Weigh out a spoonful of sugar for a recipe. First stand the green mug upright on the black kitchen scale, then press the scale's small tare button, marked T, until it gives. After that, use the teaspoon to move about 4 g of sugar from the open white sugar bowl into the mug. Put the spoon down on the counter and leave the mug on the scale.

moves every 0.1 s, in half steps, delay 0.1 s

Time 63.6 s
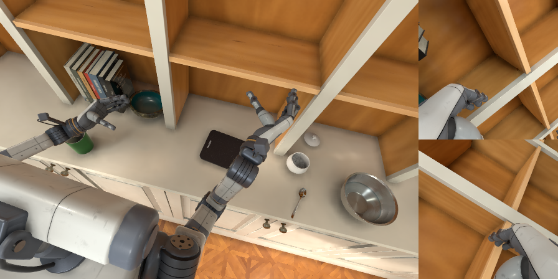C559 R548599347490483598599499510096t515488623i521606624m504606625r487607622l472604602e514675290 L432649362597485482485516402096t515512623i521394624m504394625r487393622l472396602e343648296

hold
R500496500 L500496500
R500484500e500484500 L500486500e500484500
R500470500e499470498 L500470500e500470500
R500458500e500458500 L500458500e500458500
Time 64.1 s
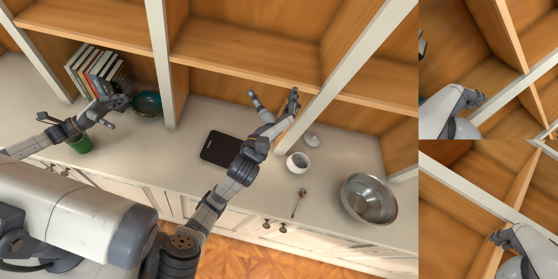C559 R548596347490483598599499510096t515488623i521606624m504606625r487607622l472604602e515674291 L432647363597485482485516402096t515512623i521394624m504394625r487393622l472396602e343646296

R500450500e504450507 L500450500e498452501
R500448500e504450507 L500448500e497452499
R500454500e502454503 L500454500e499456498
R500458500e500458500 L500458500e500458500
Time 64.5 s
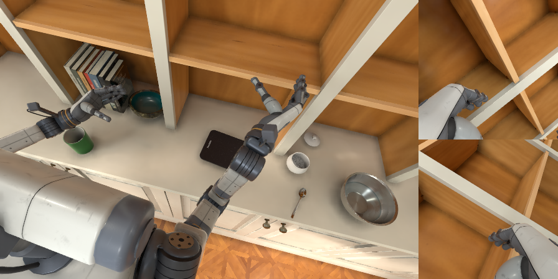C559 R548586347490483598599499510096t515488623i521606624m504606625r487607622l472604602e515664292 L432636363597485482485516402096t515512623i521394624m504394625r487393622l472396602e343636296

R500462500e499462498 L500462500e500460500
R500462500e499462498 L500460500e500460500
R500460500e499460498 L500460500e500460500
R500458500e500458500 L500458500e500458500
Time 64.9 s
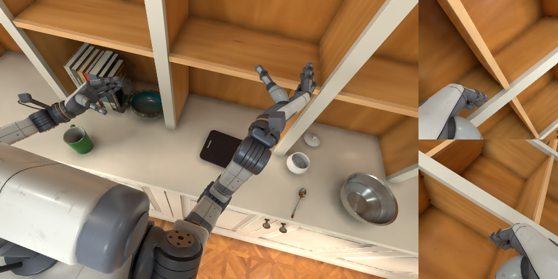C559 R548577347490483598599499510096t515488623i521606624m504606625r487607622l472604602e515655292 L432627363597485482485516402096t515512623i521394624m504394625r487393622l472396602e343627296

R500460500e499460498 L500460500e500460500
R500470500e495468491 L500470500e502464499
R500484500e494482490 L500484500e502478499
Re497494495
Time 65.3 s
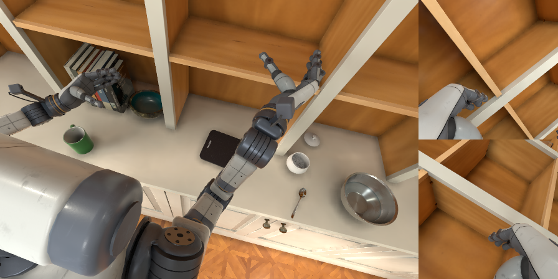C559 R548569347490483598599499510096t515488623i521606624m504606625r487607622l472604602e515646291 L432619363597485482485516402096t515512623i521394624m504394625r487393622l472396602e343619296

L500500500
R500498500
hold
hold
L503510501499486503500t500497501i500502501m500501500r500502500l500501501
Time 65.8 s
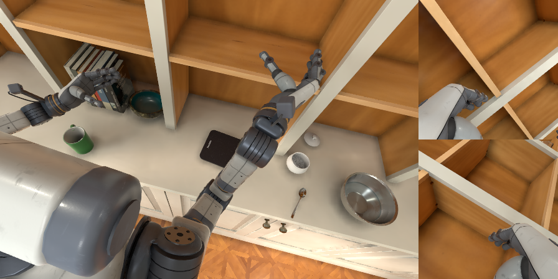C559 R548569347490483598599499510096t515488623i521606624m504606625r487607622l472604602e514645290 L432619362597485482485516402096t515512623i521394624m504394625r487393622l472396602e343618296

L505522502499474510500t500492502i500504501m500502500
L501540502495464524500t500497501i500501500m500501500
L490554503494462533500t500502500i500499500m500501500
L476564502492468543500
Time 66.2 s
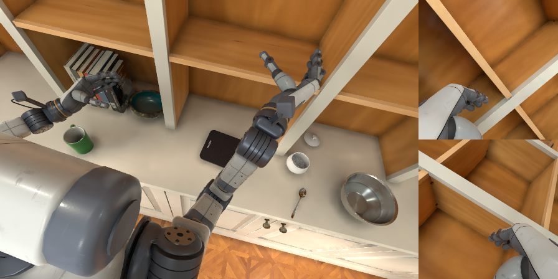C559 R548569347490483598599499510096t515488623i521606624m504606625r487607622l472604602e514645290 L433624364600494500500514401095t515507625i521398625m504395625r488395622l472397603e343621290

L464568502493474552500
L454566501494482554500
L443564500493490557500
L431562500492496560500
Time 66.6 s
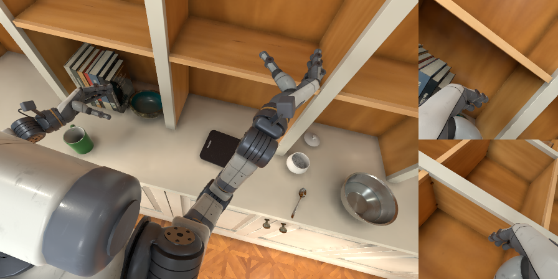C559 R548569347490483598599499510096t515488623i521606624m504606625r487607622l472604602e514645290 L425640364594530519516512402096t515510624i521396625m504395625r487395622l472397603e342623280

L427556498494500554500
L434544496494502542500
L441532497494504533500
L448524497493506529500
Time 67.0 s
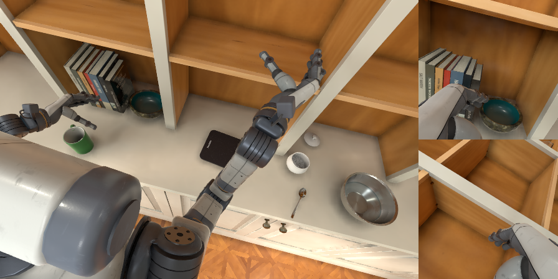C559 R548569347490483598599499510096t515488623i521606624m504606625r487607622l472604602e514645290 L409654364574565517512513402096t515510624i521396625m504396625r487395622l472397603e336607281

L445524497493506529500
L442520496496506525500
L439518493495506524500
L431518491492508523500e501516474
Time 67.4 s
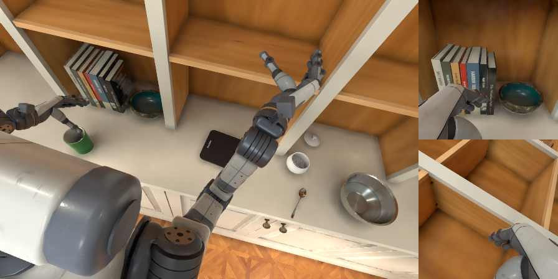C559 R548569347490483598599499510096t515488623i521606624m504606625r487607622l472604602e514645290 L396659363560579511505510401096t515510624i521396625m504396625r487395622l472397603e335602279

L417520487491512524500e504530466
L410518484491514524500e506538467
L427514484491514517500e508538477
L452510488493510508500e506526490
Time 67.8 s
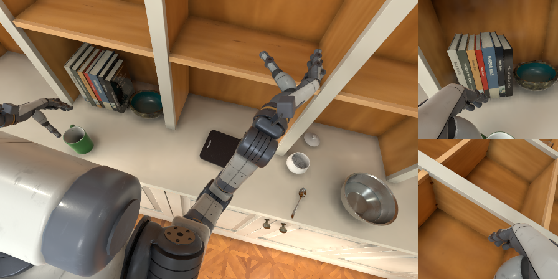C559 R548569347490483598599499510096t515488623i521606624m504606625r487607622l472604602e514645290 L378664360546589501496503400096t515511624i521396625m504396625r487395622l472397603e336608272

L478504494498506504500e502510496
Le501502497
L500500500
hold
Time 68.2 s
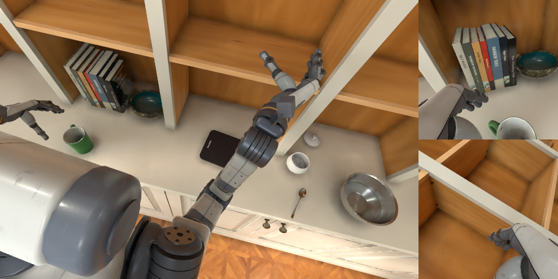C559 R548569347490483598599499510096t515488623i521606624m504606625r487607622l472604602e514645290 L372665358542590497491500400096t515511624i521396625m504396625r487395622l472397603e337611270

L503504501500504500500t500496501i500502501r500503500l500502501
L508512502500514500500t500492502i500504501m500502500e502508515
L514522504500528500500t500497501i500501500m500501500e503514530
L522530506500542500500t500495501i500501500m500501500e503504549
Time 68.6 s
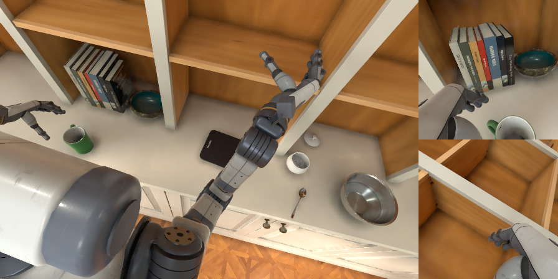C559 R548569347490483598599499510096t515488623i521606624m504606625r487607622l472604602e514645290 L373666358542590494487500401095t515507625i521399626m504396625r488397622l472399604e337612272

L526534508500548500500t500492501i500501500m500502500e503490565
L520532507501542502500t500490501i500501500m500503500
L516528505501536502500t500494501
L517528502500532500500t500510498i500492498m500501500
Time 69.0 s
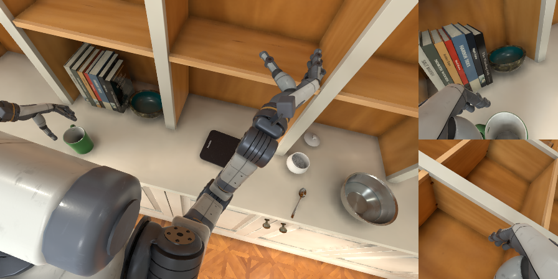C559 R548569347490483598599499510096t515488623i521606624m504606625r487607622l472604602e514645290 L377673359538591481456500410081t515498626i521406628m504398625r488398622l472399604e338611284

L521536500500526500500m500499500e525556520
L524548493500518500500
L520544491
L512530493
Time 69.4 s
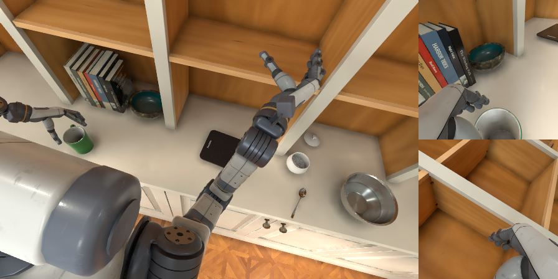C559 R548569347490483598599499510096t515488623i521606624m504606625r487607622l472604602e514645290 L381681358534590474439500421093t515507624i521400626m504399625r488398622l472399604e343621289

L504516495
L501506497
hold
L501498502
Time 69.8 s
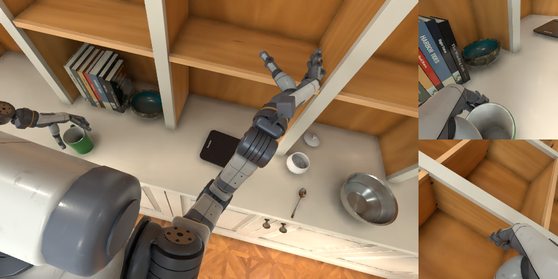C559 R548569347490483598599499510096t515488623i521606624m504606625r487607622l472604602e514645290 L383685357533590474439500421094t515508624i521399626m504398625r488398622l472399604e344623289

hold
Lt500496500m500504500r500504500l500499500
Lt500487500i500509499m500512500r500512500l500505503
Lt500487500m500512500r500512500l500507503
Lt500494500i500509499m500510500r500510500l501510504
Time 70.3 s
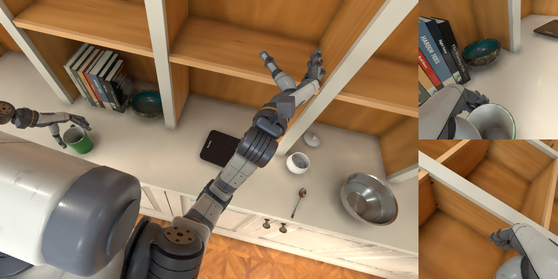C559 R548569347490483598599499510096t515488623i521606624m504606625r487607622l472604602e514645290 L383685357533591474439500421085t515502624i521402626m504403625r488403622l472400604e344623289

Lt500501500m500501500l500505502
Lt500493500r500504500l500504501
Lt500477500i500508501m500503500
Lt501464496i500514500m500508499
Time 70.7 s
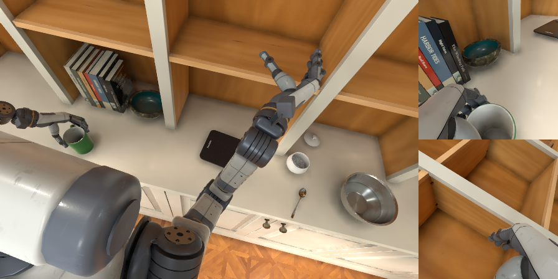C559 R548569347490483598599499510096t515488623i521606624m504606625r487607622l472604602e514645290 L383685357533591474439500421075t516499624i521410625m504409625r488413622l473412610e344623289

Lt502462495i500518500m500511499r500505500
Lt501465495
Lt501468496
Lt500470496i499517500m501511499
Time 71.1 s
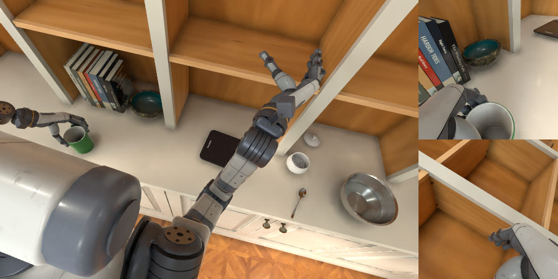C559 R548569347490483598599499510096t515488623i521606624m504606625r487607622l472604602e514645290 L383685357533591474439500421071t516495625i521409625m504409625r487414622l474416610e344623289

Lt500471497i499516500m501510499
Lt500473497i499515500m500509499
L500486500i499514500r501504500
L500466500t500474497
L509442500i500514500
L521428497
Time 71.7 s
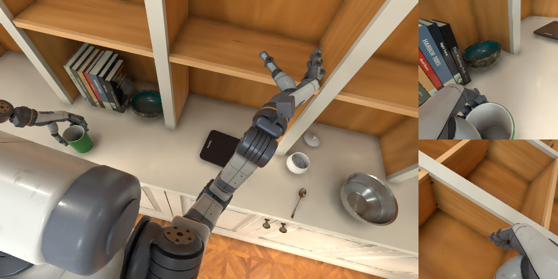C559 R547569347490483598599499510096t515488623i521606624m504606625r487607622l472604602e514645290 L383682357533591474439500421071t516495625i520409625m503409625r487414622l474416610e343621289

L550440495t500475498i500513500
L580458491m501508500r500503500
L595480490500498500500
L602490490502496499500
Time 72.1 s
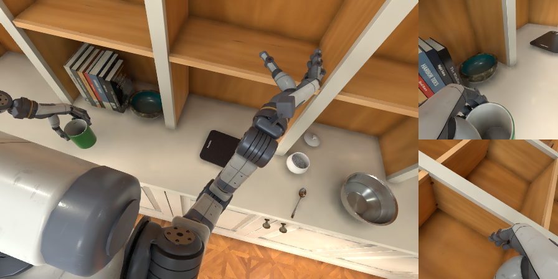C559 R548569347490483598599499510096t515488623i521606624m504606625r487607622l472604602e514645290 L393670356533591474439499421071t516495624i521410625m504409625r487414622l474416610e340614289

L604496489
L607498490499496498500
L605498491
L605496491502496499500
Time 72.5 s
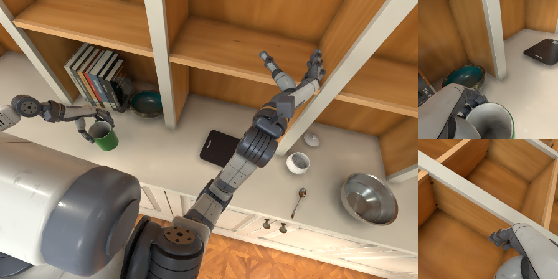C559 R547569347490483598599499510096t515488623i521606624m504606625r487607622l472604602e514645290 L416669354534591475441499419071t515495624i521410625m504409626r487414622l474416610e344621294

L602496490502496499500
L604496489
L602498490500496500500
L605498491
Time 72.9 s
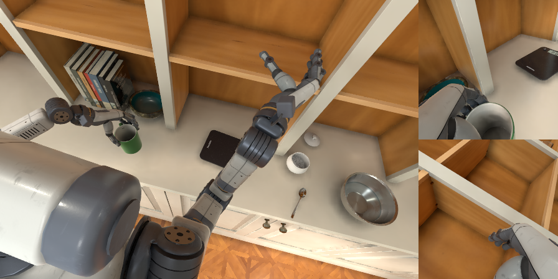C559 R548569347490483598599499510096t515488623i521606624m504606625r487607622l472604602e514645290 L439669351534591476442500418071t515495624i521410625m504409626r487414622l474415610e356633302

L603498492499496498500
L604498494
L603498499502496499500
L606498500502496499500
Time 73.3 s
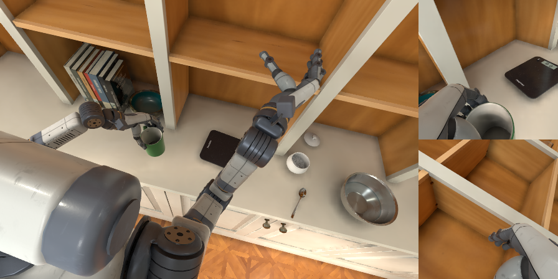C559 R548569347490483598599499510096t515488623i521606624m504606625r487607622l472604602e514645290 L462669350535590476444499417071t515495624i521410625m504409626r487414622l474415610e374643309

L605500502500496500500
L605500507500496500500
L603500511500496500500
L602500513502494499500
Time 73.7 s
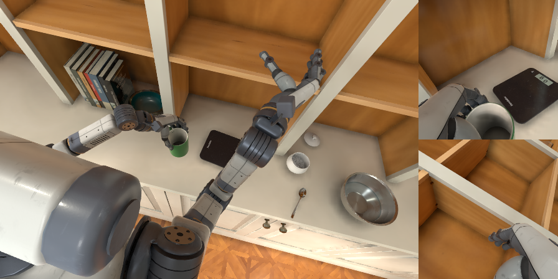C559 R548569347490483598599499510096t515488623i521606624m504606625r487607622l472604602e514645290 L486669351535591477447499415071t515495624i521410625m504409626r487414622l474415610e396647315

L605500514502494499500
L606502516e593470514
L604502517499496498500e586450525
L600504519499494498500e582434527
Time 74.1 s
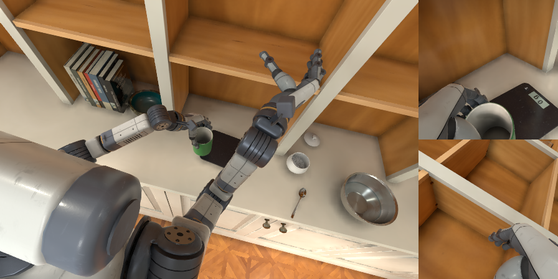C559 R548569347490483598599499510096t515488623i521606624m504606625r487607622l472604602e514645290 L509670354536591478449500414071t515495624i521410625m504409626r487414622l473415610e417642318

L591514519e581432516
L576526517502496499500e578442499
L545530511e552464491
L515524505501496497500e522488494
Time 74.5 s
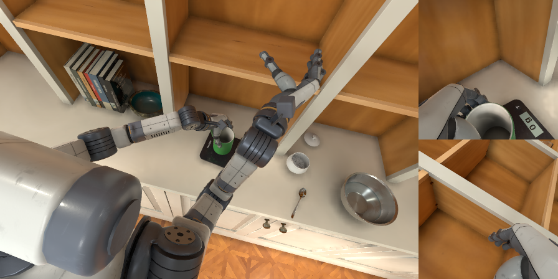C559 R548569347490483598599499510096t515488623i521606624m504606625r487607622l472604602e514645290 L529673357536591480452499412071t515495624i521410625m504409626r487414622l473415610e436628321

L500516504e503498498
hold
L500500500500500500500
hold
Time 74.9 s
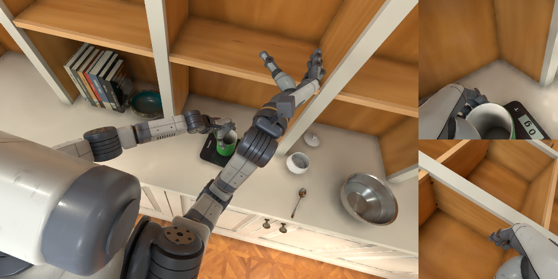C559 R548569347490483598599499510096t515488623i521606624m504606625r487607622l472604602e514645290 L531677358537591480453500412071t515495624i521410625m504409626r487414622l473414610e438627320

L498498501i498513500r502504500
L497500502
L496504505
L494508506
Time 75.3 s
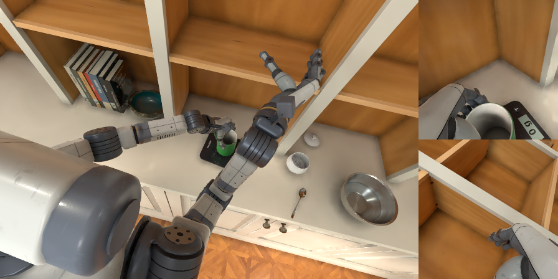C559 R548569347490483598599499510096t515488623i521606624m504606625r487607622l472604602e514645290 L531677358537591480453500412071t515495624i521410625m504409626r488414622l473414610e438627320

L496508505e498496505
L496508505e498494505
L496508505e498496504
L497510502e499498503
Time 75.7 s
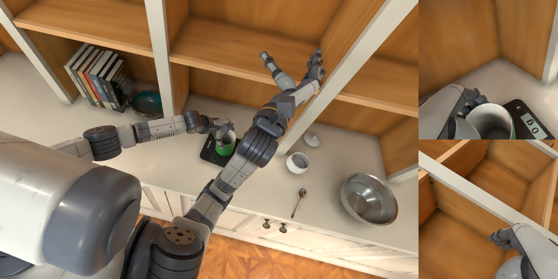C559 R548569347490483598599499510096t515488623i521606624m504606625r487607622l472604602e514645290 L530679359537591480453500412071t515495624i521410625m504409626r488414622l473414610e438626320

L498510501e501498502
L500498500
hold
L498498501
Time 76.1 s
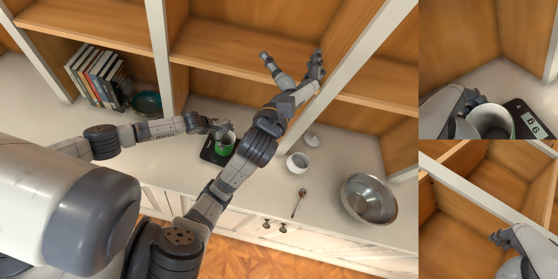C559 R548569346490483598599499510096t515488623i521606624m504606625r487607622l472604602e514645290 L530680360537591481453500412071t516495624i521410625m504409626r488414622l473414610e438626321

hold
hold
hold
Lt500476498i498512500r501503499l499497499
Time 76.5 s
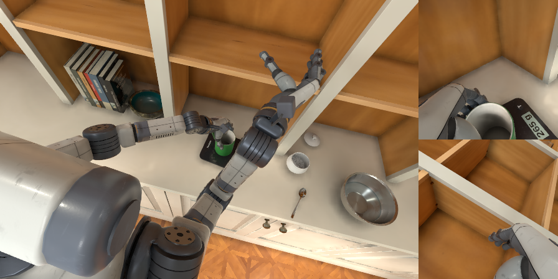C559 R548569347490483598599499510096t515488623i521606624m504606625r487607622l472604602e514645290 L529680360537591480453500412071t516495624i521410625m504409626r488414622l473414610e438626321

L500500500t500489500i499506500m500504500r500501500l500499500
Lt500501500i500499500m500499500r500499500
Lt500502500i500498500m500498500r500498500l500498499
Lt500504500i500496500m500496500r500496500l500496499
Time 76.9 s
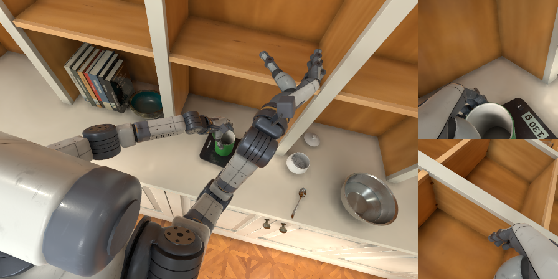C559 R548569347490483598599499510096t515488623i521606624m504606625r487607622l472604602e514645290 L529680360537591480453500412073t516496624i521409625m504408626r488414622l473413610e438626321

Lt500512500i500489500m500488500r500487500l499489496
Lt499514499i500488499m500490500r500484500l499488495
Lt499509499i500494500l499490496
Lt499502500
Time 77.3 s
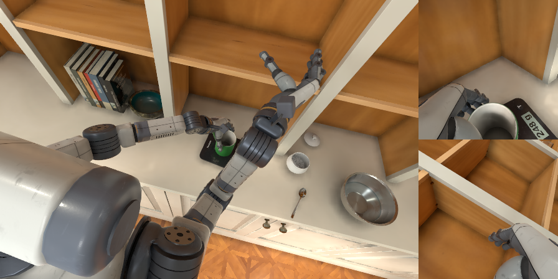C559 R548569347490483598599499510096t515488623i521606624m504606625r487607622l472604602e514645290 L529680360537591480453500412096t516508624i521397625m504398626r488401622l472403606e438626321

hold
Lt500499500l500498499
hold
hold
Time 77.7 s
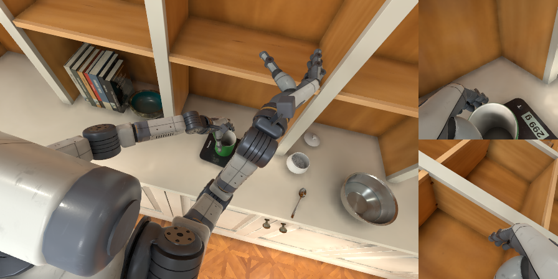C559 R548569347490483598599499510096t515488623i521606624m504606625r487607622l472604602e514645290 L529680360537591480453500412096t515510624i521397625m504397626r488396622l472398604e438626321

hold
Rt507504501i500503499m500501500
Rt537527501i501509496m500509499r500504499
Rt558557487i503525486m500522495r499513495l497504497
Rt549581467i505530479m500538483r496528485l494509493
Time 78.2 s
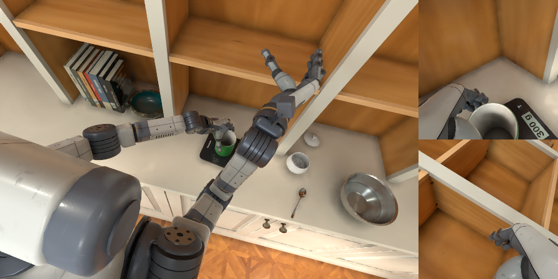C559 R548569347490483598599499510096t528495625i521609623m504609625r487608621l472604602e514645290 L529680360537591480453500412096t515510623i521397625m504397626r488396622l472397603e438626321

Rt509587453i504527478m500535479r496531480l490516486
Rt485560464l491516485
Ri501505495r498509492l494508492
Rt488509496i499500500m501500500r499502498
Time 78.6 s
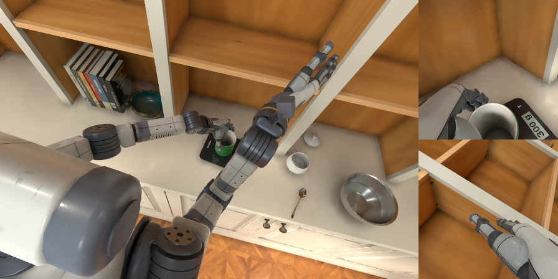C559 R548569347490483598599499510036t570593580i526638603m504650605r483641602l463617592e514645290 L529680360537591480453500412096t515510623i521397625m504397626r488396622l472397603e438626321

Rt495494506i493477517m500478515r500490508l499499501
Rt492479512i490443525m500424517r502448521l502476513
Rt483465511i494422518m501400482r506409499l511437507
Rt471457500i498440505m502423454r507415459l515425477
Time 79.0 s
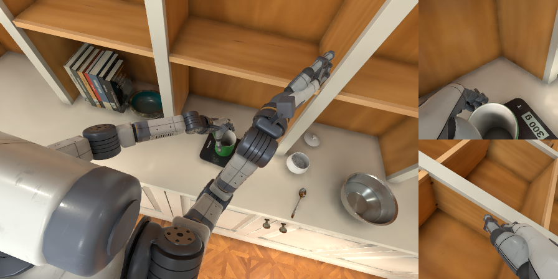C559 R548569347490483598599499510008t556593584i519613621m504620622r483625613l461613596e514645290 L529680360537591480453500412096t515510623i521397625m504397626r488396622l472397603e438626321

Rt472463493i500471497m502469456r504453450l511450456
Rt483478494i500492498
Rt491490496l503499485
Rt496496498i501496499m500500498r500500494l501500496
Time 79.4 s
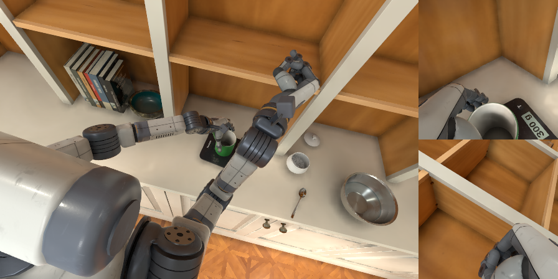C559 R548569347490483598599499510000t525548583i516553626m506544576r490540572l477538564e514645290 L529680360537591480453500412096t515510623i521397625m504397626r488396622l472397603e438626321

R502514499495498496500r500500496e515508478 L495488503
R505538497487494489500t499499499i500496499e527520450 L488470507
R510564494476492479500 L476448511e460474539
R512584493468488472500 L466432510
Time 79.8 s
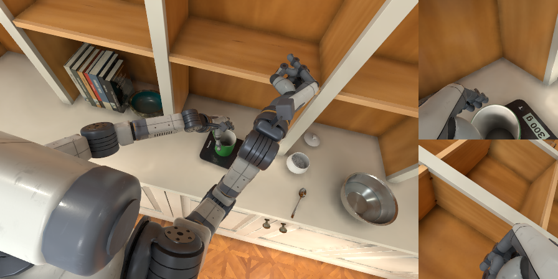C559 R548573346487488598599495512000t521544581i517550625m506544574r490540566l477538560e517648285 L528677360537591481453500412096t515510623i521397625m504397626r488396622l472397603e436625323

R512596493464486470500i500499500 L446432503
R512598493463486468500 L428444486498498501500
R510598494463488468500 L412458474498494501500
R510598494464488470500 L406468468500494500500
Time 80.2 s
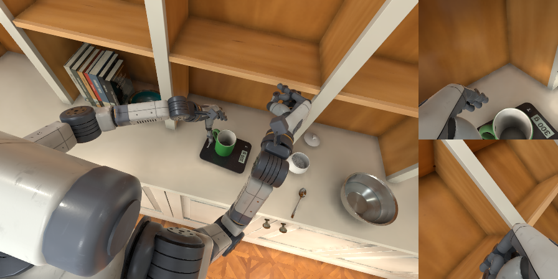C559 R550594345478517596594478525000t521544580i517548625m506544574r490540566l478538560e522653265 L517663360537591481454500411096t515510623i521397625m504397626r488396622l472397603e421622332

R511598496464486470500 L402476466500494500500e399504509
R511600496463486468500 L400478465498494501500e401498503
R511598496463488468500 L400480470498494501500e405496494
R510598497463488468500 L399480477498494501500e405494487
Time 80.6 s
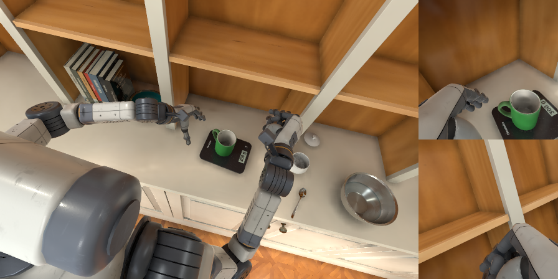C559 R553618344477548585584466542000t521544580i517548625m506544574r490540566l478538560e526653248 L496657353539591484459501409096t515510623i521397625m504397626r488396622l472397603e399623334

R510600501463488468500 L394482484498494501500e401488480
R508600507464488470500 L394486487498492501500e399484472
R506596515466488473500 L395488493498492501500e402476466
R506594527470490476500 L393488499498492501500
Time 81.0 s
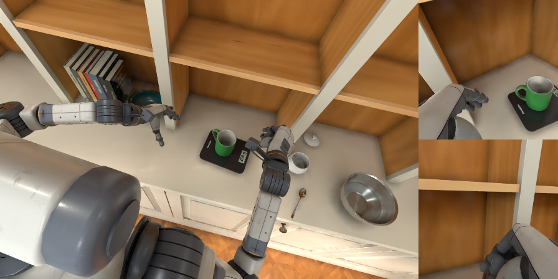C559 R555640343485573566570461559000t521544580i517548625m506544574r490540566l478538560e529650240 L473653349540591486465501407096t515510623i521397625m504397626r488396622l472397603e377620330

R504588539476492479500 L394490503498492501500
R503580549481494483500 L394490503498490501500
R502576552482494485500 L394490503500490500500
R499574551486496487500 L395490502500492500500
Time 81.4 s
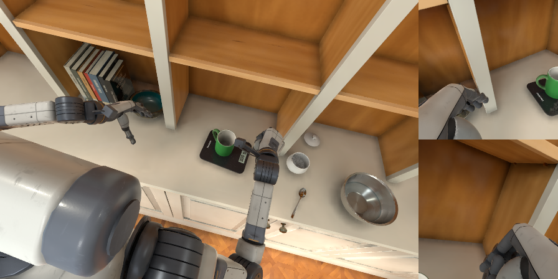C559 R556661351494586550560463571000t521544580i517548625m506544574r490540566l478538560e531650246 L450650349541591488471500404096t515510623i521397625m504397626r488396622l472397603e356613318

R498572545491496492500 L411490502498494501500
R498568533494498494500 L435492503498494501500
R498556522 L462496501
R498540513
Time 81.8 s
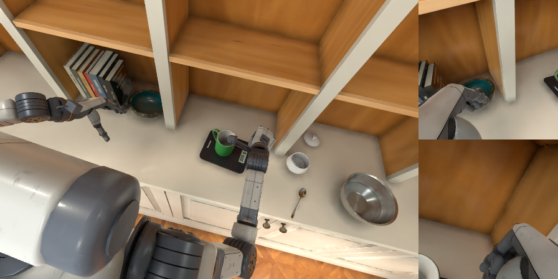C559 R557677360499591542554465576000t521544580i517548625m506544574r490540566l478538560e529651255 L431648350541590490477500403096t515510623i521397625m504397626r488396622l472397603e342603303

R498522505 L498500501
hold
hold
hold
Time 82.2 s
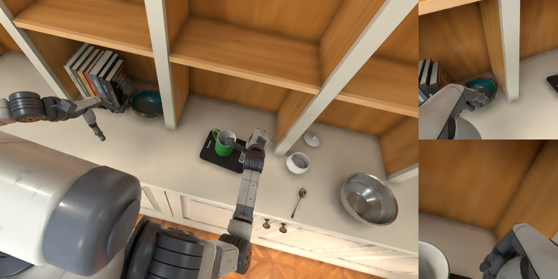C559 R556683362499591542554465576000t521544580i517548625m506544574r490540566l478538560e527652257 L429647350541590490477500403096t515510623i521397625m504397626r488396622l472397603e341602301

R500508500
R500520500 L500502500
R500528500
R500534500
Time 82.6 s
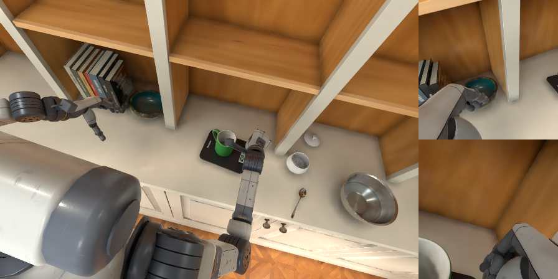C559 R556684362499591542554465576000t521544580i517548625m506544574r490540566l478538560e526653257 L429648350541591490477500403096t515510623i521397625m504397626r488396622l472397603e341602301

R500538500
R503536501
R503528501
R500520500
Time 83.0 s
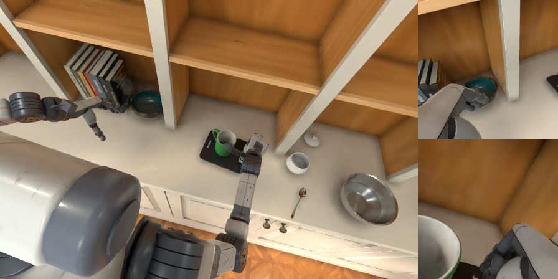C559 R556692362499591542554465576000t521544580i517548625m506544574r490540566l478538560e525653258 L429648350541591490477500403096t515510623i521397625m504397626r488396622l472397603e341602301

hold
R500502500
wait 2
R500500500
R500504500
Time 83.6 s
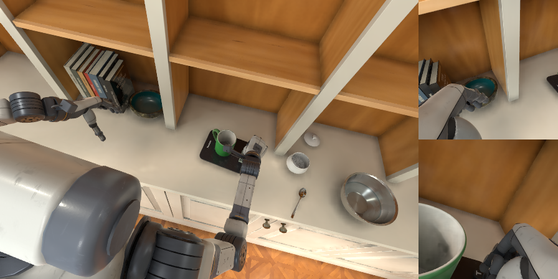C559 R556695362499591542554465576000t521544580i517548625m506544574r490540566l478538560e524654258 L429648350541591490477500403096t515510623i521397625m504397626r488396622l472397603e341602301

R500510500
R500512500
R500510500
R500510500
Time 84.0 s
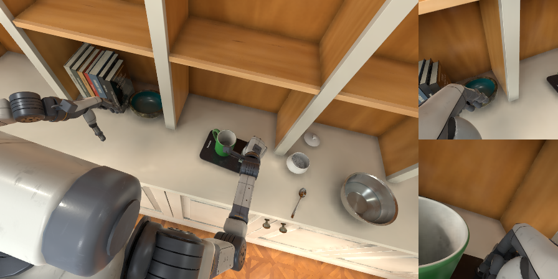C559 R556697362499591542554465576000t521544580i517548625m506544574r490540566l478538560e524654258 L429648350541591490477500403096t515510623i521397625m504397626r488396622l472397603e341602301

R500510500
R500512500i500499500
R500516500
R500500500500500500500i500501500
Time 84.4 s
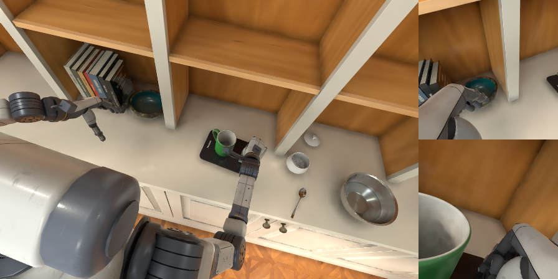C559 R557698362500590543554464576000t521544580i517547624m506544574r490540566l478538560e524654259 L429648350541591490477500403096t515510623i521397625m504397626r488396622l472397603e341602301

R499500498498500501500
Ri500502501
hold
hold
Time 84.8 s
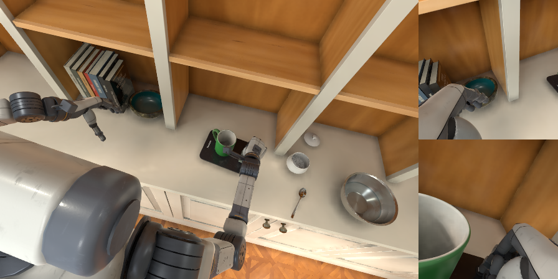C559 R557698362499590543554464576000t521544580i518547624m506544574r490540566l478538560e524654259 L429648350541591490477500403096t515510623i521397625m504397626r488396622l472397603e341602301

Ri499502501
R500500500
R500488500498500501500
R500470500
R500450500
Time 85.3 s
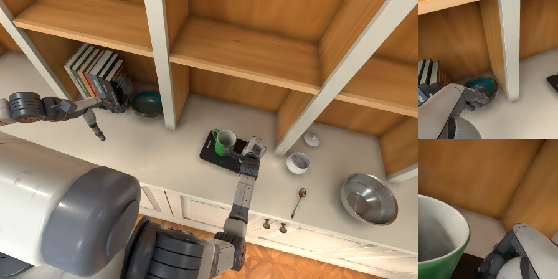C559 R556697362499591542554465576000t521544580i517549625m506544574r490540566l478538560e524654258 L429648350541591490477500403096t515510623i521397625m504397626r488396622l472397603e341602301

R500438500i500499500
R498446501
R499462503498500501500
R501480502
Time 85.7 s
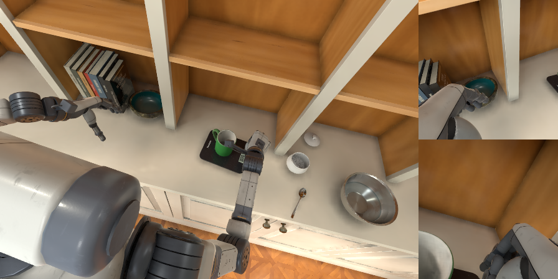C559 R556685362499591542555465576000t521544580i517548625m506544574r490540566l478538560e526653257 L429648350541591490477500403096t515510623i521397625m504397626r488396622l472397603e341602301

hold
hold
hold
Rt500500502i500503501m500500501
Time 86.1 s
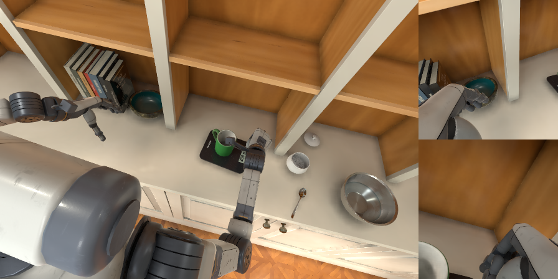C559 R556683362499591541555466576000t521544580i517547624m506544574r490540566l478538560e527652257 L429648350541591490477500403096t515510623i521397625m504397626r488396622l472397603e341602301

Rt499499515i499516504m500500509
Rt497484536i500536504m499510531
Rt495456540i502543501m499540546l501500500
Rt496450527i505536498m500553539
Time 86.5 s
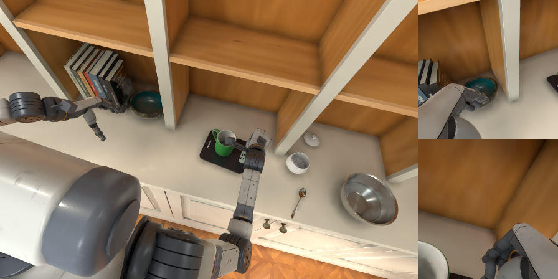C559 R556683362499591541555466576007t519537607i517571629m505548597r490540566l478538560e527652257 L429648350541591490477500403096t515510623i521397625m504397626r488396622l472397603e341602301

Rt497461507i506526495m501548518
Rt499481499i505516496m501527503
Rm501513499
Ri501506498
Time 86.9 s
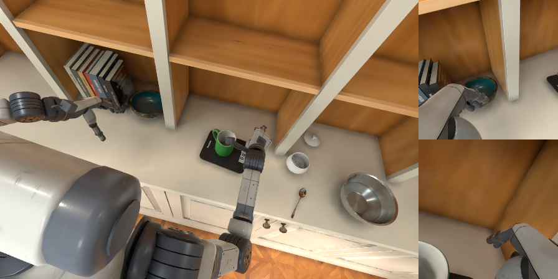C559 R556683362499591541555466576096t515489623i523601626m506603626r490540566l478538560e527652257 L429648350541591490477500403096t515510623i521397625m504397626r488396622l472397603e341602301

hold
R500500488500504500500t500510501i500491500m500488500
R505498465498514501500t500516501i500489500
R508496438495526503500i500490499m500488500
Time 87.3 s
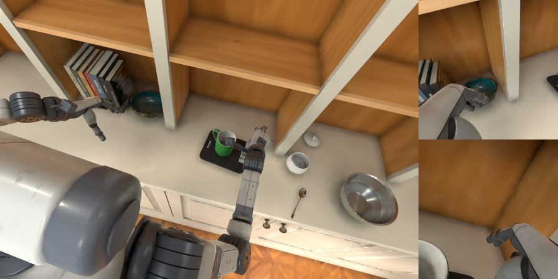C559 R557683360500591541557466575089t515494624i523597626m506600625r490540566l478538560e527653257 L429648350541591490477500403096t515510623i521397625m504397626r488396622l472397603e341602301

R513494414491536505500t499511500i500491499m500488500
R522494400490546506500t499513500i500488500m500488500
R529494401490550506500t500514500i500487500m500488500
R533496412491552508500t500512500i500487500m500488500
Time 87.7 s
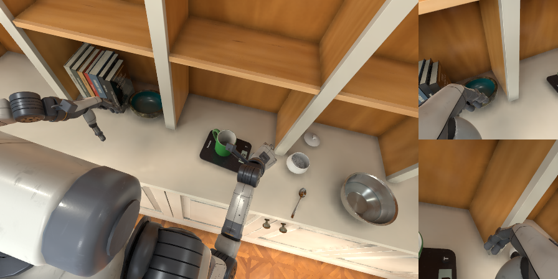C559 R561681341507593535577472557057t515511624i523583625m506584625r490540566l478538560e517657247 L429648350541591490477500403096t515510623i521397625m504397626r488396622l472397603e341602301

R534496423489552509500t500510500i500488500m500488500
R538498433489552509500t500509500i500489500m500488500
R544498443491554508500t500509500i500496500m500490500
R545498449492552509500t500503500i500495500m500495500e498502538
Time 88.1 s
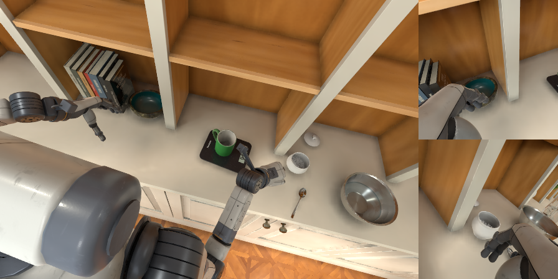C559 R569681324513596524595481524029t515524625i523568625m506569625r490540566l478538560e509660247 L429648350541591490477500403096t515510623i521397625m504397626r488396622l472397603e341602301

R546498455492552509500t500504500m500497500e510498542
R550500458491554508500t501505499m500497499r500500499l501501499
R551500464491552508500t500502500m500499500
R550500467492552509500t501505498i500497499m500497499
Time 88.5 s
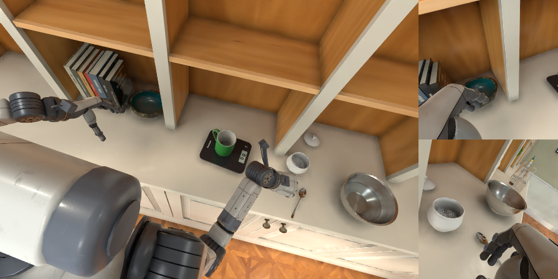C559 R579681314514598513598488486019t515530624i523565625m506564625r490540566l479539560e510659256 L429648350541591490477500403096t515510623i521397625m504397626r488396622l472397603e341602301

R552500470492552509500t500499500i501500500m500500501
R548500475492546507500r500500501
R538500481494536506500i500501501
R521500488498522504500m500501500
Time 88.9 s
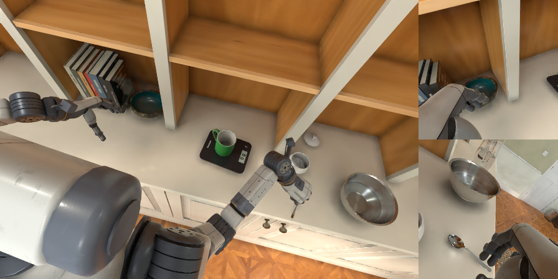C559 R590681307510599503588493452019t515530624i524564625m506564626r490540566l479539559e517655269 L429648350541591490477500403096t515510623i521397625m504397626r488396622l472397603e341602301

R509498495
R502500499500502500500
R500500500
hold
R507508501t500501501i500499500m500499500
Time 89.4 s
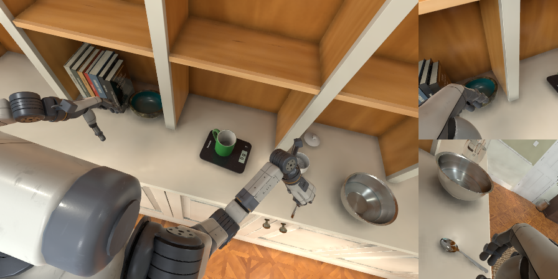C559 R592681306509600502584493446020t515529624i524564626m506565626r490540566l479539559e519653272 L429648350541591490477500403096t515510623i521397625m504397626r488396622l472397603e341602301

R522524499
R541540495t500501500
R556556493
R553564495
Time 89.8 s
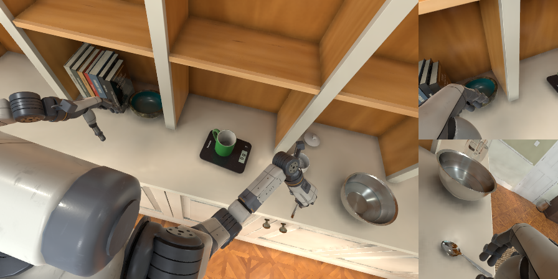C559 R597686306509600502584493447018t515530625i524563626m506564626r490540566l479539559e521652272 L429648350541591490477500403096t515510623i521397625m504397626r488396622l472397603e341602301

R535566496
R517552497
R504524500
hold
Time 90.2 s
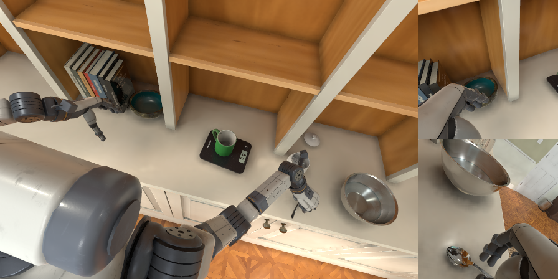C559 R605699305509600502584493447018t515530624i524563626m506564626r490540566l479539559e526649273 L429648350541591490477500403096t515510623i521397625m504397626r488396622l472397603e341602301

R500500500
hold
hold
R500502500
R500504500
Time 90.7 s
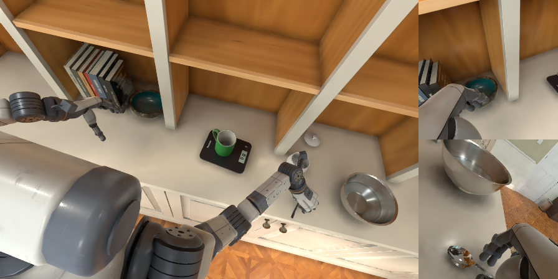C559 R605700305509600502584493447018t515530624i524563626m506564626r490540566l479539559e526649273 L429648350541591490477500403096t515510623i521397625m504397626r488396622l472397603e341602301

R500506500
R500508500
R500508500
R500508500
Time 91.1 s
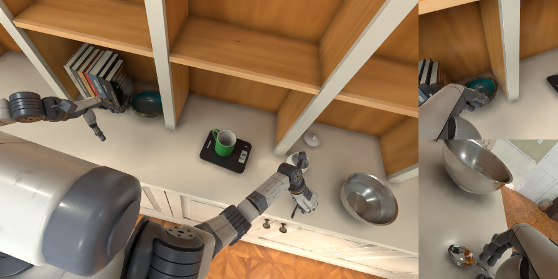C559 R605701305509600502584493447018t515530624i524563626m506564626r490540566l479539559e526649273 L429648350541591490477500403096t515510623i521397625m504397626r488396622l472397603e341602301

R500510500
R500500500
hold
hold
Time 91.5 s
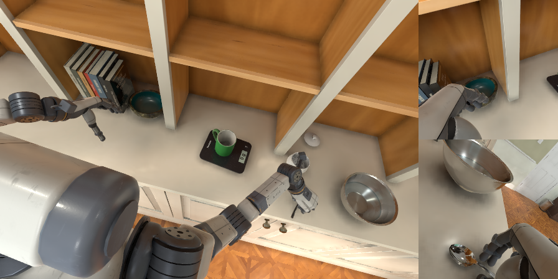C559 R605701305509600502584493447018t515531624i524563626m506564626r490540566l479539559e526649274 L429648350541591490477500403096t515510623i521397625m504397626r488396622l472397603e341602301

hold
hold
hold
Rt500504500i500494500m500494500
R500498500500502500500
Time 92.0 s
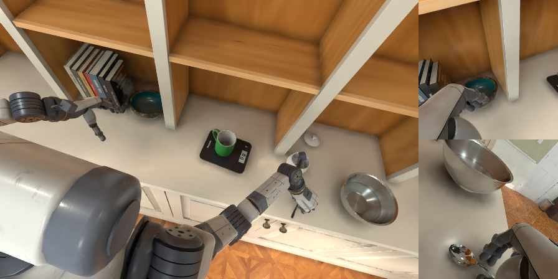C559 R605701305509600502584493447018t515531624i524563626m506563626r490540566l479539559e526649274 L429648350541591490477500403096t515510623i521397625m504397626r488396622l472397603e341602301

Rt500504500i500493499m500494499
Rt500504500i500493499m500494499
Rt500504500i500494500m500495500
Rt500504500i500495500m500496500
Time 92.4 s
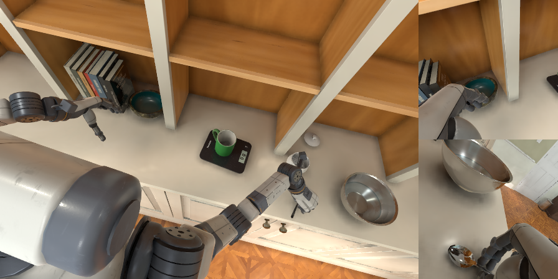C559 R605701305509600502584493446004t515535624i524554625m506555625r490540566l479539559e526649274 L429648350541591490477500403096t515510623i521397625m504397626r488396622l472397603e341602301

Rt500502499i500499499m500500499
Rt501507497i499498498m500498498r500500498l500500499
Rt501509497i499498498r500500497l500500497
Ri499497499m500497499r500500497
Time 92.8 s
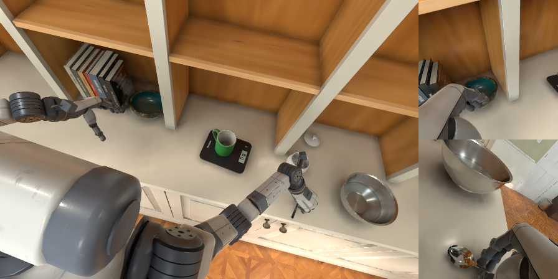C559 R605701305509600502584493446002t515537624i524553625m506555625r490540565l479539559e526649274 L429648350541591490477500403096t515510623i521397625m504397626r488396622l472397603e341602301

Rt501507498r500500497l501500497
Ri499496499r500500497
Rr500500497l501501498
hold
Rr500501497l500500498
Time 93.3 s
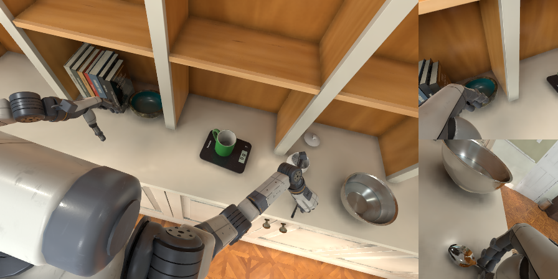C559 R605701305509600502584493446002t515537624i524554625m507555625r490540561l479540555e526649274 L429648350541591490477500403096t515510623i521397625m504397626r488396622l472397603e341602301

hold
R500502500m499496498r500501498l500501498
hold
hold
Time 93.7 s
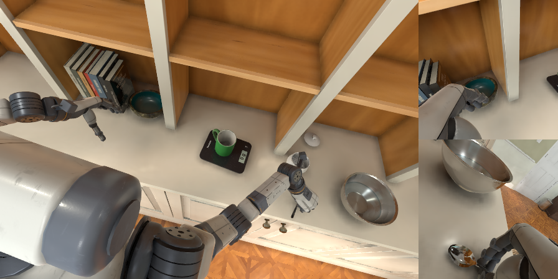C559 R605701305509600502584493446002t515537624i524553625m506555625r490541558l479541552e526649274 L429648350541591490477500403096t515510623i521397625m504397626r488396622l472397603e341602301

Rr500501499
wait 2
R500494500t500506498m500497499r499501499
R500486500
R500480500
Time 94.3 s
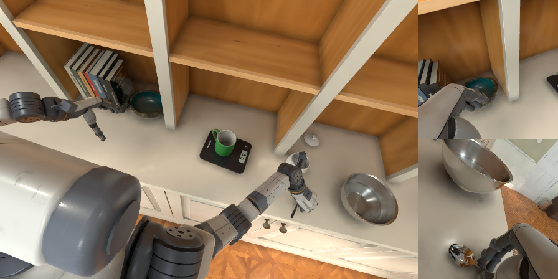C559 R605701305509600502584493446002t515537624i524553625m506554625r490542557l479541552e526649274 L429648350541591490477500403096t515510623i521397625m504397626r488396622l472397603e341602301

R500480500
R500486500
hold
hold
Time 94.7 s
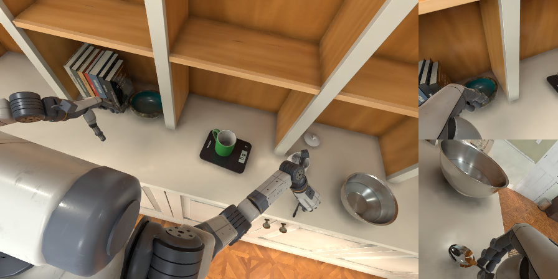C559 R605697305509600502584493446002t515537624i524553625m506554625r490542557l479541552e526649274 L429648350541591490477500403096t515510623i521397625m504397626r488396622l472397603e341602301

hold
R484500495502504499500
R465500490502510499500
R444500486500516500500
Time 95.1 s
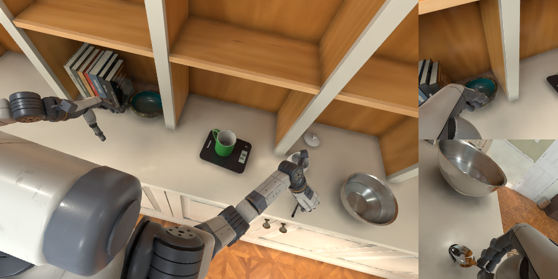C559 R603697304510600502583493444002t515537624i524553625m506554625r490542557l479541552e525650273 L429648350541591490477500403096t515510623i521397625m504397626r488396622l472397603e341602301

R433498483497520499500
R429498480498520501500
R427500481500520500500
R430502482500520500500
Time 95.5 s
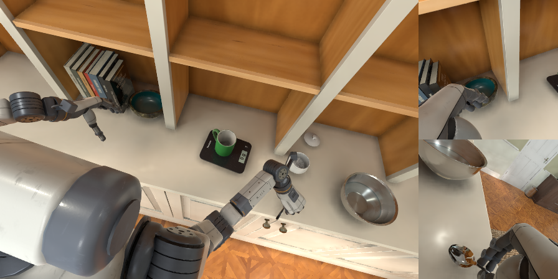C559 R588696300510600500574493433002t515537624i524553625m506554625r490542557l479541552e515655271 L429648350541591490477500403096t515510623i521397625m504397626r488396622l472397603e341602301

R433504483498516501500
R442506487498510501500
R453512490500506500500
R468512493
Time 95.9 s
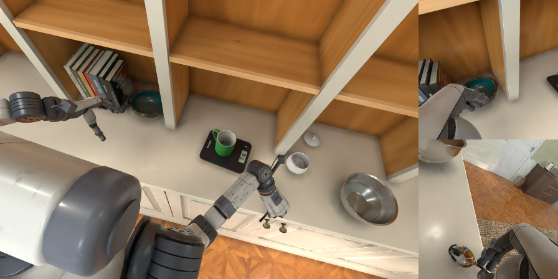C559 R574697297510599499566493426002t515537624i524553625m506554625r490542557l479541552e505659268 L429648350541591490477500403096t515510623i521397625m504397626r488396622l472397603e341602301

R479508496
R492504498
R497502499
hold
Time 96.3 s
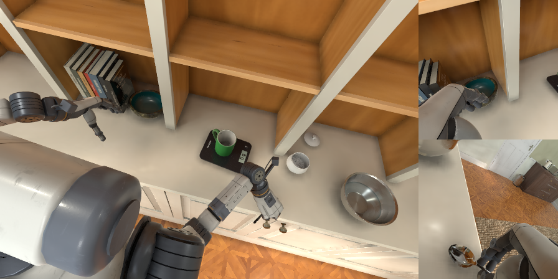C559 R570699296510599499566493425002t515537624i524553625m506554625r490542557l479541552e501660267 L429648350541591490477500403096t515510623i521397625m504397626r488396622l472397603e341602301

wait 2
R501502502
R502506503
R502510503
R501510502
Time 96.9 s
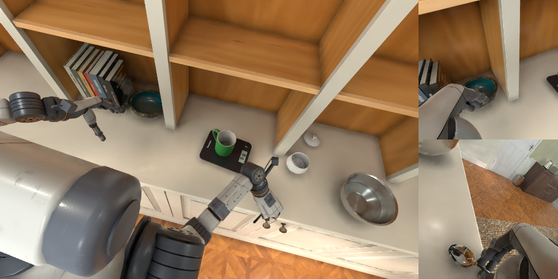C559 R571700297510599499566493425002t515537624i524553625m506554625r490542557l479541552e501660267 L429648350541591490477500403096t515510623i521397625m504397626r488396622l472397603e341602301

R500508500
R500508500
R500508500
R500500500
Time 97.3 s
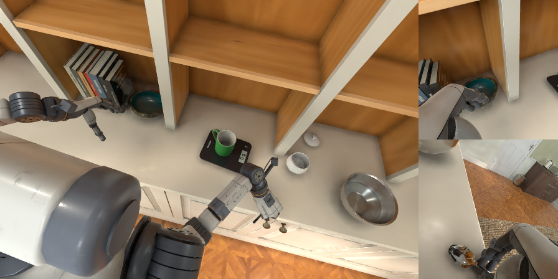C559 R571701297510599499566493425002t515537624i524553625m506554625r490542557l479541552e501660267 L429648350541591490477500403096t515510623i521397625m504397626r488396622l472397603e341602301

hold
R500500500
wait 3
R499500498t501504499
R497498499t500501500i500499500m500499500
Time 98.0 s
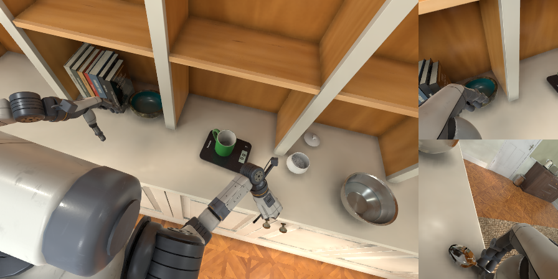C559 R571701297510599499566493425002t515537624i524553625m506554625r490542557l479541552e501660267 L429648350541591490477500403096t515510623i521397625m504397626r488396622l472397603e341602301

Rt500499500i500501500m500501500
R500500500t500497500i500503500m500504500
Rt500495500i500506500m500506500
Rt500494500i500509500m500507500r500500502l500500502
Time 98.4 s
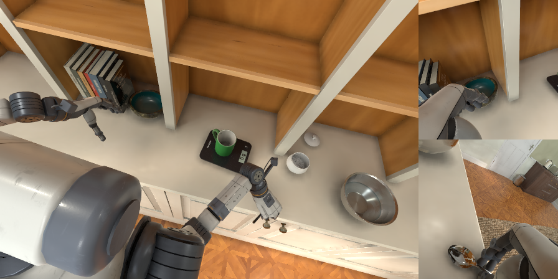C559 R570701297510599499566493425005t515535624i524554625m506556625r490542557l479541552e500660267 L429648350541591490477500403096t515510623i521397625m504397626r488396622l472397603e341602301

Rr500498506l500499503
Rt500496500m500503500
R500496500501500502500t500494500i500504500m500504500r500500504l501497504
R500488500502498503500t501494500r500501503l501498503
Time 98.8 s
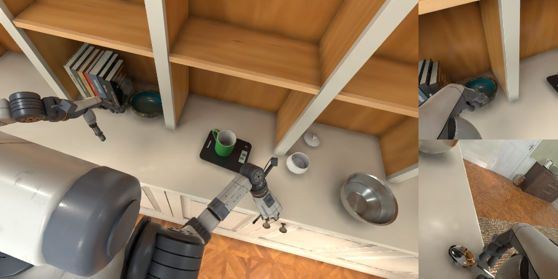C559 R570701297510599499566493425018t515530624i524563625m506563625r490540562l478540555e500660267 L429648350541591490477500403096t515510623i521397625m504397626r488396622l472397603e341602301

R501476497507498505500t500498500r500500502l501499503
R500466491516498512500t500501500r500500502
R496464481524496518500t500502500l500500501
R492476466535494526500r500499501l500500501
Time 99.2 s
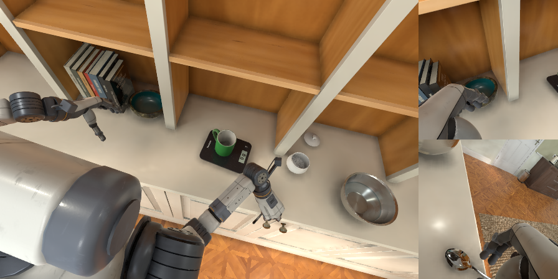C559 R570696296505600506567501426025t515525624i524566625m506566625r490541565l479538558e501660266 L429648350541591490477500403096t515510623i521397625m504397626r488396622l472397603e341602301

R486492455544492533500r500499501
R487500452548492535500l500501501
R490506455548492535500
R496510461548492535500
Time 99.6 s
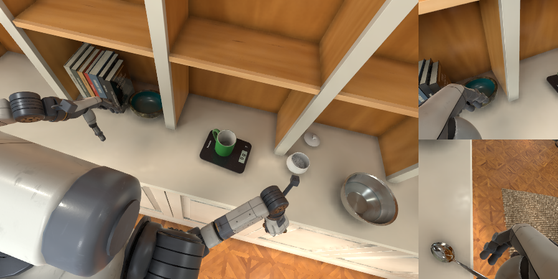C559 R567693288482592535566538436024t515527624i524566625m506566625r490540566l478539559e500661260 L429648350541591490477500403096t515510623i521397625m504397626r488396622l472397603e341602301

R500516468549490537500
R505522476548492535500
R508526482550492536500
R511530487549492534500
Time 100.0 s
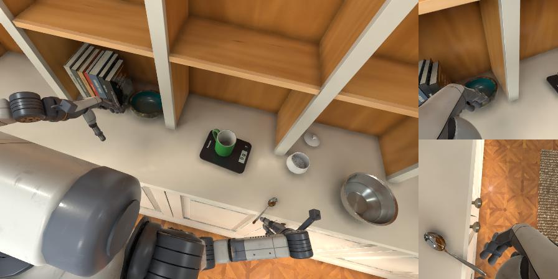C559 R566696282457565562554574460024t515527624i524566625m506566625r490540566l478539560e507660256 L429648350541591490477500403096t515510623i521397625m504397626r488396622l472397603e341602301

R510530490544492533500
R506530494536494528500
R502532499532496523500
R498532501527496519500
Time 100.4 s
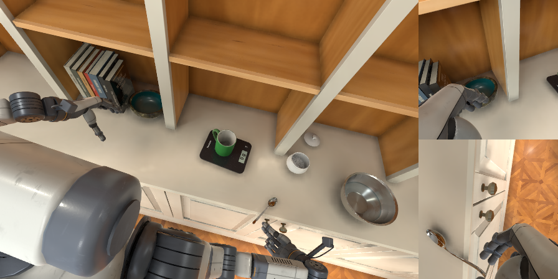C559 R567701280440528575535593493024t515527624i524566625m506566625r490540566l478539560e520656252 L429648350541591490477500403096t515510623i521397625m504397626r488396622l472397603e341602301

R497530502522496518500
R496528505517496513500
R496516505508498507500
hold
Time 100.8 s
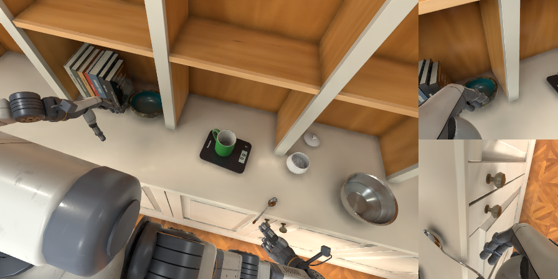C559 R567706281436506576522597511024t515527624i524566625m506566625r490540566l478539560e532649248 L429648350541591490477500403096t515510623i521397625m504397626r488396622l472397603e341602301

hold
R500502500
R500502500
hold
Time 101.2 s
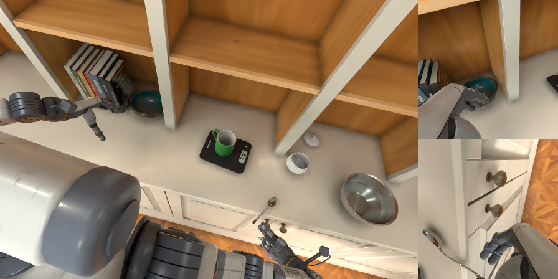C559 R566707281435505576521597512024t515527624i524566625m506566625r490540566l478539560e533648247 L429648350541591490477500403096t515510623i521397625m504397626r488396622l472397603e341602301

R498500501
R494500506498498504500
R488498511496494505500
R484498516496494505500
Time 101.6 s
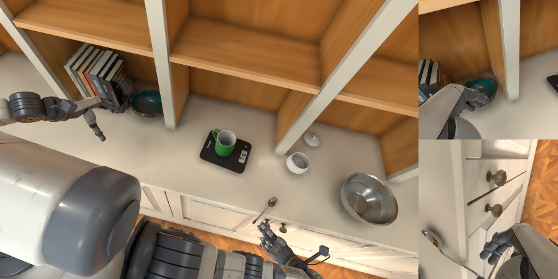C559 R566707282435505576520597511024t515527624i524566625m506566625r490540566l478539560e533648248 L429648350541591490477500403096t515510623i521397625m504397626r488396622l472397603e341602301

R481500520498496504500
R485500518
R490500510
R493500504
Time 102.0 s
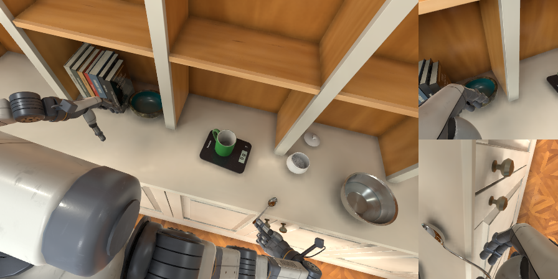C559 R562707285432505574518598510024t515527624i524566625m506566625r490540566l478539560e530651251 L429648350541591490477500403096t515510623i521397625m504397626r488396622l472397603e341602301

R498500501
hold
hold
Rt500504500i500495500m500496500
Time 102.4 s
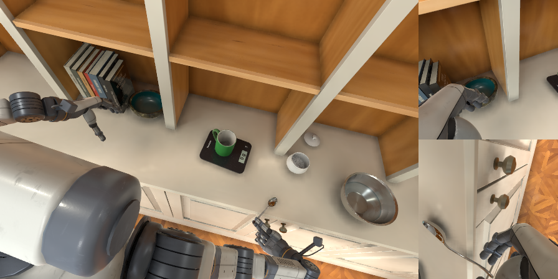C559 R562707286432505574518598510024t515527624i524566625m506566625r490540566l478539560e529651251 L429648350541591490477500403096t515510623i521397625m504397626r488396622l472397603e341602301

R500500500
Rt500504500i500495500m500495500
Rt500503500i500495500m500495500
Rt500503500i500495500m500495500
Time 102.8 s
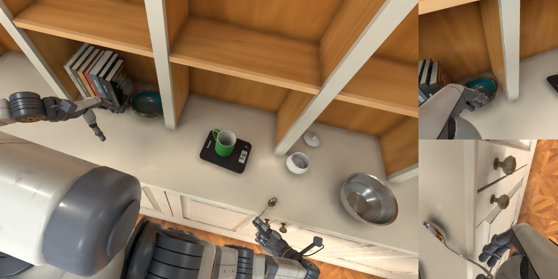C559 R562707286432505574518598510015t515531624i524561626m506561625r490540566l478539560e529651251 L429648350541591490477500403096t515510623i521397625m504397626r488396622l472397603e341602301

Rt500503500i500494500m500495500
Rt500503500i500494500m500495500
Rt500503500i500494500m500495500
Rt500504500m500495500
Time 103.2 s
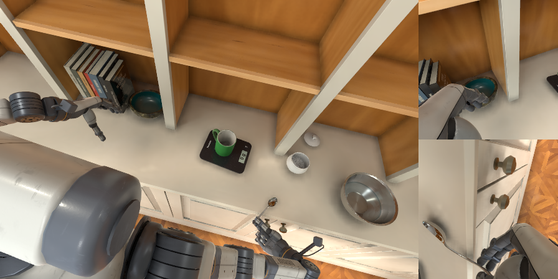C559 R562707286432505574518598510005t515534624i524554626m506555625r490540566l478539560e529651251 L429648350541591490477500403096t515510623i521397625m504397626r488396622l472397603e341602301

Rt500502500i499497499m500499500
Rt500508498i498495498m500497498r500500498l501500498
Rt501514495i498492496m500495496r500500497
Rt502516494i498491496m500494496l501500497
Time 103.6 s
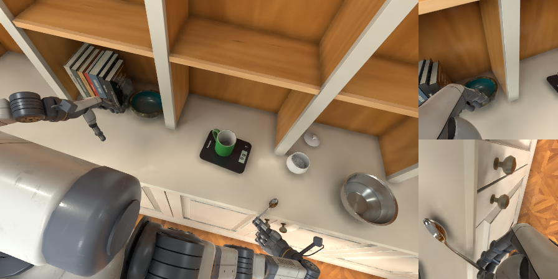C559 R562707286432505574518598510000t515537624i524551626m506551624r490540565l479539559e529651251 L429648350541591490477500403096t515510623i521397625m504397626r488396622l472397603e341602301

Rm499494497r500500497
Rr500500497l501500498
Rr500500497l501500498
Rr500500497l500500498
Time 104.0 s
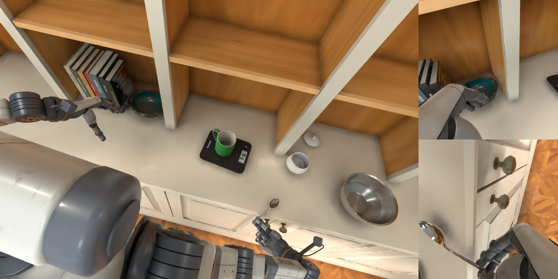C559 R562707286432505574518598510000t515539623i525550625m506551624r490540561l479539556e529651251 L429648350541591490477500403096t515510623i521397625m504397626r488396622l472397603e341602301

R500498500
R500488500r500501497l500500498
R500476500
R501458502499502503500
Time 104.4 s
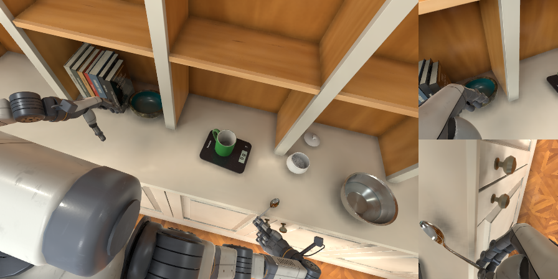C559 R562705286432505574518598510000t515539623i525550625m505551624r490540558l479539553e528652251 L429648350541591490477500403096t515510623i521397625m504397626r488396622l472397603e341602301

R503444505498504505500r500501499l500501499
R510434522498510513500e489506501
R519430542496518521500e499500487
R525428557493522529500i497491497r500501499l500501499e507496489
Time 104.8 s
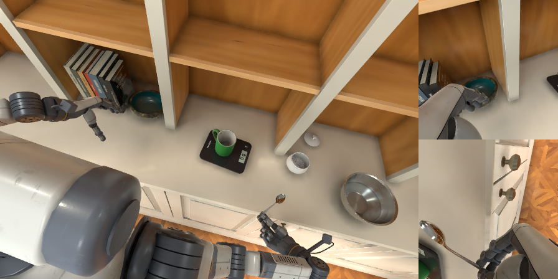C559 R563692289437502577512599507000t515539623i525550625m505551624r490541557l478540552e525654253 L429648350541591490477500403096t515510623i521397625m504397626r488396622l472397603e341602301

R528430565494526533500e515492503
R529432567495528535500e516490516
R530432566495530535500r499501499l500501499e517488525
R529434564492528534500e516490521
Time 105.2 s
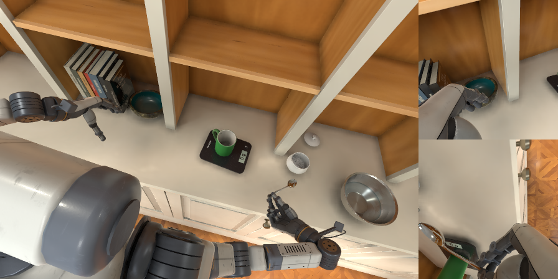C559 R570677304453493588488599501000t515539623i525550626m505551624r490542556l478541551e527652253 L429648350541591490477500403096t515510623i521397625m504397626r488396622l472397603e341602301

R528436565492528534500e519488512
R529438567492528534500e520486507
R529436567493528536500e524482505
R528438565494528533500e525480504
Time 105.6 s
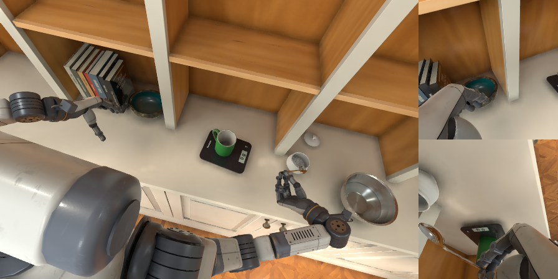C559 R577662319475490596463593500000t515539624i525550626m505551624r490543556l478542551e531650257 L429648350541591490477500403096t515510623i521397625m504397626r488396622l472397603e341602301

R528440565494528533500e526478506
R527440568493528536500e524476521
R529442567492528534500
R529440567492528534500
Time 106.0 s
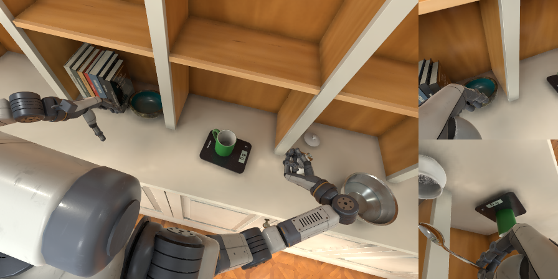C559 R584649333498492600441581505000t515539624i525550626m505551624r490543556l478542551e537645259 L429648350541591490477500403096t515510623i521397625m504397626r488396622l472397603e341602301

R528440565492528534500
R521452553494522526500
R514468536496516518500e505482536
R508482518499510510500
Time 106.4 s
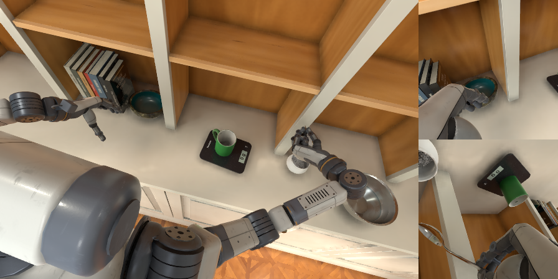C559 R590637346517499599427567513000t515539624i525550626m505551624r490543556l478542551e541638269 L429648350541591490477500403096t515510623i521397625m504397626r488396622l472397603e341602301

hold
R500500500500500500500
hold
hold
R500506500e500508500 L500508500e500508500
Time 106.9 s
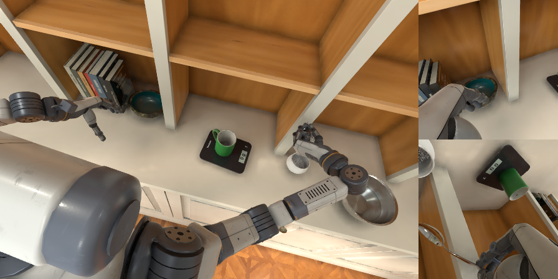C559 R590636348520500598425565515000t515539624i525550626m505551624r490543556l478542551e541637272 L429648350541591490477500403096t515510623i521397625m504397626r488396622l472397603e341602301

R500520500e500522500 L500522500e500522500
R500536500e500536500 L500536500e500536500
R500548500e498542501 L500546500e500542500
R500552500e497544499 L500550500e500544500
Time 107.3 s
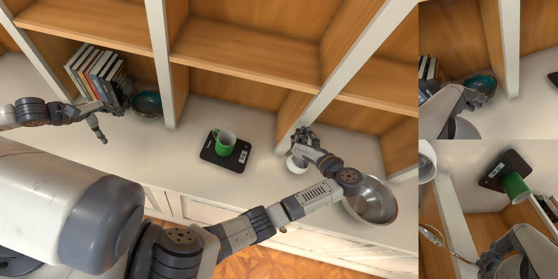C559 R590642348520500598425565515000t515539624i525550626m505551624r490543556l478542551e541641272 L429654350541591490477500403096t515510623i521397625m504397626r488396622l472397603e341606301

R500548500e499542498 L500548500e500542500
R500540500e500540500 L500540500e500540500
R500538500e500540500 L500538500e500540500
R500536500e500540500 L500538500e500540500
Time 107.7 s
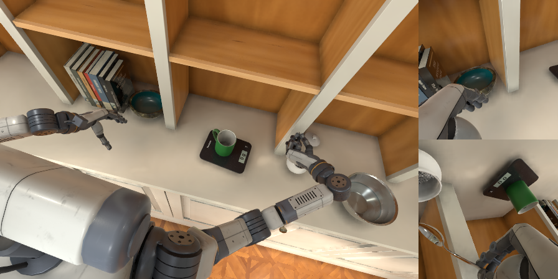C559 R590652348520500598425565515000t515539624i525550626m505551624r490543556l478542551e540651272 L429664350541590490477500403096t515510623i521397625m504397626r488396622l472397603e342615301

R500540500e500540500 L500540500e500540500
R500536500e501538502 L500538500e500540500
R500526500e504536502 L500526500e500536500
hold
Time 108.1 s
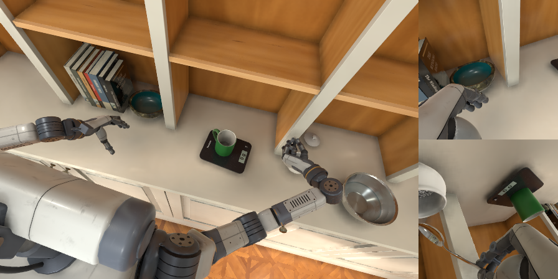C559 R590661348520500598425565515000t515539624i525550626m505551624r490543556l478542551e540660272 L429672350541591490477499403096t515510623i521397625m504397626r488396622l472397603e342624301

hold
hold
hold
Rt501514495i496490496r500501500
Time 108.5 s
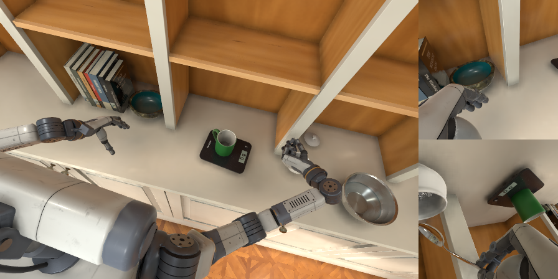C559 R590661348520500598425565515000t515539624i525550626m505551624r490543556l478542551e541662273 L429672350541591490477500403096t515510623i521397625m504397626r488396622l472397603e341627301

R500504500
R502510499502500508500
R504518495504500516500
R509524492507500521500
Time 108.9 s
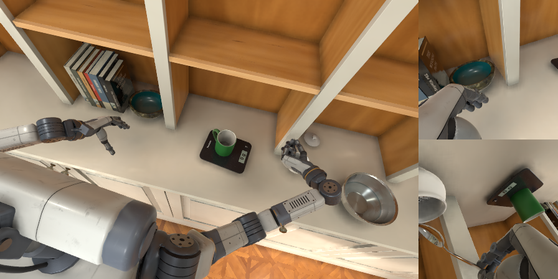C559 R591662347520500598423561516000t515538624i523550626m505550624r490543556l478542551e541662273 L429673350541591490477500403096t515510623i521397625m504397626r488396622l472397603e341627301

R513532490508500526500
R513534490509500527500
R511532491508500526500
R506528494505500518500
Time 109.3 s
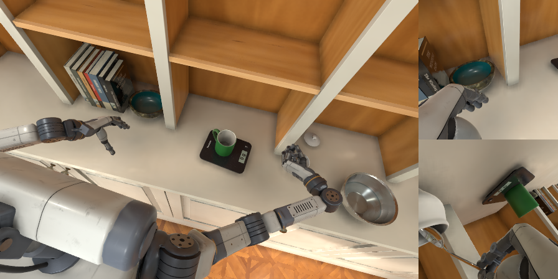C559 R593669345520497598412544519000t515538624i523550625m505551624r490543556l478542551e543660272 L429673350541591490477500403096t515510623i521397625m504397626r488396622l472397603e341627301

R502522496502502508500
R503522498500502500500
R502524499496500493500i498492496
R498524501493500483500
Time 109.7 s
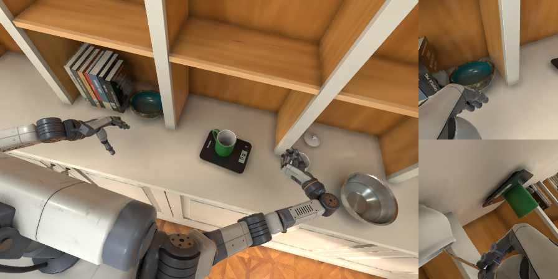C559 R594674345521497598411540520000t514538624i523549625m505551624r490543556l478542551e544658272 L429673350541591490477500403096t515510623i521397625m504397626r488396622l472397603e341627301

R495524503492500474500
R494524501490500471500
R494522501490500471500
R498520501491500473500
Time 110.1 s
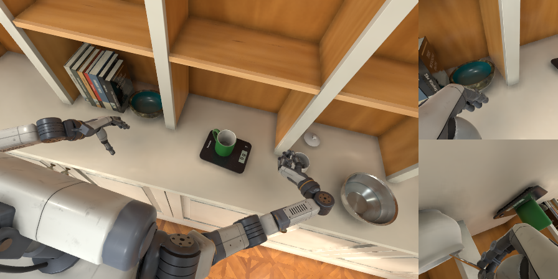C559 R593680345520499598420557517000t514538624i523550625m505551624r490543556l478542551e541662271 L429673350541591490477500403096t515510623i521397625m504397626r488396622l472397603e341627301

R500516500492500474500
R500512500492500474500
R498508501491500473500
R494504501491500473500
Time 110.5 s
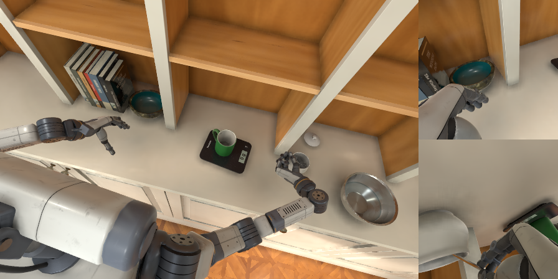C559 R593683345520501598433573513000t514538624i523550625m505551624r490543556l478542551e538666269 L429673350541591490477500403096t515510623i521397625m504397626r488396622l472397603e341627301

R492500502493500476500
R489498504493500479500
R484498504493500479500
R484500504493500476500
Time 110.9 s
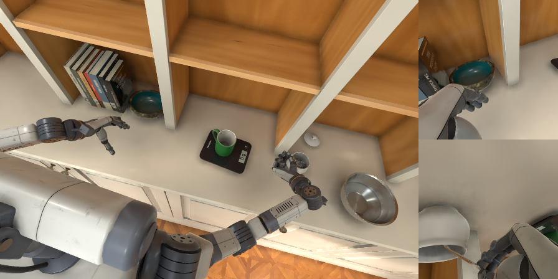C559 R591683346520503598448585508000t515538624i523550625m505550624r490543556l478542551e535670267 L429673350541591490477500403096t515510623i521397625m504397626r488396622l472397603e341627301

R482506505491498473500
R484512504490500471500
R486516503490500471500
R490516503492500470500
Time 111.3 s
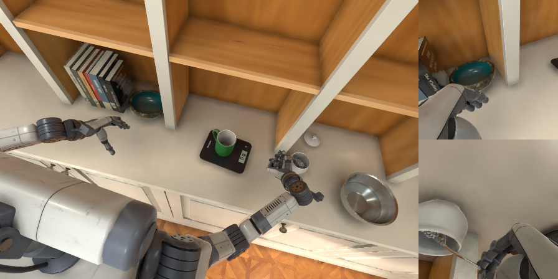C559 R587685347521505598466594502000t515538624i523550625m505550624r490543556l478542551e531674265 L429673350541591490477500403096t515510623i521397625m504397626r488396622l472397603e341627301

R490518503491500468500
R494520501490500471500
R496520500490500471500
R498518501489500469500
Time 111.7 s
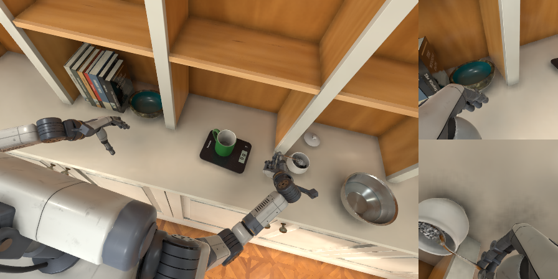C559 R585689347522507597489599496000t515538624i523550625m505550624r490543556l478542551e526677262 L429673350541591490477500403096t515510623i521397625m504397626r488396622l472397603e341627301

R500514500490500471500
R502510499492500474500
R502504499493500479500
R502496499496500484500
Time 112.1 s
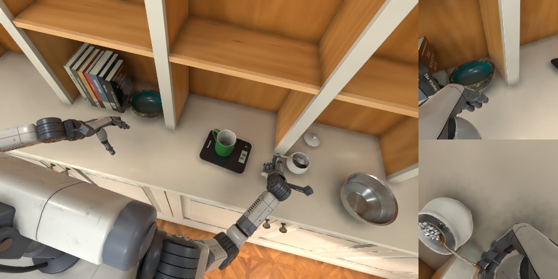C559 R586691347524508597510599489000t515538624i523550625m505550624r490543556l478542551e523679259 L429673350541591490477500403096t515510623i521397625m504397626r488396622l472397603e341627301

R502490499497500490500
hold
R502496499499500498500
hold
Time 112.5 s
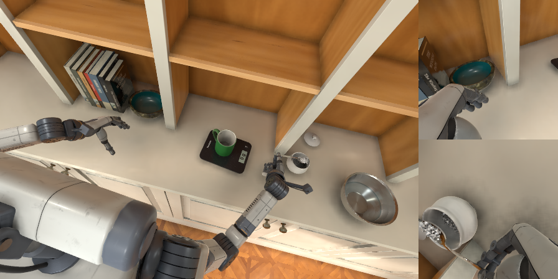C559 R586690347524509597516598487000t515538624i523550625m505550624r490543556l478542551e523679259 L429673350541591490477500403096t515510623i521397625m504397626r488396622l472397603e341627301

R500500500t502515494i499492497m500495498
hold
hold
hold
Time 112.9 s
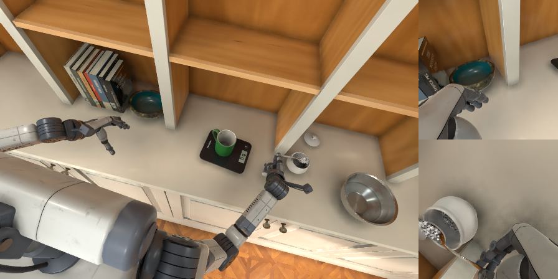C559 R586690347524509597516598487000t515539623i524550625m506551625r490543556l478542551e523679259 L429673350541591490477500403096t515510623i521397625m504397626r488396622l472397603e341627301

hold
hold
hold
hold
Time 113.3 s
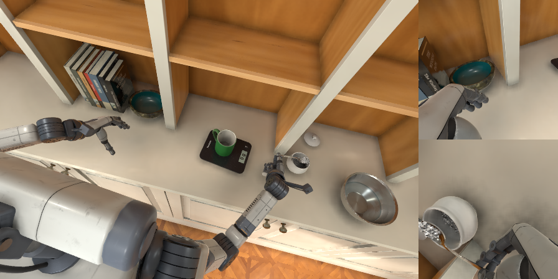C559 R586690347524509597516598487000t515539623i525550625m506551625r490543556l478542551e523679259 L429673350541591490477500403096t515510623i521397625m504397626r488396622l472397603e341627301

R499488498e506498494
R495472496e509496492
R492458493
R486448492499496498500
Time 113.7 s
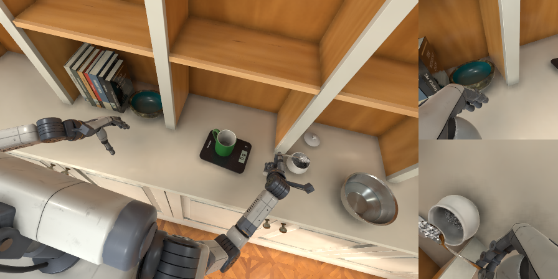C559 R585686346524509597516598487000t515539623i525550625m506551625r490543556l478542551e524679258 L429673350541591490477500403096t515510623i521397625m504397626r488396622l472397603e341627301

R471450489501488497500
R454460485502482499500
R440474483500474500500t501514495m500493497
R434486485500470500500
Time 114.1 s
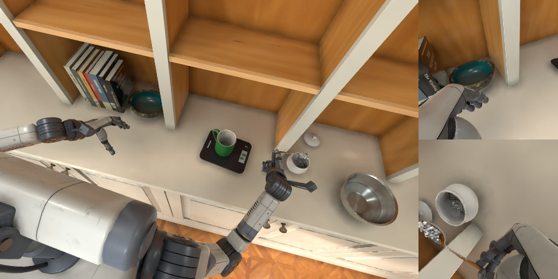C559 R577676344515509599518598489000t515539623i525550625m506551625r490543556l478542551e525679255 L429673350541591490477500403096t515510623i521397625m504397626r488396622l472397603e341627301

R435492486500470500500
R433494487500468500500
R431494488501468502500
R432494490501468502500e500498475
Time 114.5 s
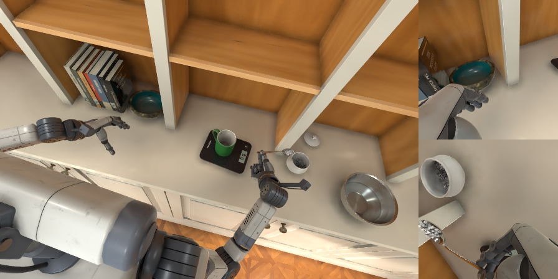C559 R561675340491509599520598493000t515538624i524550625m507550625r490543556l478542551e523679249 L429673350541591490477500403096t515510623i521397625m504397626r488396622l472397603e341627301

R436494493500470500500
R434496494500470500500
R434496496500468500500
R433498499498468501500
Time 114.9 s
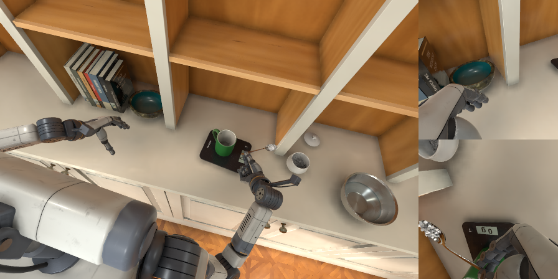C559 R546674339469509595521598498000t515538624i524550625m507550625r490543556l478542551e523679245 L429673350541591490477500403096t515510623i521397625m504397626r488396622l472397603e341627301

R433498504498468501500
R433498504501468502500
R434498505501468502500
R433498508500468500500
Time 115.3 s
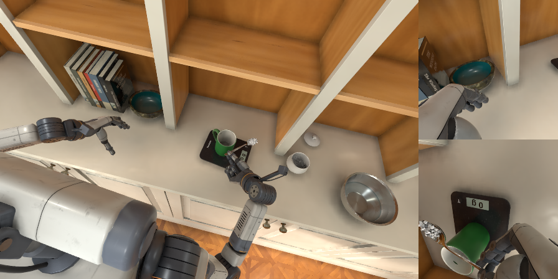C559 R530673339447509585520598502000t515538624i524550625m507550625r490543556l478542551e523679245 L429673350541591490477500403096t515510623i521397625m504397626r488396622l472397603e341627301

R435498507500470500500
R437500506500470500500t502515494m499493496
R450500505500476500500
R466500505500484500500
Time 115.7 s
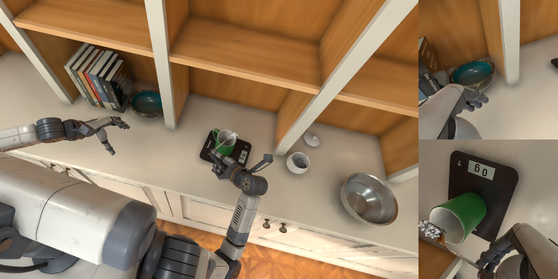C559 R515673340430509571519598507000t515538624i524550625m507550625r490543556l478542551e524679248 L429673350541591490477500403096t515510623i521397625m504397626r488396622l472397603e341627301

R481498504
R496500500
hold
hold
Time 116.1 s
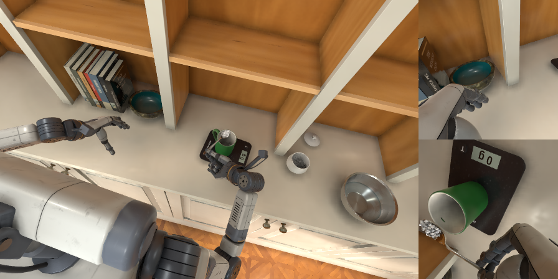C559 R512673340426509567519598508000t515538623i524550625m506550624r490543556l478542551e524679250 L429673350541591490477500403096t515510623i521397625m504397626r488396622l472397603e341627301

R502496499496500509500
R503492498495500519500
R506486499492500526500
R508484498488500532500
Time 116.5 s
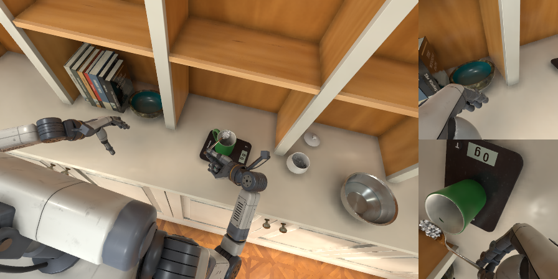C559 R512672340426504567509599505000t515538623i524550625m506550624r490543556l478542551e525679250 L429673350541591490477500403096t515510623i521397625m504397626r488396622l472397603e341627301

R508482498488502535500
R507482501488502535500
R505482502488504535500e513492506
R505480504488504535500e516490500
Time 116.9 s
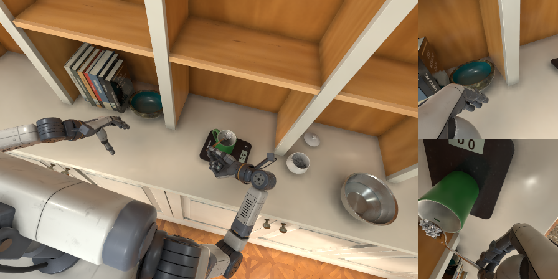C559 R514667339427491568483598495000t515538623i524550625m506550624r490543556l478542551e526678254 L429673350541591490477500403096t515510623i521397625m504397626r488396622l472397603e341627301

R505480504488506535500
R504480507488506535500
R504480507488508535500
R505480509487508533500
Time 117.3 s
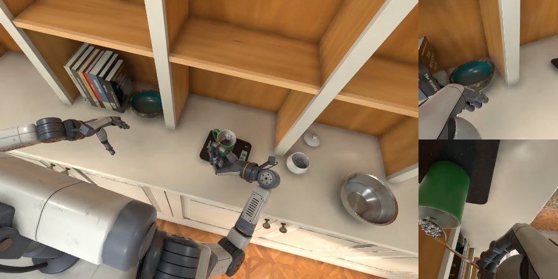C559 R515662341434480573458590487000t515538623i524550625m506550624r490543556l478542551e527677256 L429673350541591490477500403096t515510623i521397625m504397626r488396622l472397603e341626301

R508480509487508533500
R509482511486510531500
R509484511486512531500
R510484513486512531500
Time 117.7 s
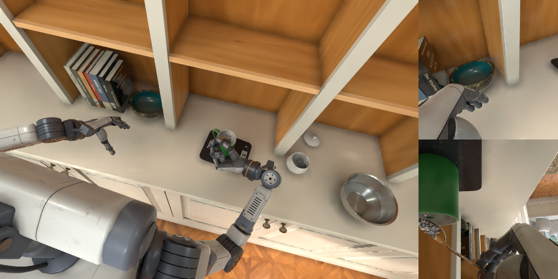C559 R517658343446473580436575481000t515538623i524550625m506550624r490543556l478542551e526678258 L429673350541591490477500403096t515510623i521397625m504397626r488396622l472397603e341626301

R511484515484512532500
R511484515485512529500e503500501
R513484515484514528500e550474458
R513486515484514528500e589442426
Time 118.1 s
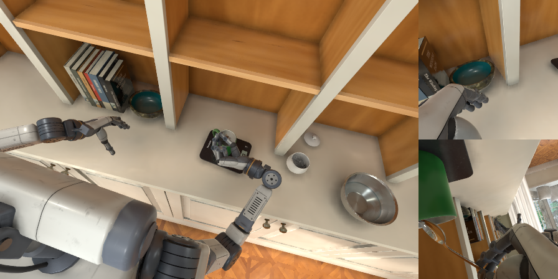C559 R520654347460472587419555480000t515538623i524550625m506550624r490543556l478542551e525678259 L429673350541591490477500403096t515510623i521397625m504397626r488396622l472397603e341627301

R511490512486510524500e578438439
R507496508491508517500e547456466
R503498505495504507500e522478483
hold
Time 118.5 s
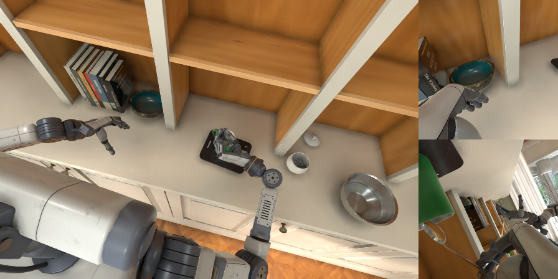C559 R523653349471476592410540482000t515538623i524550625m506550624r490543556l478542551e540667248 L429673350541591490477500403096t515510623i521397625m504397626r488396622l472397603e341627301

R502500499500500500500
hold
hold
hold
R495490496505496493500t503515495i497493497m499492495e512486493
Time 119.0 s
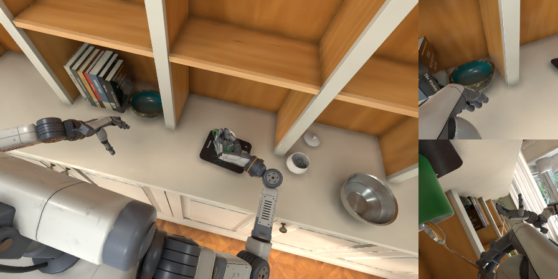C559 R523653349471476593410540482000t515538623i524550625m506550624r490543556l478542551e541666247 L429673350541591490477500403096t515510623i521397625m504397626r488396622l472397603e341627301

R493480488508492486500e524472489
R497474479508490477500
R503470473508486470500
R519474469505484468500
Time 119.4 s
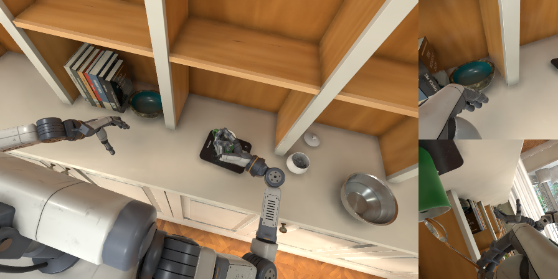C559 R522649347464475590415549480000t516538624i524551626m507549624r490543556l478542551e545662245 L429673350541591490477500403096t515510623i521397625m504397626r488396622l472397603e341627301

R536484466498484469500
R549492465494486469500
R556498466490488466500
R558500465490488466500
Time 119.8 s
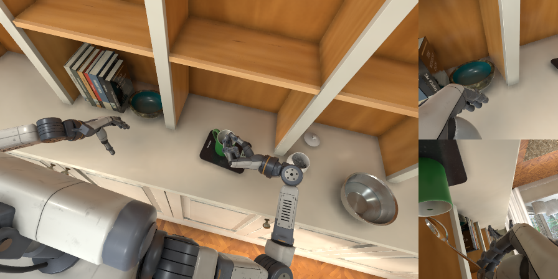C559 R528646339449486585432568471000t516538624i524551626m507549624r490543556l478542551e551652244 L429673350541591490477500403096t515510623i521397625m504397626r488396622l472397603e341627301

R556500466488488467500
R556500466488488467500
R556500466488488467500t501515494m499494496
R558500465488488467500
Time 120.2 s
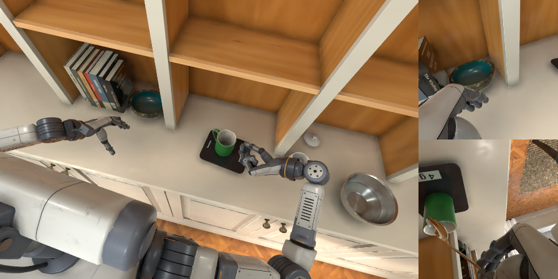C559 R541647331440507580454579459000t516538624i524551626m507549624r490543556l478542551e556640243 L429673350541591490477500403096t515510623i521397625m504397626r488396622l472397603e341627301

R556504466488488467500e513430490
R555508467488488467500e509428488
R554514465488488467500
R554524465488488467500
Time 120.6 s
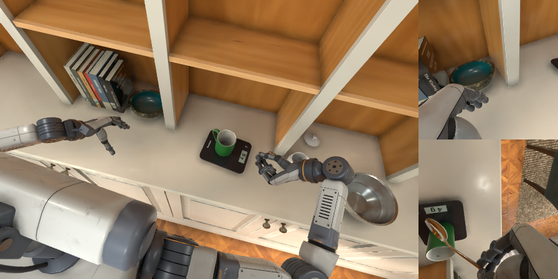C559 R553648323438529573479583449000t516539624i524551626m507550624r490543556l478542551e559626242 L429673350541591490477500403096t515510623i521397625m504397626r488396622l472397603e341627301

R555532467488488467500
R556546466487488466500
R555560467488488467500
R555570467488488467500
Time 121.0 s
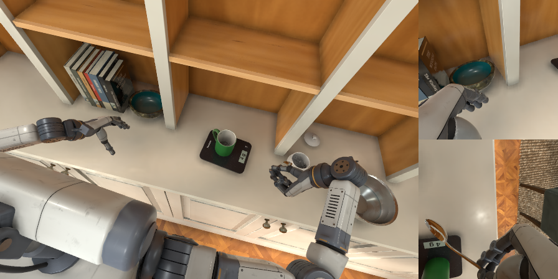C559 R566656315441550563505580441000t516539624i524551626m507550623r490543556l478542551e559623241 L429673350541591490477500403096t515510623i521397625m504397626r488396622l472397603e341626301

R554576465488488467500
R554580465488488467500
R552578466490488466500
R554578465489488465500
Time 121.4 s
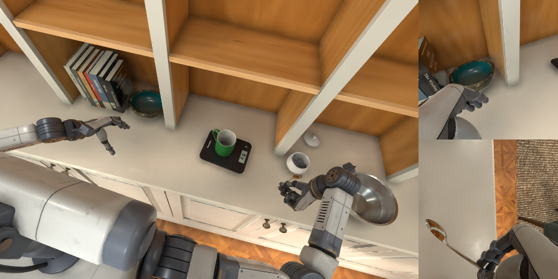C559 R578673307449568553529571436000t516539624i524551626m507550623r490543556l478542551e558630240 L429673350541591490477500403096t515510623i521397625m504397626r488396622l472397603e341626301

R549576470489490469500
R530560483494494481500
R510546494
R502540499
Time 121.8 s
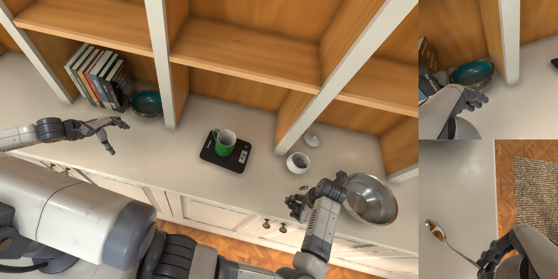C559 R588689300461581544548559435000t516539624i524551626m507550623r490543556l478542551e557635238 L429673350541591490477500403096t515510623i521397625m504397626r488396622l472397603e341626301

R500538500
R500530500e498506501
R498520501
Rt500514494m499494497
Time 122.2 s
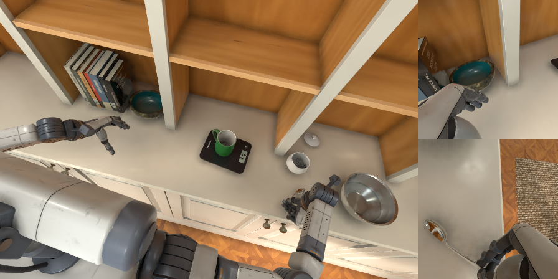C559 R588697300461581544548559435000t516539624i524551626m507550623r490543556l478542551e556637238 L429673350541591490477500403096t515510623i521397625m504397626r488396622l472397603e341626301

R501502502
hold
R500500500
hold
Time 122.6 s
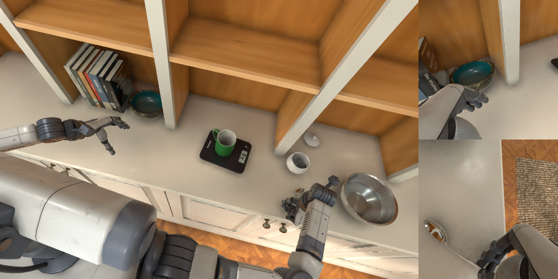C559 R588698300461581544548559435000t515539623i524551626m506550624r490543556l478542551e556638239 L429673350541591490477500403096t515510623i521397625m504397626r488396622l472397603e341626301

hold
R500504500
R500508500
R500512500
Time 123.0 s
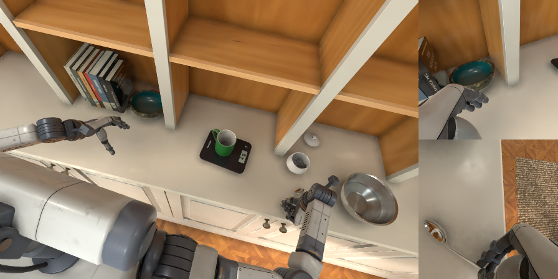C559 R588699300462581544548559435000t515539623i524551626m506550624r490543556l478542551e556638239 L429673350541591490477500403096t515510623i521397625m504397626r488396622l472397603e341626301

R500512500
R500510500
R500510500t501514495i499493498m499494497
R500510500
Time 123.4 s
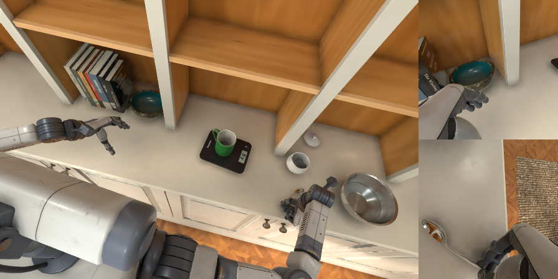C559 R588701300461581544548559435000t515539623i523551625m506550624r490543556l478542551e556639239 L429673350541591490477500403096t515510623i521397625m504397626r488396622l472397603e341626301

R500510500
R500500500i498496498
hold
hold
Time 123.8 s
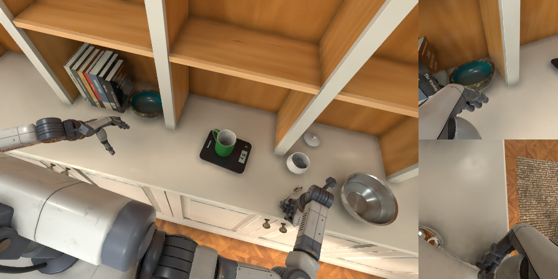C559 R588702300462581544548559435000t515538624i524549625m505550624r490543556l478542551e556639239 L429673350541591490477500403096t515510623i521397625m504397626r488396622l472397603e341626301

hold
hold
hold
R500498500t501511496i500498499m500497498
R500496500t500502499i500499500m500499499
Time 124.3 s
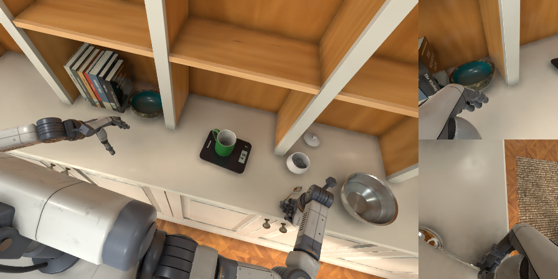C559 R588702300461581544548559435000t514538624i523549625m505550624r490543556l478542551e556639239 L429673350541591490477500403096t515510623i521397625m504397626r488396622l472397603e341626301

R500494500t500498500i500502501m500501500
R500494500t500497500i500504501m500503500
R502494499t500494500i500508501m500508501r500499501l500500501
R502492496t501492501i500514501m500510501r500498504l501498503
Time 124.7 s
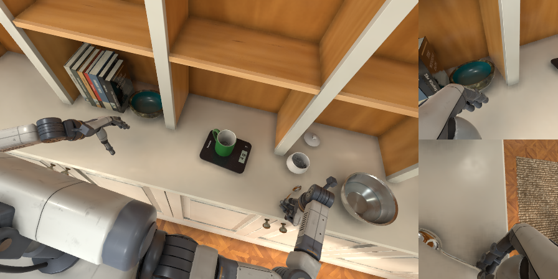C559 R588701300462581544548559435001t514535624i523550626m506552624r490543556l478542551e556639239 L429673350541591490477500403096t515510623i521397625m504397626r488396622l472397603e341626301

R506488494t501495501r500499503l501497504
R507482492t501501500i500507498r500498506l501497504
R509474488r500500504l501499505
R513462483m501501500r500500504
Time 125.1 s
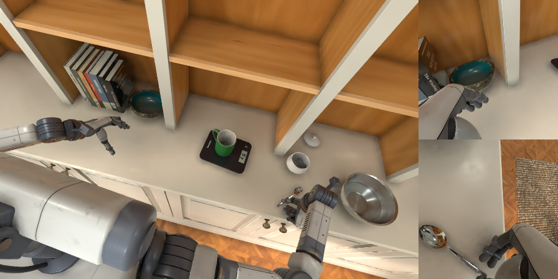C559 R589698299462581544548559435018t515529624i523562626m506561625r490541560l478539555e556638238 L429673350541591490477500403096t515510623i521397625m504397626r488396622l472397603e341626301

R515440482i501500500r500500502l500501503
R513420486r500500502l500500502
R508404491
R504396495r500500502
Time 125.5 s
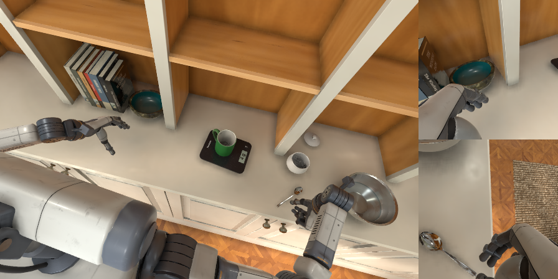C559 R592686295462581544548559435015t515532624i524562625m506562625r490541564l478539559e557634236 L429673350541591490477500403096t515510623i521397625m504397626r488396622l472397603e341626301

R501406497r500499501
R500428500r500499501
R500458500
R500488500
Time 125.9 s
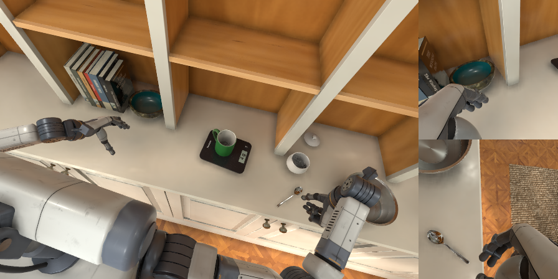C559 R593666295462581544548558435015t515532624i524562625m506562625r490540566l478539560e558629238 L429673350541591490477500403096t515510623i521397625m504397626r488396622l472397603e341626301

hold
hold
hold
hold
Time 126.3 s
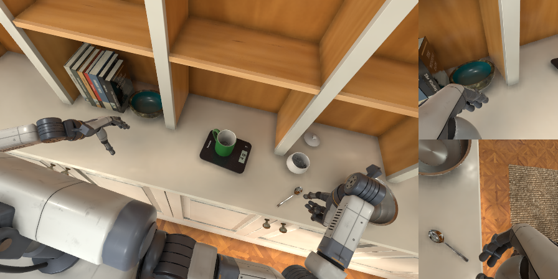C559 R593664294462581544548558435015t515532624i524562625m506562625r490540566l478539560e558628238 L429673350541591490477500403096t515510623i521397625m504397626r488396622l472397603e341626301

hold
hold
hold
hold
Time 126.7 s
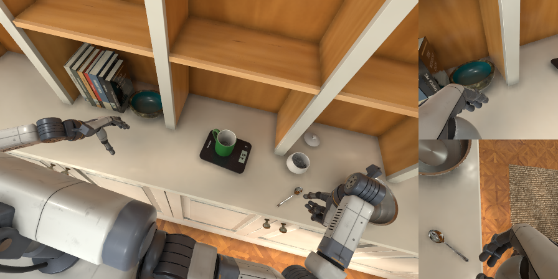C559 R593664294462581544548558435015t515532624i524562625m506562625r490540566l478539560e558628238 L429673350541591490477500403096t515510623i521397625m504397626r488396622l472397603e341626301

done
